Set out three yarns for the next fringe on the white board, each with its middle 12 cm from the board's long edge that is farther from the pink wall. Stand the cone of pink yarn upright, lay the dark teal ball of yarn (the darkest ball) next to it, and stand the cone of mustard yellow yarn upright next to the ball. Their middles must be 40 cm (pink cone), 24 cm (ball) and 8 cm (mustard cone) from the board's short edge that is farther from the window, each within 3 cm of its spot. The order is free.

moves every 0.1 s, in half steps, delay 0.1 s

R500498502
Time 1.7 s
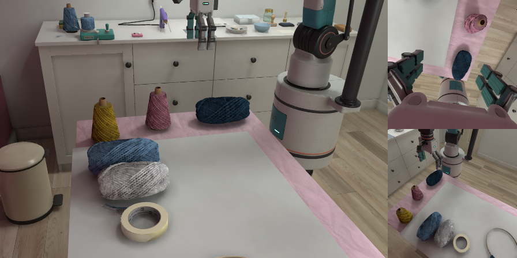C529 R507578529500600500473500596120e607483588

R491510506
R476530513
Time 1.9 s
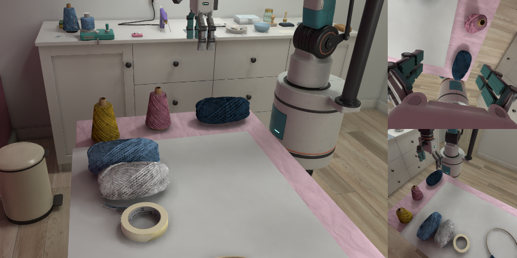C529 R507578529500600500472500596120e607483588

R459552520
R444570525
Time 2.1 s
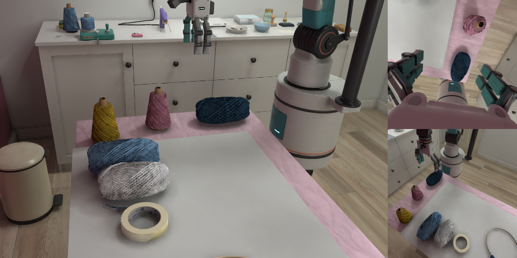C529 R503583531500600500472500596120e604483587

R436580527
R436580529
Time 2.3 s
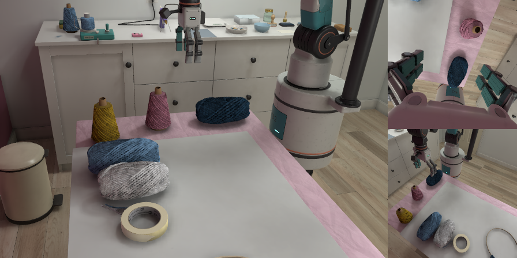C529 R498590533500600500472500596120e598485584

R438578528
R440576528
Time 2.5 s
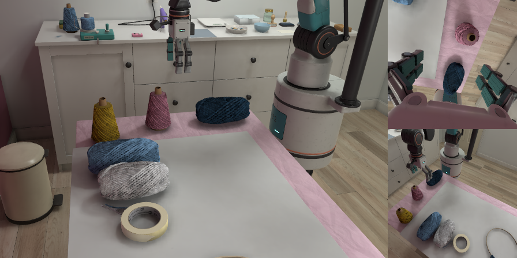C529 R489601536501600500472500596120e589487581

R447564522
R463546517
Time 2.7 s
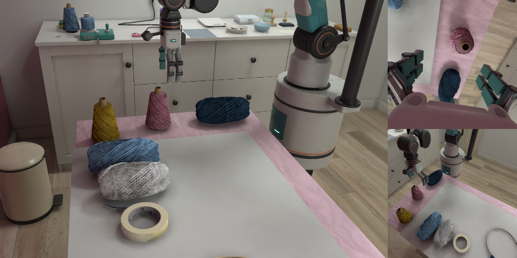C529 R482610539501600500472500596120e580491579

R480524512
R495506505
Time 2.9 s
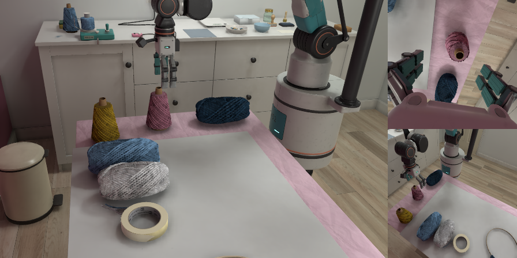C529 R479614540501600500472500596120e575494578

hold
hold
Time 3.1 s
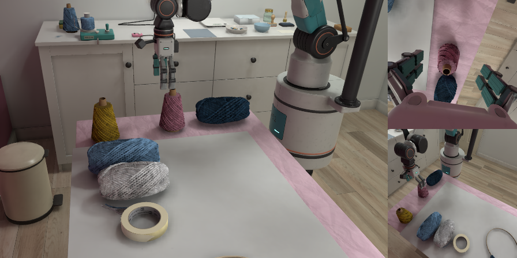C529 R478615541500600500472500596120e574494578

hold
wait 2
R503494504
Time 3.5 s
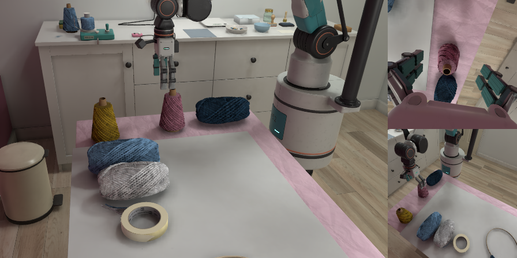C529 R478615541500600500473500596120e574494578

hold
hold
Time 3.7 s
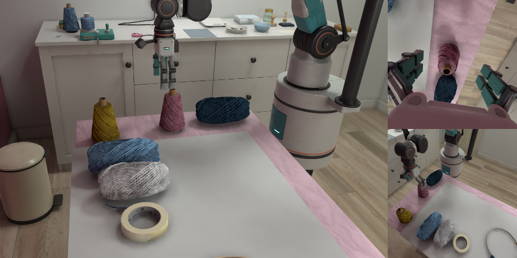C529 R478615541500600500472500596120e574494578

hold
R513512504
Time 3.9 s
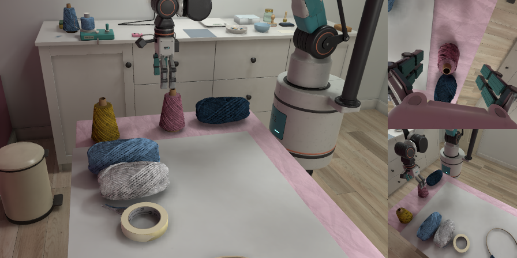C529 R478615541500600500472500596120e574494578

R523530506498500500500
R532546506
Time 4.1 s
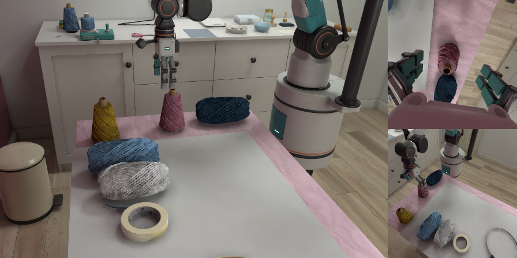C529 R479616541500600500473500596120e574494578

R536558507
R525560505
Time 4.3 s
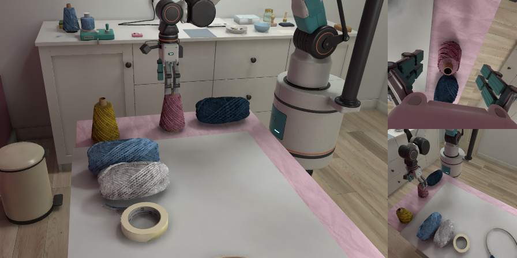C529 R482622541500600499473500596120e573494577

R513554504
R504542501
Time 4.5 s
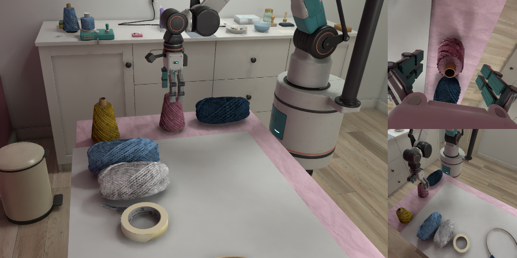C529 R485627542500600499473500596120e571496576

R502528502
R500514502
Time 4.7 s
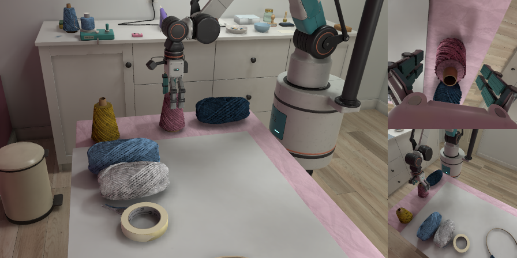C529 R486634542500600499473500596120e568498575

hold
hold
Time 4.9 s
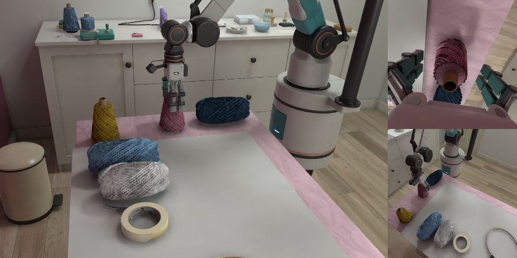C529 R486636542500600499472500596120e567499574

hold
R502496502500500500460
R502496502500500500460
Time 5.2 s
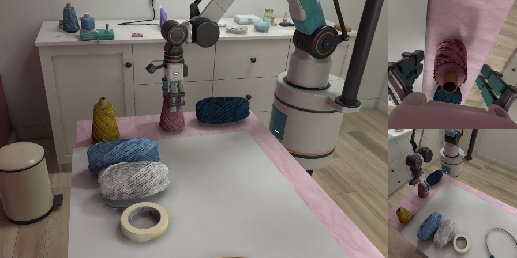C529 R486636542500600500472500596120e567499574

R500498502500500500460
R500498502500500500460
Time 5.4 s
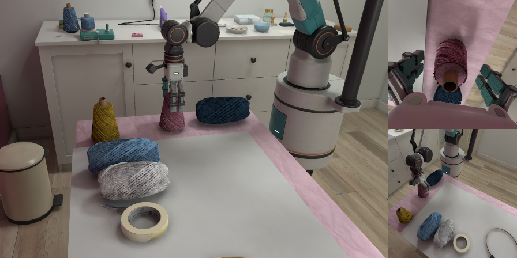C529 R486636542500600500473500596118e567499574

R500498502500500500460
R503498504500500502460
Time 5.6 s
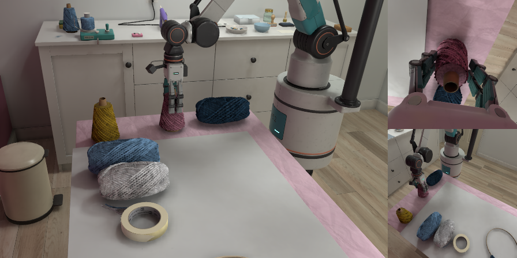C529 R486636542500600499472501596072e567499574

R501498504500500502490
R500498502500500500490
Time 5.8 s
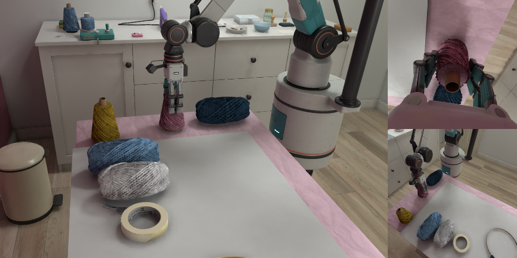C529 R486636542500600499473501596069e567498574

R500486502500500500490
R502462502
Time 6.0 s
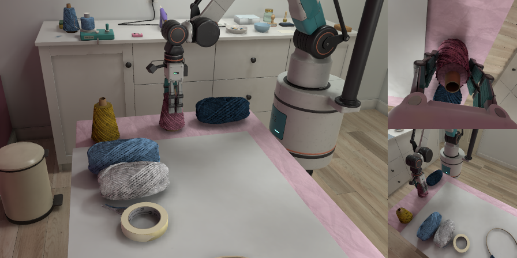C529 R486636542500600499473501596069e567499574

R502446502
R502446502
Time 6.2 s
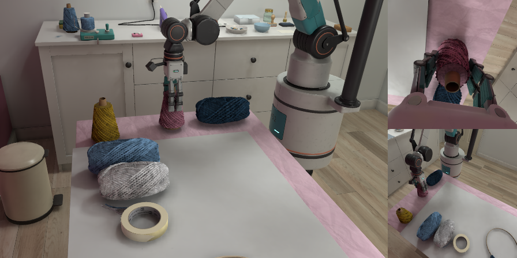C529 R486633542500600500473500596069e569497575

R500460502
hold
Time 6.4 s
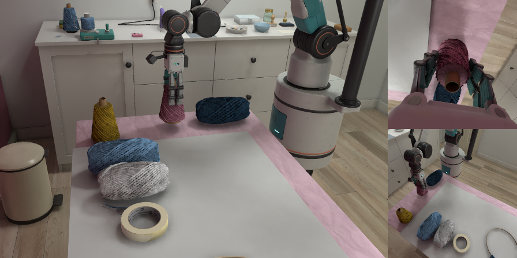C529 R486627542500600500473500596069e573495577

hold
hold
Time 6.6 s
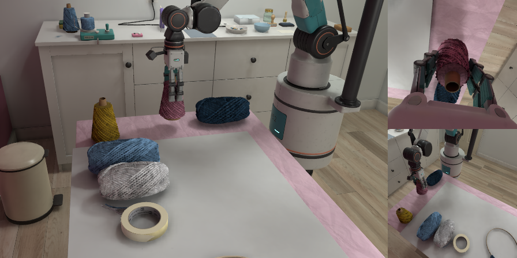C529 R486625542500600500473500596069e574494577

R502496502
R508496490
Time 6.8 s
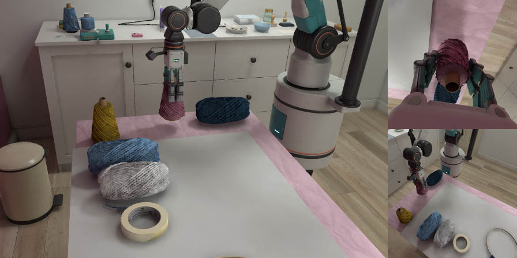C529 R486625542500600500473500596069e574494577

R521496472
R535496448
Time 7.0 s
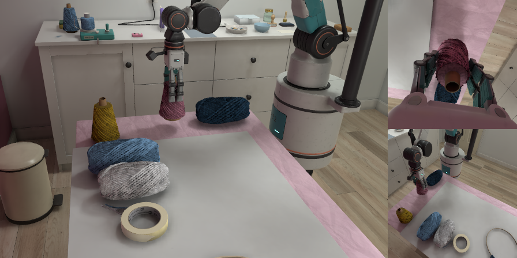C529 R486625541500600499473500596069e574494577

R547496428
R554496418
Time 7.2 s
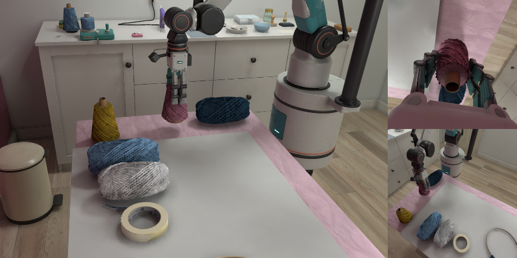C529 R489625537500600500473500596069e575494575

R557496416
R557496416
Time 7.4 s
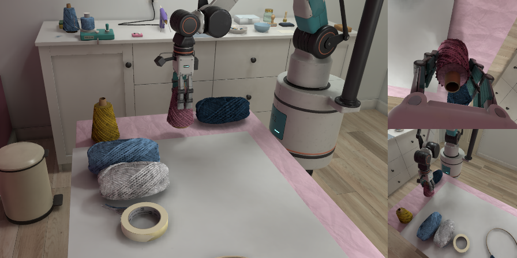C529 R496625526499600500473500596069e578494572

R555496416
R555496416
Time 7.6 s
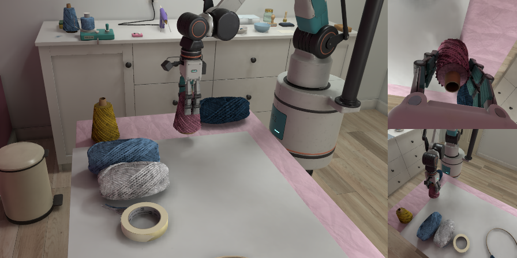C529 R502625516499600500473500596069e580493569

R555496416
R555496416
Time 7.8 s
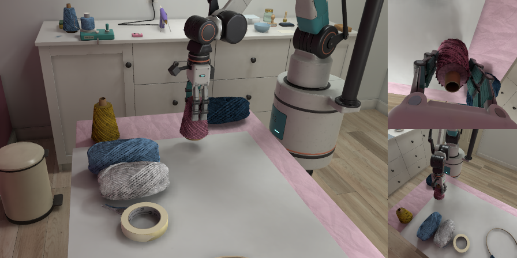C529 R508625506499600500473500596069e582494565

R555496416
R555496416
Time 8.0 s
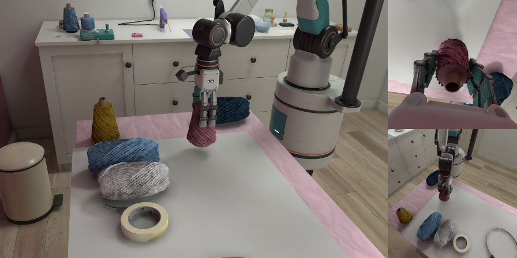C529 R513625499499600500473500596069e583494561

R555496416
R555496416
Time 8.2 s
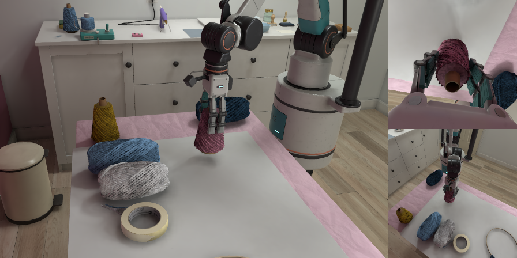C529 R520625487499600500473500596069e585495557

R555496416
R555494416
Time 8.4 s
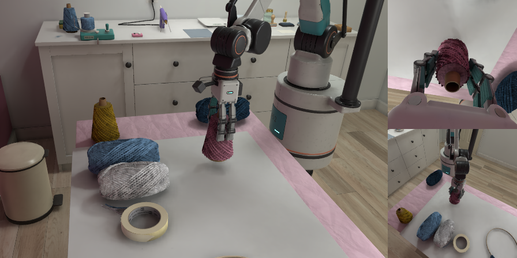C529 R525625480499600500473500596069e586497553

R555496416
R553496416
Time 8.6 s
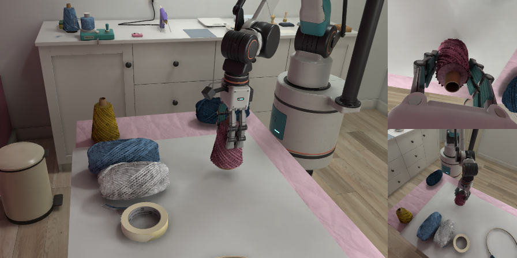C529 R532625467499600500473500596069e588498549

R553498414500500498500
R555500416
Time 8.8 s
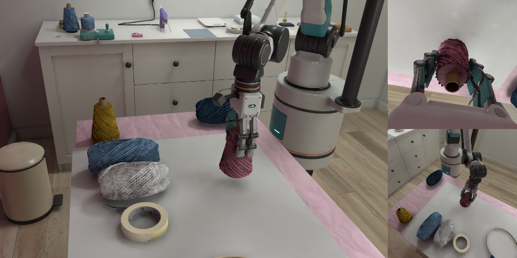C529 R538625458499600500473500596069e589501544

R555504416
R551514425
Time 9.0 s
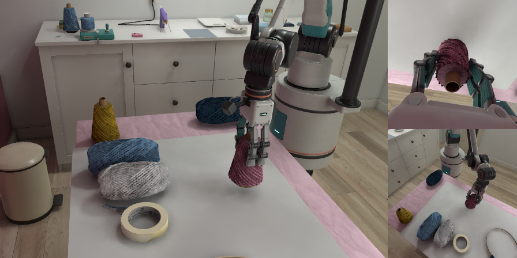C529 R544626448500600501473499596069e590504539

R543528437
R529532458
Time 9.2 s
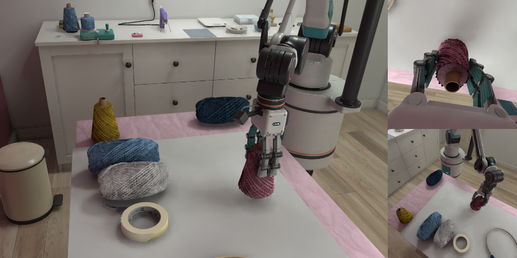C529 R550628439500600501473499596069e592507533

R511530484
R502520502498500500540
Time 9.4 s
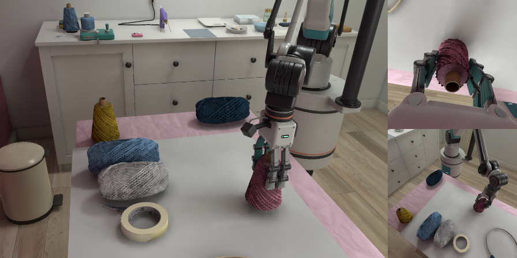C529 R553632433500600501473499596069e592511529

R501506504498500500540
R501500504500500500540
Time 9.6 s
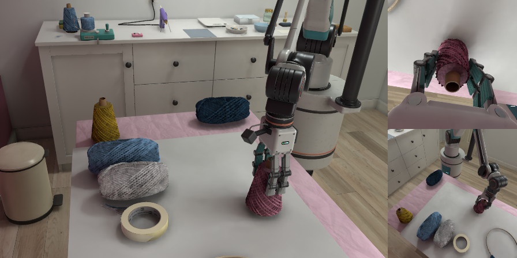C529 R553635433500600500473500596069e592512528

R500498502502500500540
R500496502500500500530
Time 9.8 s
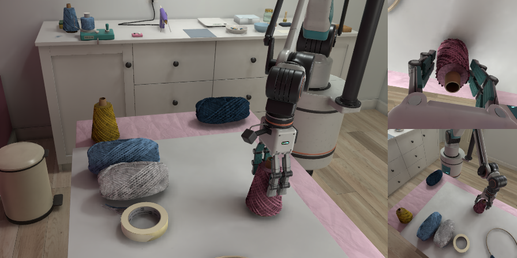C529 R553635433500600500473500596080e591512528

hold
hold
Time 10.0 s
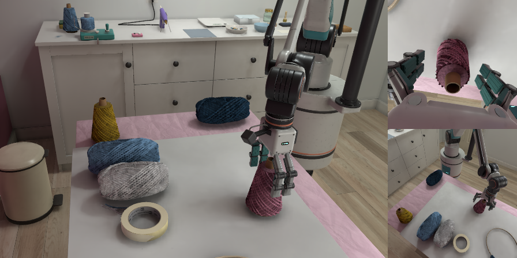C529 R553635433500600500473500596120e591512527

hold
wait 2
R502472502
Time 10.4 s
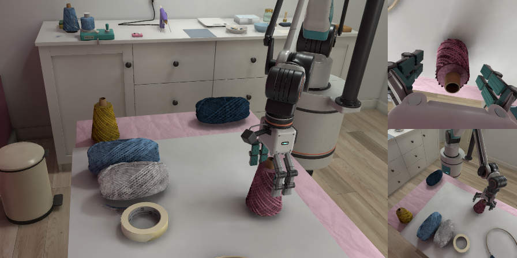C529 R553635433500600500473500596120e591512528

R501444504
R496420513502500498500
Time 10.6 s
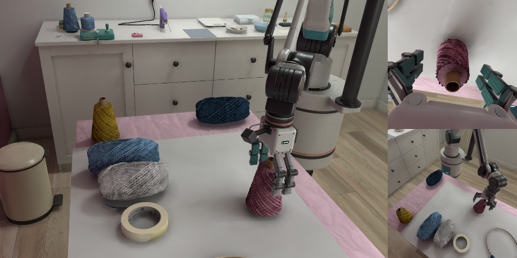C529 R553634433500600500473500596120e592511528

R491410526
R482420552499500496500
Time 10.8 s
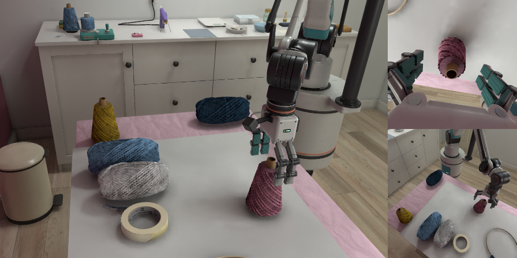C529 R553627434500600500473500596120e593508532

R474442576499500496500
R466472590
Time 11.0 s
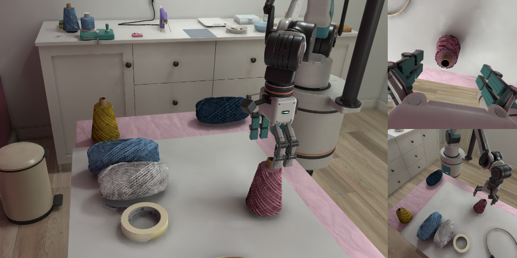C529 R551616439502600501473500596120e594503538

R465496594502500498500
R466508598
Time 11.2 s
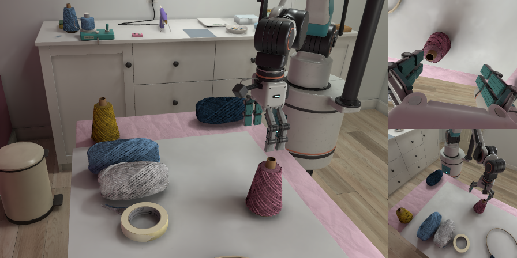C529 R547612449503600500473501596120e594498545

R466512600502500498500
R468512600504502497500
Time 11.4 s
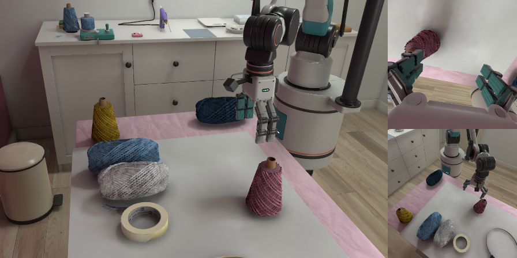C529 R543614460504600501472501596120e593496551

R470514599504502497500
R473514601502500498500
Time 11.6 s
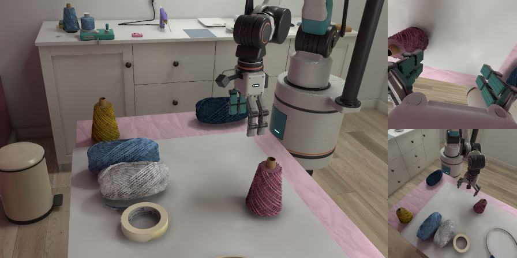C529 R540615471506600501473501596120e593494555

R475514603502500498500
R479514604504500497500
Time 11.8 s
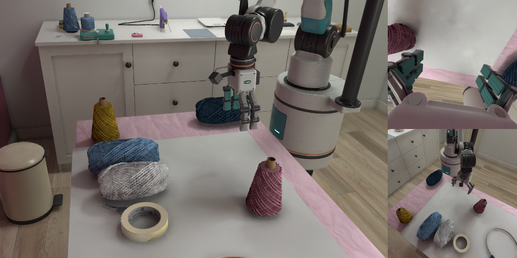C529 R537617481507600501473501596120e592492560

R481514601504500497500
R483514603
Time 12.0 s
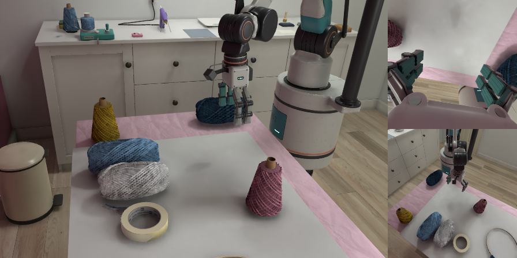C529 R534619493508600501473501596120e592490564

R486514605502500498500
R487512604504500497500
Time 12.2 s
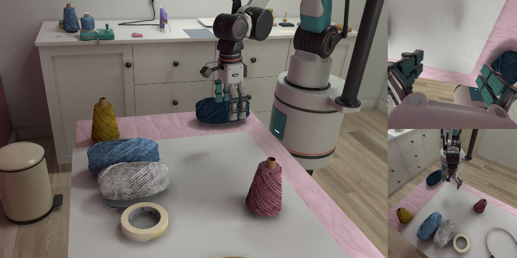C529 R532621504509600502473501596120e592489569

R489514604
R496514605504500497500
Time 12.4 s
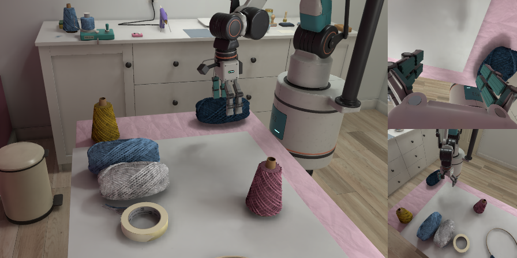C529 R531623515510599502473501596120e593488573

R500514606
R502514606504502497500
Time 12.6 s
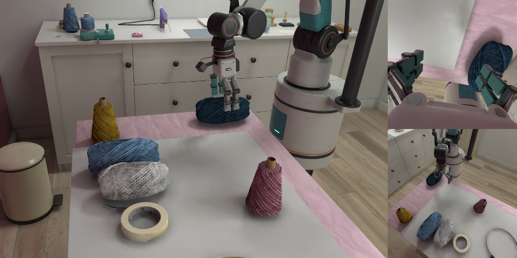C529 R530625527511599502473501596120e593487576

R504514603
R507512600504500497500
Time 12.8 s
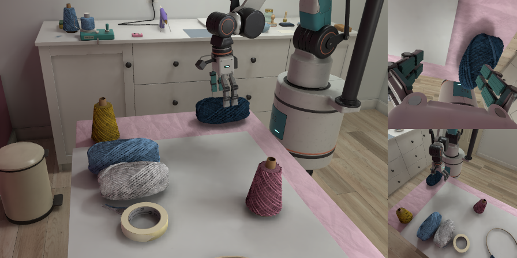C529 R530626536512599503473501596120e594486580

R512512595
R512508575
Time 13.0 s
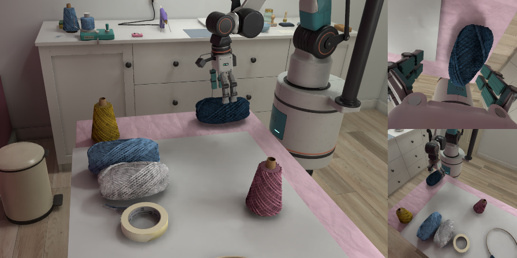C529 R531628549514599503474501596120e594486583

R510504551502500500500
R505502526
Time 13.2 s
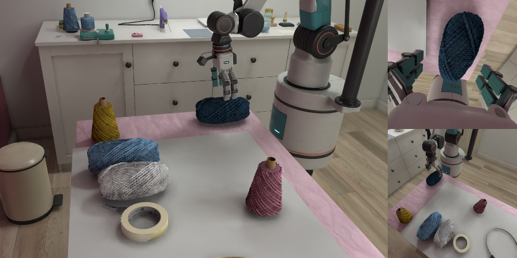C529 R533629558514599503474501596120e595485585

hold
R500498502
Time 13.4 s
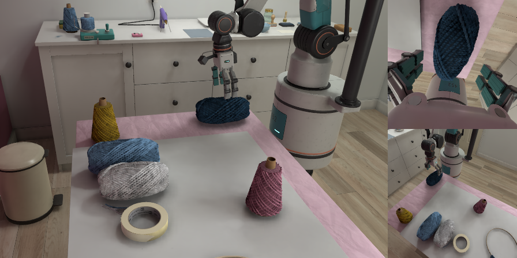C529 R533630561514599503474501596120e595485586

R500498502502500500500
R502502502
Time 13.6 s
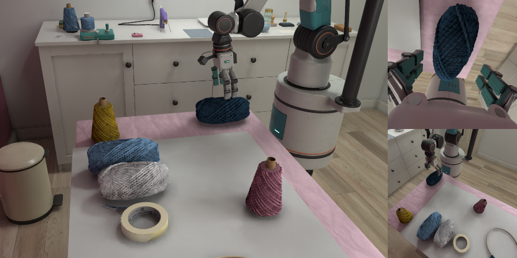C529 R533630561514599504474500596120e595485586

R502524500500502500500
R502548500
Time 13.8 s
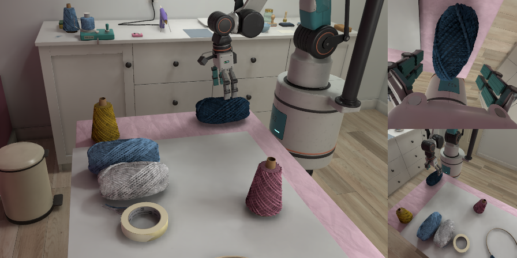C529 R533630561514599504474500596120e594486586

R500566498500502500500
R500574500
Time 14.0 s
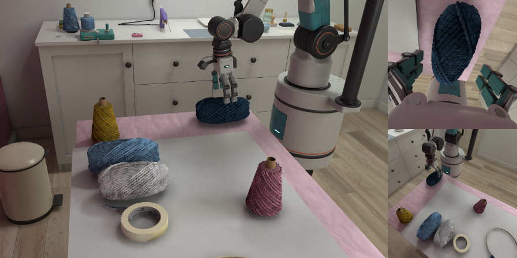C529 R533634561514599504474500597120e588487583

R500562502500502500500
R502540502
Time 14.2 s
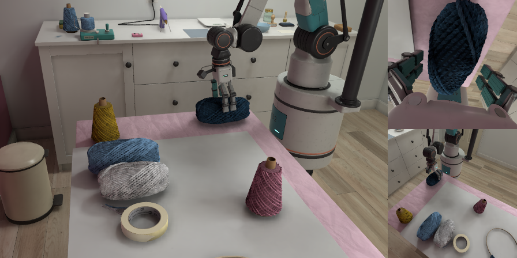C529 R533645561514599504475500597120e578492579

R502518502
hold
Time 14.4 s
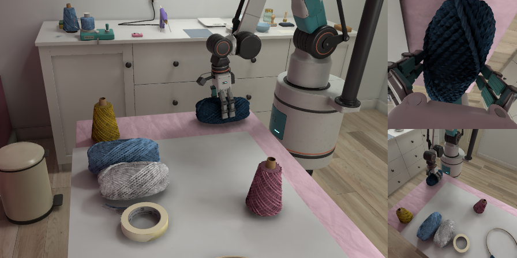C529 R533650561514599504476500597120e573495577

hold
R502498502500500500460
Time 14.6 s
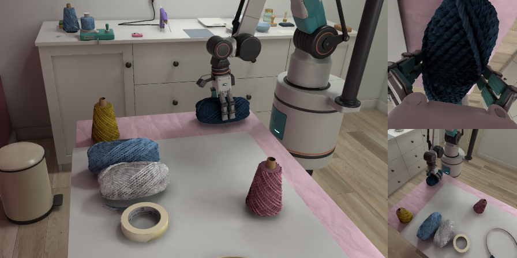C529 R533651561514599504476500597120e572495577

R502498502500500500460
R500498502500500500460
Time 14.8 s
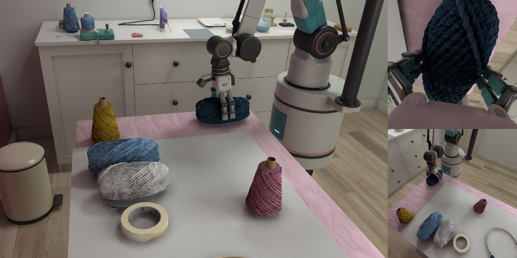C529 R533651561514599504476500597120e572495577

R500498502500500500460
R500498502500500500490
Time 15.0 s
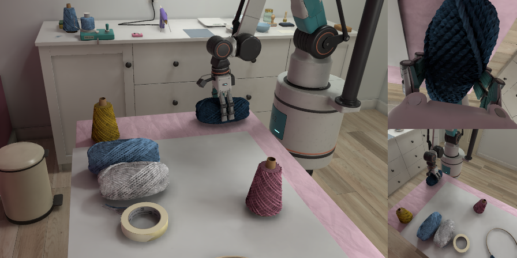C529 R533650561514599504476500597086e572495577

R500500502500500500490
R500502502500500500490
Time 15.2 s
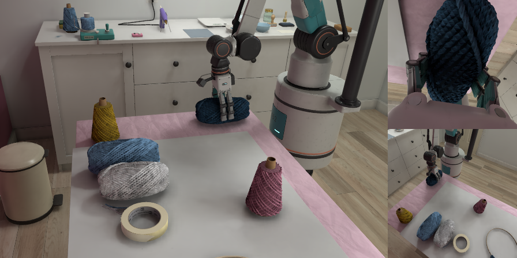C529 R533650561515599504476500597082e572495577

R502502502500500500490
R502500502500500500490
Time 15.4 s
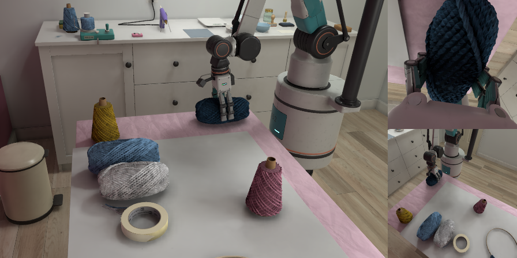C529 R533650561515599504476500597084e572495577

R502502502500500500490
R502502502500500500490
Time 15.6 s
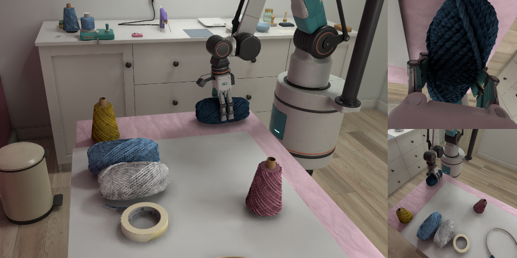C529 R533650561515599504476500597082e572495577

R502502502500500500490
R503498504500500500490
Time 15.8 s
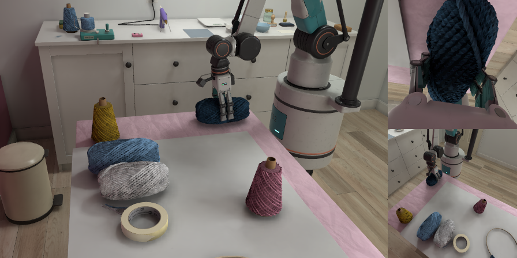C529 R533650561515599504476500597077e572495577

R500478502500500500490
R502456502500500502490
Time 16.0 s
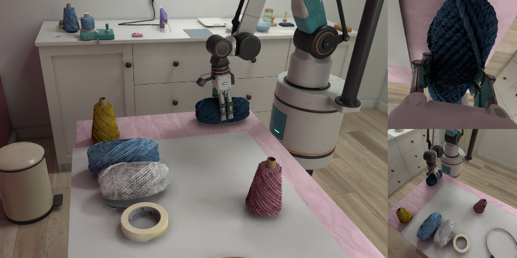C529 R533649561515599504476499597073e572495577

R502450502500500502490
R503454504498500500490
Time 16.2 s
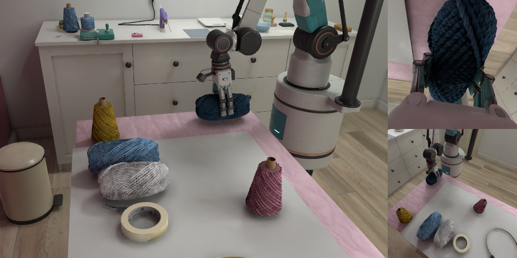C529 R533645561515599505476499597071e578492579

R500472502498500500490
R500490502500500500490
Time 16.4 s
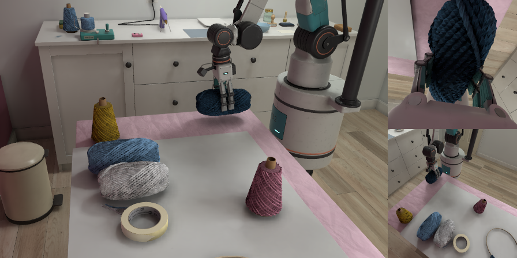C529 R533640561515599504476500597066e583489581

R500498500500500500490
R500498502500500500490
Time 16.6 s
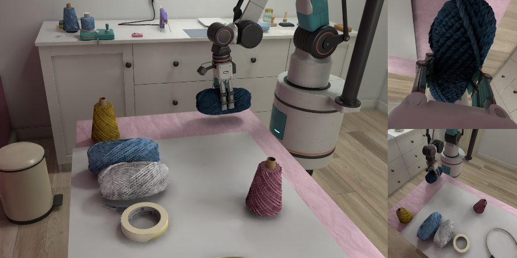C529 R533639561514599504476500597064e584489582

R502498502500500500490
R502498502500500500490
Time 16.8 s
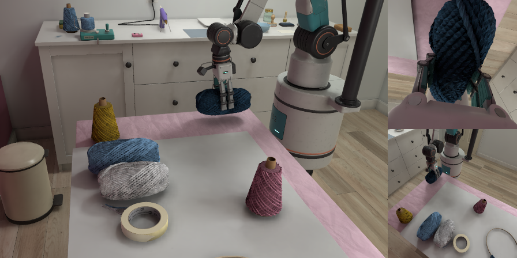C529 R533639561515599504476500597060e584489582

R500498502500500500490
R500496502500500500490
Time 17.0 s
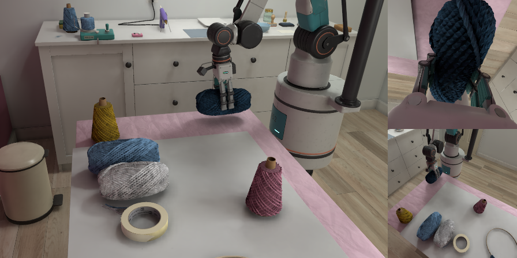C529 R533639561515599504476499597058e584489582

R502496502500500500490
R502498502500500500490
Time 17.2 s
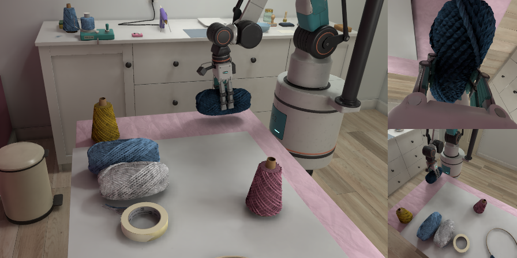C529 R533639561515599504476499597056e584489582

R500498502500500500490
R500498500
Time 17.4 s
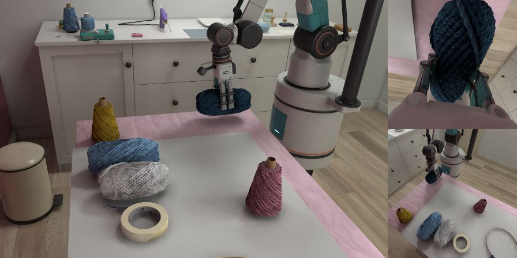C529 R533639561515599504476499597055e584489582

R504496477
R509496449
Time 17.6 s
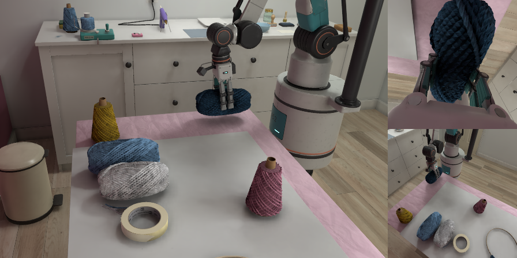C529 R533639560515599504476499597055e584489581

R512496422498498500500
R512496402498498500500
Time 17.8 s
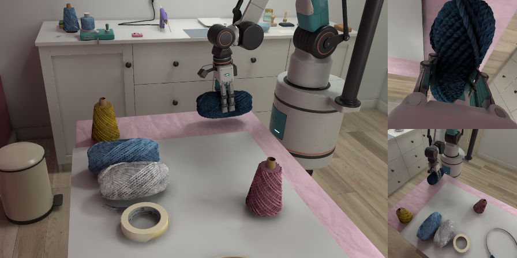C529 R534639553515599505476499597054e584489579

R512496394
R514496391
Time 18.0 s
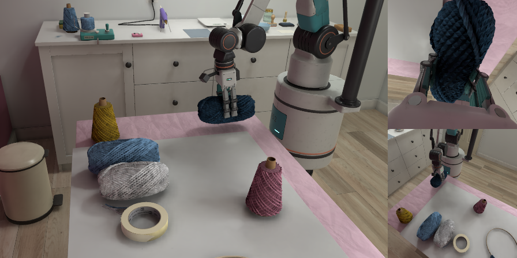C529 R535639541514599505475498597054e584490575

R514496391496498501500
R514494391
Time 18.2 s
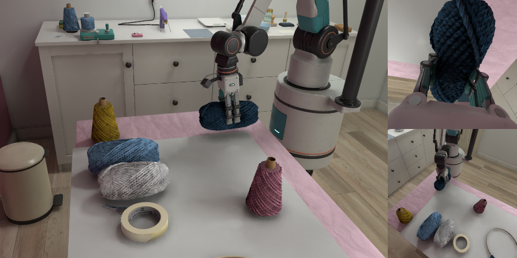C529 R537639529514599505474498597054e584491570

R514494393
R512496394
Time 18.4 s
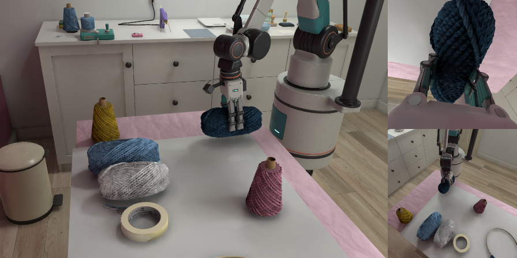C529 R538639517514599505474499596054e584493565

R512496392498498498500
R512496392
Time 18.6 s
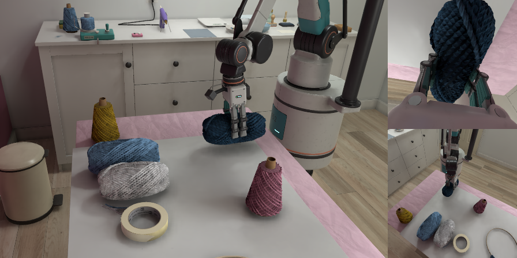C529 R539639505514599505473499596054e584495560

R512500392
R512506394496500501500
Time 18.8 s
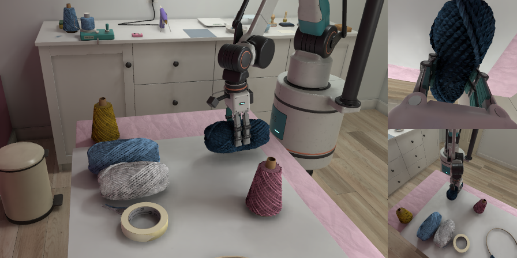C529 R541639492514599505473499596054e584497554

R512518404
R509530421
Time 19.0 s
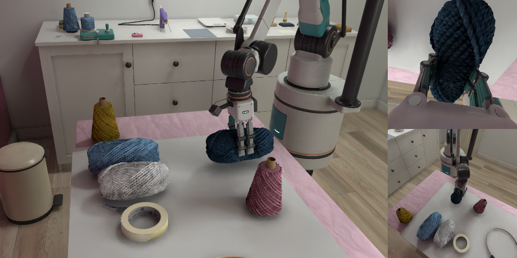C529 R542640480514599505472499596054e583501548

R505534454
R501530485498500500540
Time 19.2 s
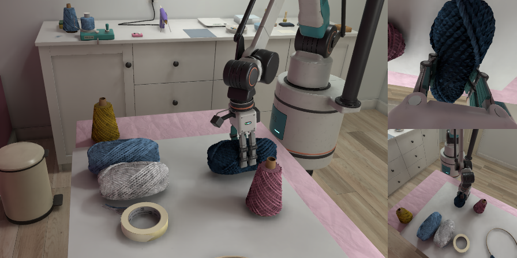C529 R543644472514599505472499596054e582505542

R500516502498500500540
R501506504498500500540
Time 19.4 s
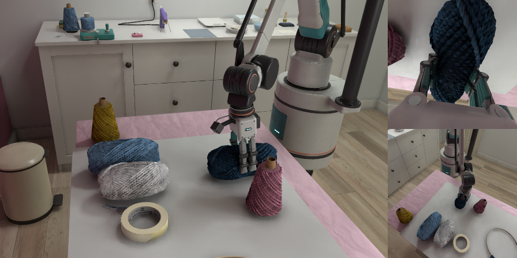C529 R543647472514599504472500596055e581507539

R500504502500500500540
R500500502500500500537
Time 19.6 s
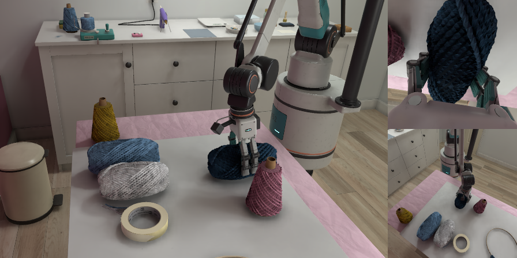C529 R543648472514599504472500596092e581508538

R500496502
hold
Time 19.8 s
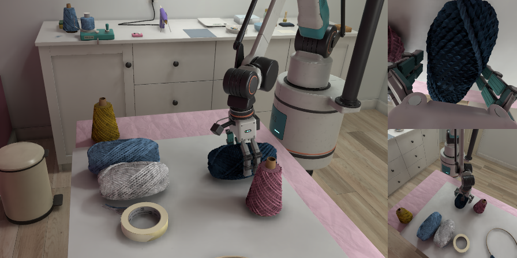C529 R543648472514599504472500596120e581508538

hold
hold
R500470502
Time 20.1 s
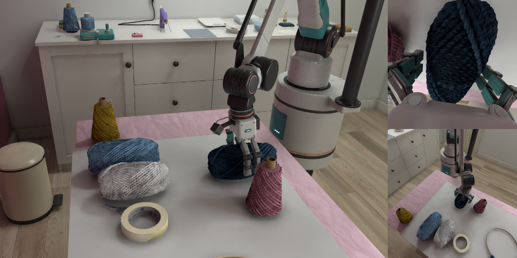C529 R543648472514599504472500596120e581508538

R495442505498500502500
R476424515
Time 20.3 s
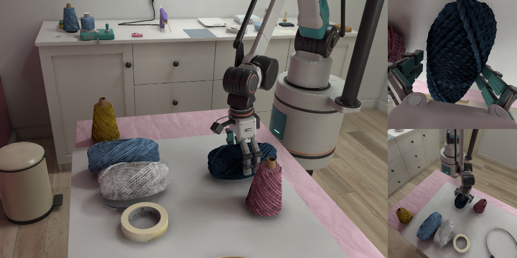C529 R543646472514599504472500596120e581507540

R453420521498500502500
R430432528499500504500
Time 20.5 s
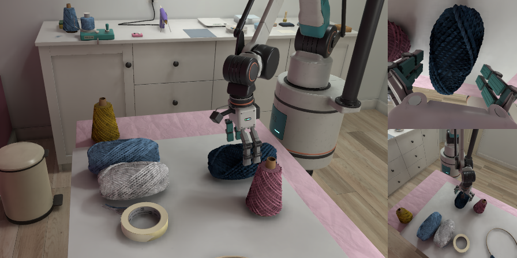C529 R542640472513599504472500596120e583503544

R413450535499500504500
R404466541499500504500
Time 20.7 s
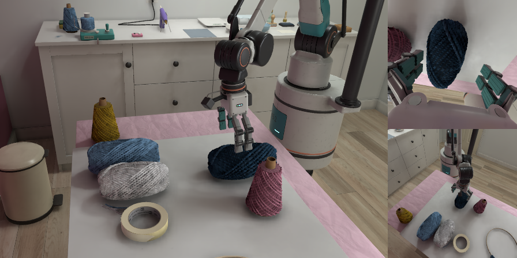C529 R535631475512599503472500596120e583500549

R400476542
R400484542499500504500
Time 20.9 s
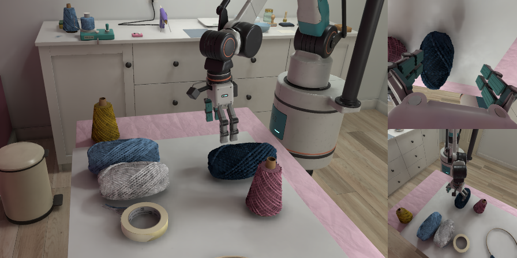C529 R522626480510599503472500596120e581500552

R400488542
R400490542499500504500
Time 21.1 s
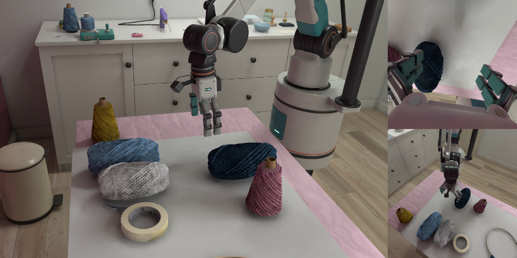C529 R511624484510599502472501596120e577501553

R398490542499500506500
R400490542499500506500
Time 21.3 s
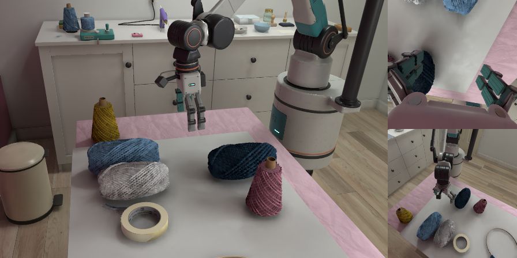C529 R500624489509600502472501596120e572503555

R400490542
R400490542499500504500
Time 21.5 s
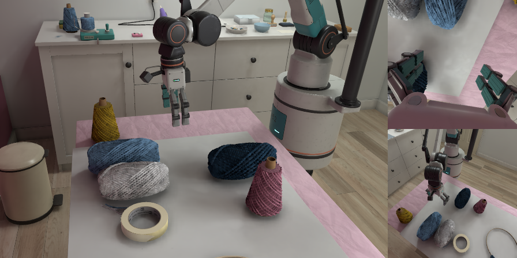C529 R488623493507600501472501596120e567505556

R398490542499502506500
R400490542499502506500
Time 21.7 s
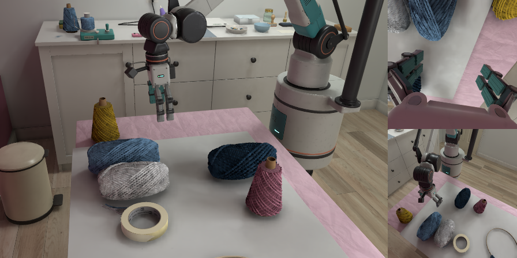C529 R477622497506600501472501596120e562507557

R400490540499500506500
R400490540
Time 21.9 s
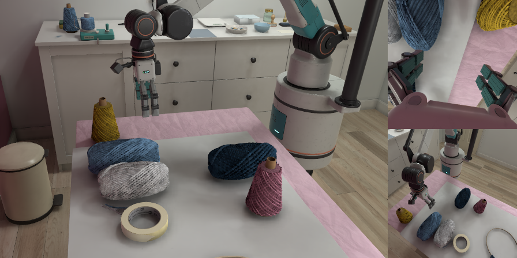C529 R466621502505600501473501596120e557511558

R400490542499500504500
R402490541499500506500
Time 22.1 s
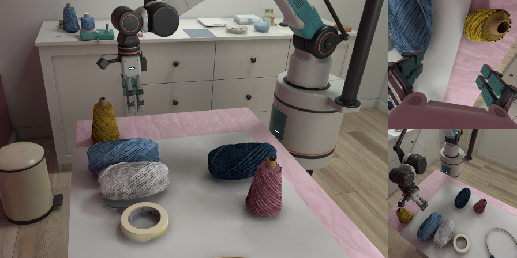C529 R455620506504600501472501596120e552515559

R408490538499500506500
R428492530
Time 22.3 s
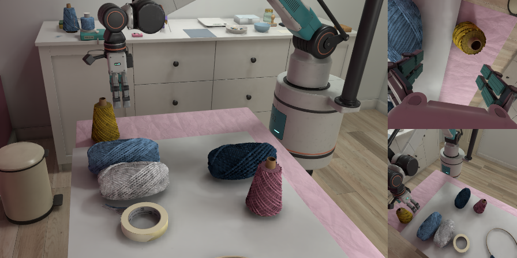C529 R446619510503600500472501596120e546520560

R451496522
R478496510
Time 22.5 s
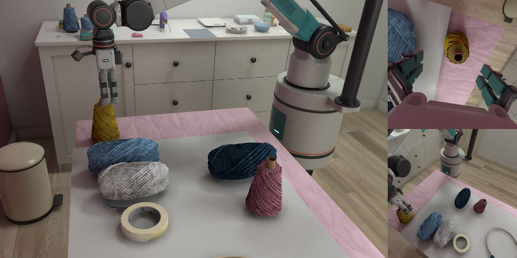C529 R435619514502600500472501596120e542525561

R494496503
hold
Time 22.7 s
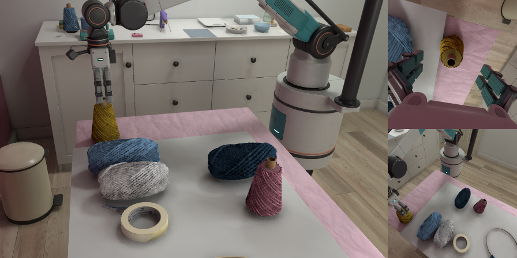C529 R432618515501600500472500596120e540527562

R502498502498500502500
hold
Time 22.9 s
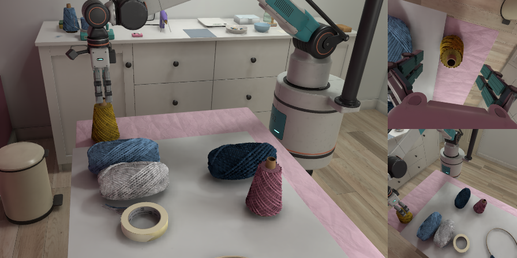C529 R432618515501600500472500596120e540527562

hold
R500520500
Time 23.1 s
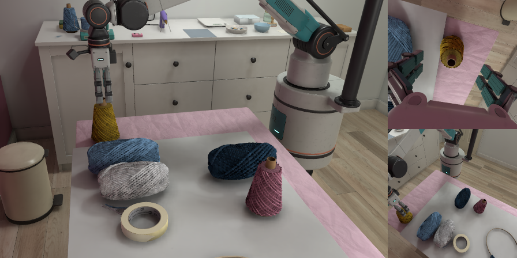C529 R432619515500600499472501596120e540527562

R500544498502500500500
R500560500
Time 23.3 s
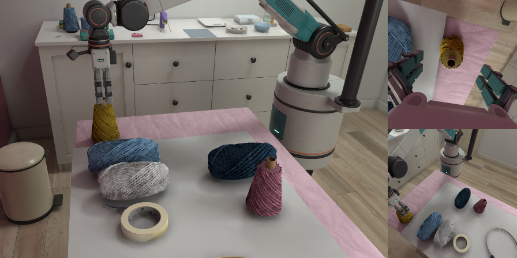C529 R432620515500600499472501596120e540527562

R502564502
R500552502
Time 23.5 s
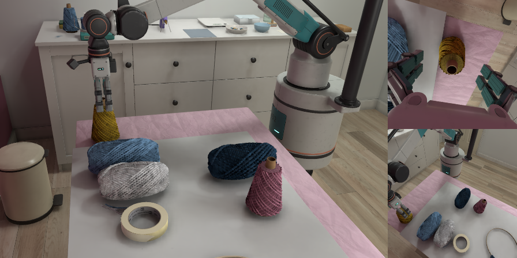C529 R431628515500600500472500596120e538530560

R500536502
R502518502
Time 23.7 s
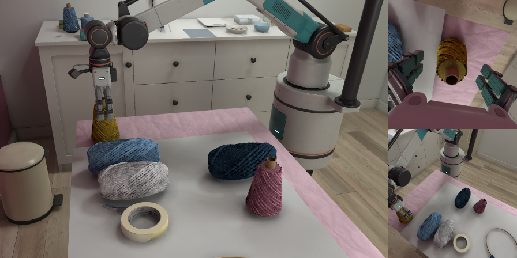C529 R431633515500600500472500596120e537533560

hold
hold
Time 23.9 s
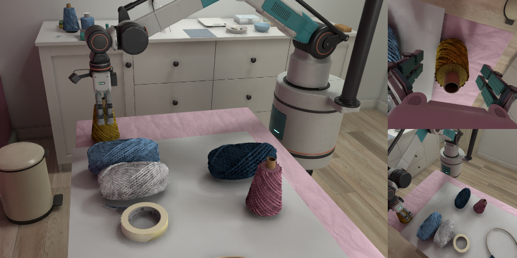C529 R431637515500600500472500596120e536534560

hold
R500496502500500500460
R500496502500500500460
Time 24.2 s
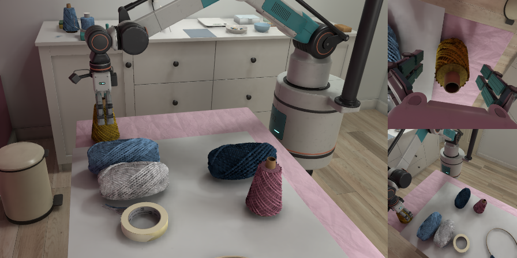C529 R431637515500600500472500596120e536534560

R500498502500500500460
R500498502500500500460
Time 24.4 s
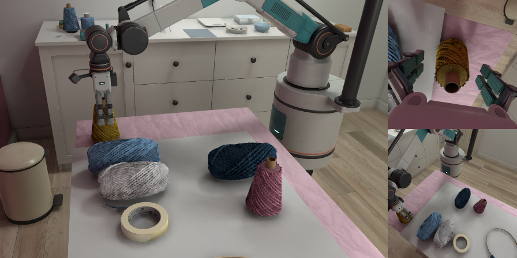C529 R431637514500600500472500596112e536534559

R502496502500500500460
R503498504500500502460
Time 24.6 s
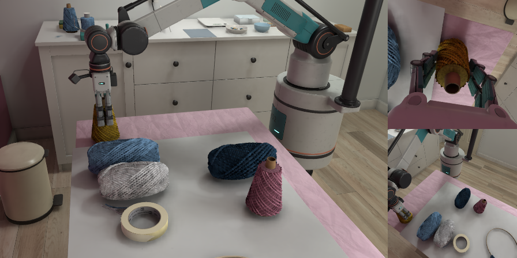C529 R431637514500600500472500596071e536534559

R501498504500500502490
R501498504500500500490
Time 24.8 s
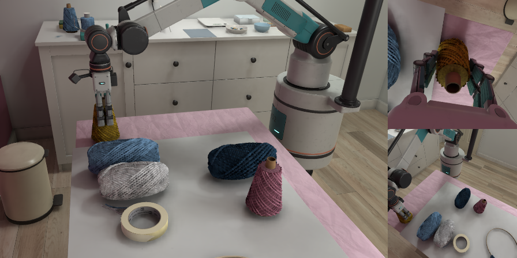C529 R431637514500600501472499596070e536534559

R500494502500500500490
R500474502
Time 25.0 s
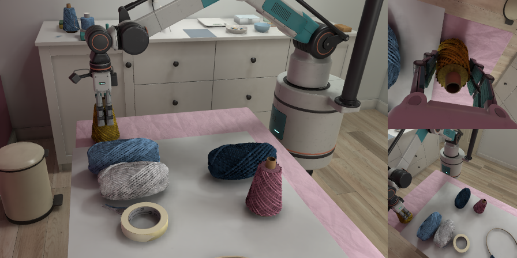C529 R431637515500600500472500596070e536534559

R502450502
R503442504
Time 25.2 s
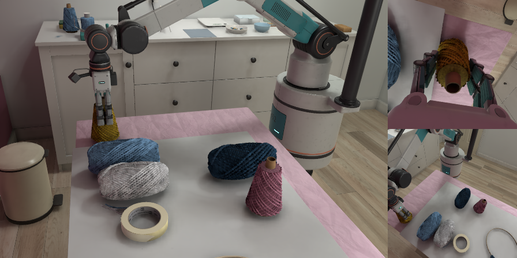C529 R431635514500600501472499596070e537533560

R503450504
R500470502
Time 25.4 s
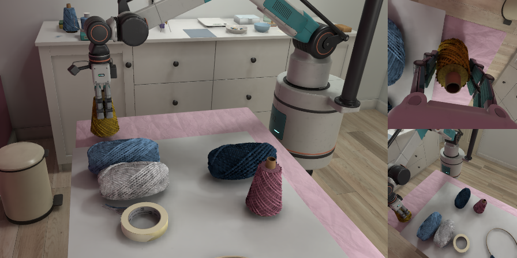C529 R431630515500600501472499596070e538531560

hold
hold
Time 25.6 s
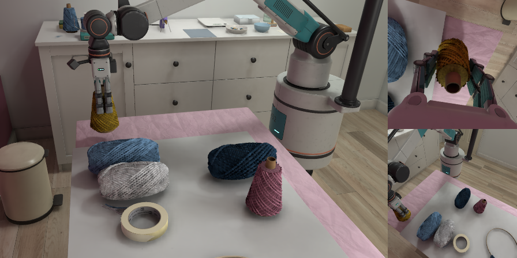C529 R431626515500600501472499596070e539529561

R502496502
hold
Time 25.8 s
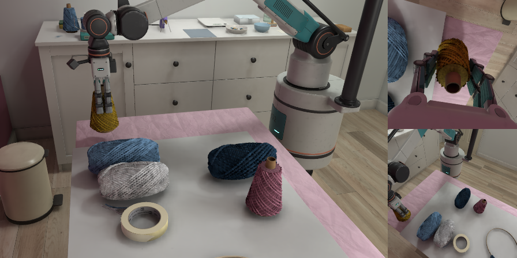C529 R431626515500600501472499596070e539530561

hold
R513496526
R528496552
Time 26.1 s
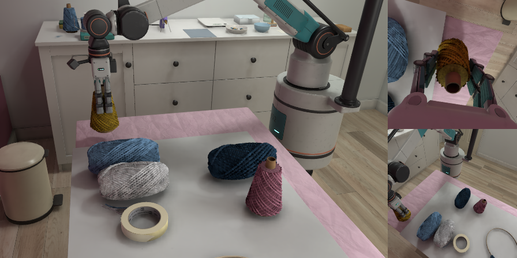C529 R431626514500600501472499596070e539529560

R547494573
R559494582
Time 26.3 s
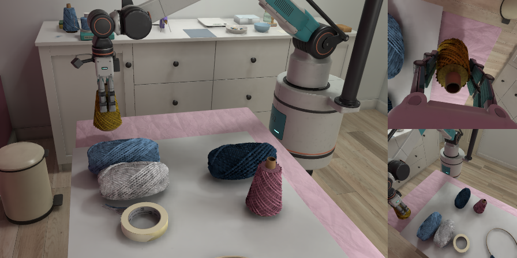C529 R434626520499600501472499596070e541525563

R571496582
R579496572500500498500
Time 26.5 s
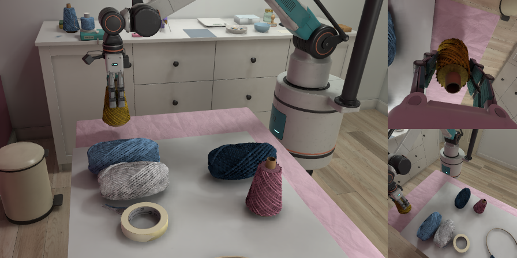C529 R441626529499600500472500596070e546517568

R587496561
R595496547
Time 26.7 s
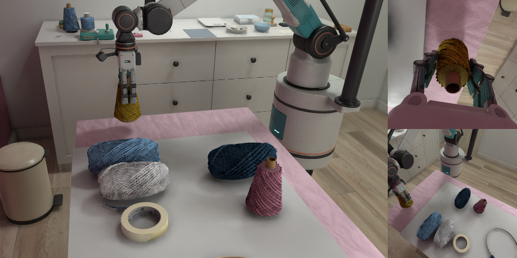C529 R450626537499600500472500596070e551510572

R604496531
R607496514
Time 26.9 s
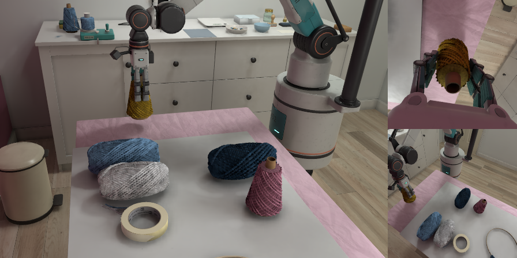C529 R460626542499600500472500596070e558504575

R607496496
R606496480
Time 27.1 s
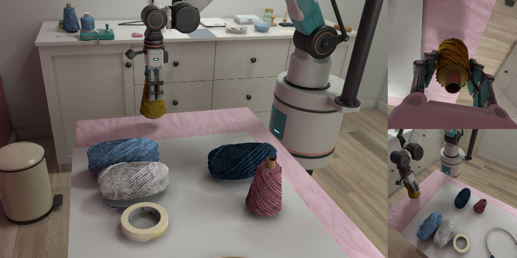C529 R469626544499600500472500596070e565499576

R603494466
R600494458
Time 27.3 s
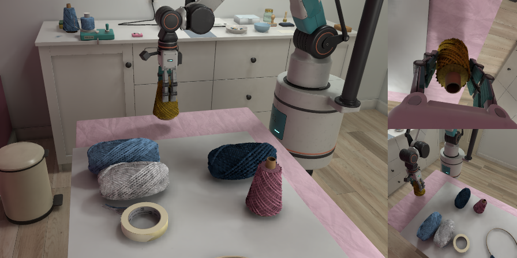C529 R483626542499600500472500596070e572495577

R596496451
R593496445
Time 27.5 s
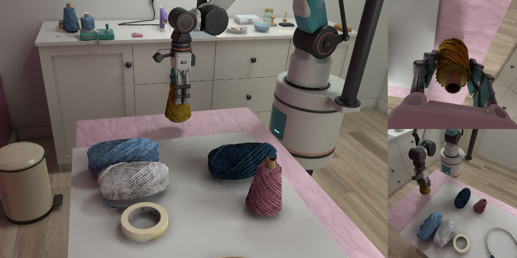C529 R494625537499600500472499596070e578492576

R590496440
R588496436498500498500
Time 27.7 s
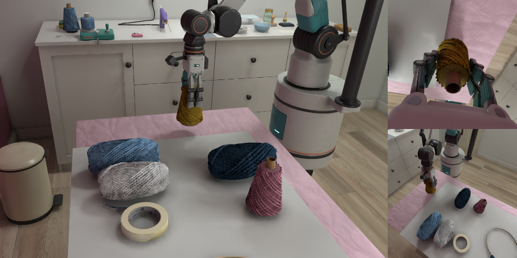C529 R505626531499600501472499596070e583490575

R585500435
R583506435
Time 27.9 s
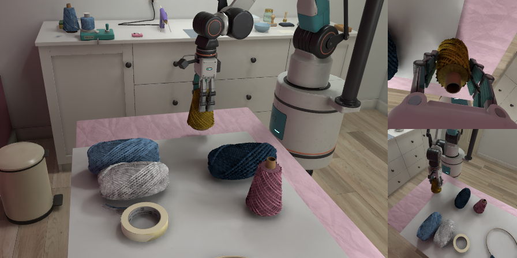C529 R514626524499600500472499596070e588489574

R572520441
R558534454
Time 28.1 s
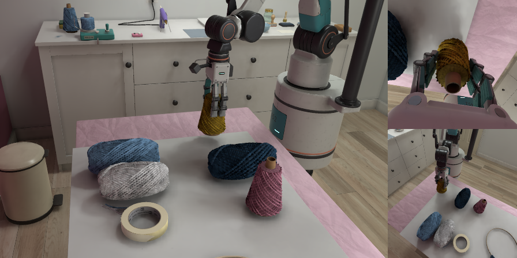C529 R524627517499600500472500596070e591489572

R532536474
R511530492500500498540
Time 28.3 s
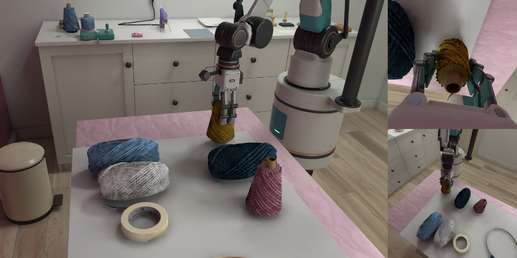C529 R530631512499600500472500596070e590490568

R502514500500500498540
R500502500498500500540
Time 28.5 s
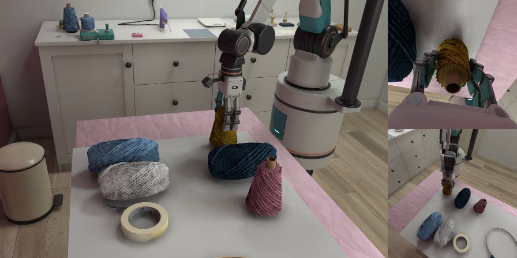C529 R531635510500600500472500596070e588491565

R500496502498500500540
R500496502500500500520
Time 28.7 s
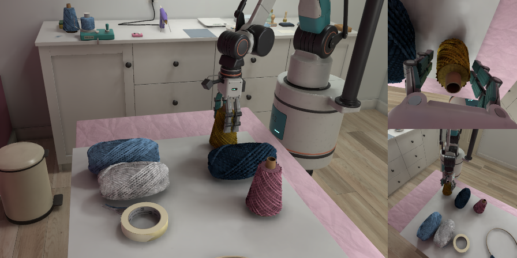C529 R531635510500600500472500596100e588491565

hold
hold
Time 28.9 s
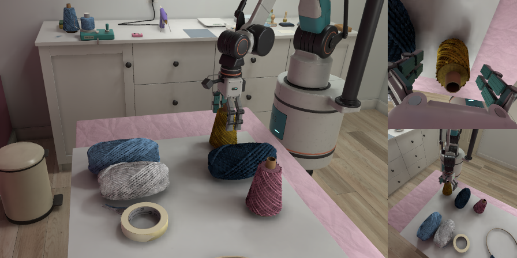C529 R531635510500600500472500596120e588491565

R502498502
hold
hold
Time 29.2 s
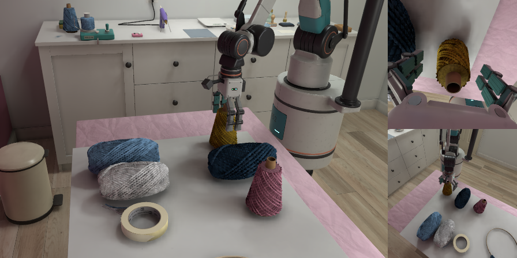C529 R531635510500600500472500596120e588491565

hold
R493472495
R485444487
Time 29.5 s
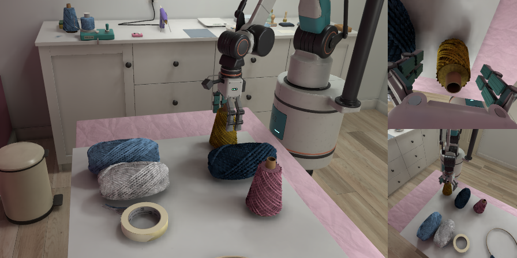C529 R531635510500600500472500596120e588491565

R470426473
R458418459
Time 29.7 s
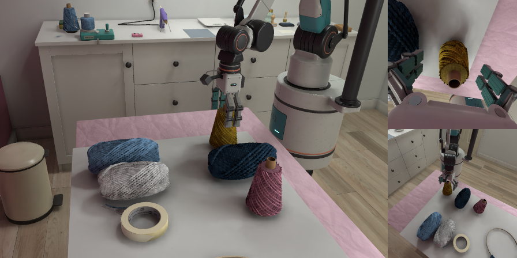C529 R530629508500600500472500596120e590490568

R450418451
R450424451
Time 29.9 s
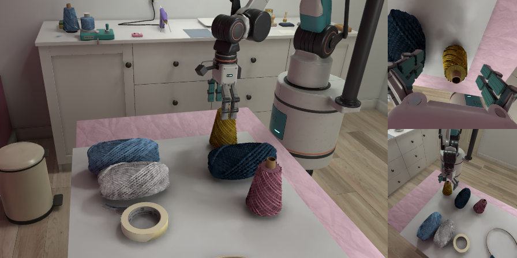C529 R525621504500600500472500596120e592489569

R458440461
R473458475
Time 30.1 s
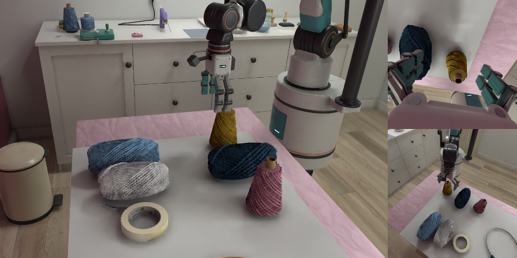C529 R519612498500600500472500596120e592489569

R488478490
R498492498
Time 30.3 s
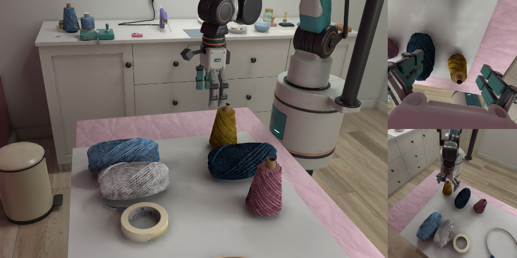C529 R516608495500600500472500596120e591490568

R500496502
R500496502500500500500
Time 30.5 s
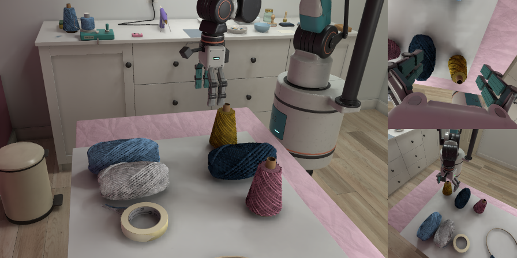C529 R515607495500600500472500596120e591490568

hold
hold
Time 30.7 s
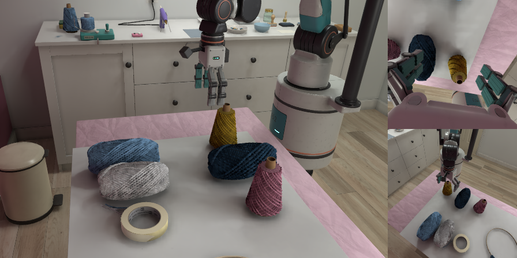C529 R515607494500600500472500596120e591490568

hold
hold
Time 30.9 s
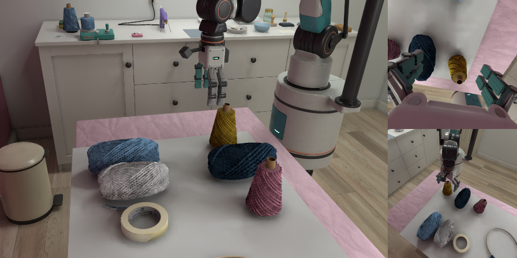C529 R515607494500600500472500596120e591490568

hold
hold
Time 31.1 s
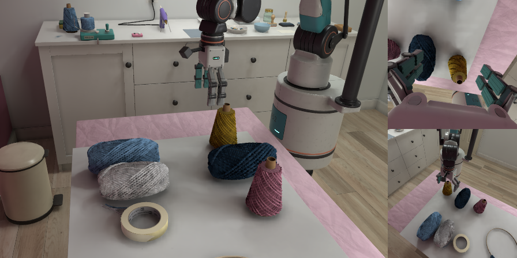C529 R515607494500600500472500596120e591490568

hold
hold
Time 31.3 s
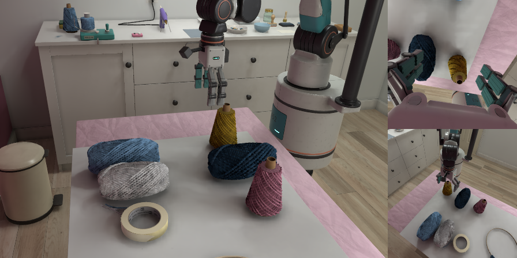C529 R515607494500600500472500596120e591490568

hold
hold
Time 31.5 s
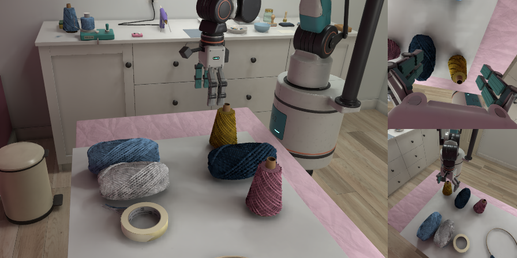C529 R515607494500600500472500596120e591490568

done
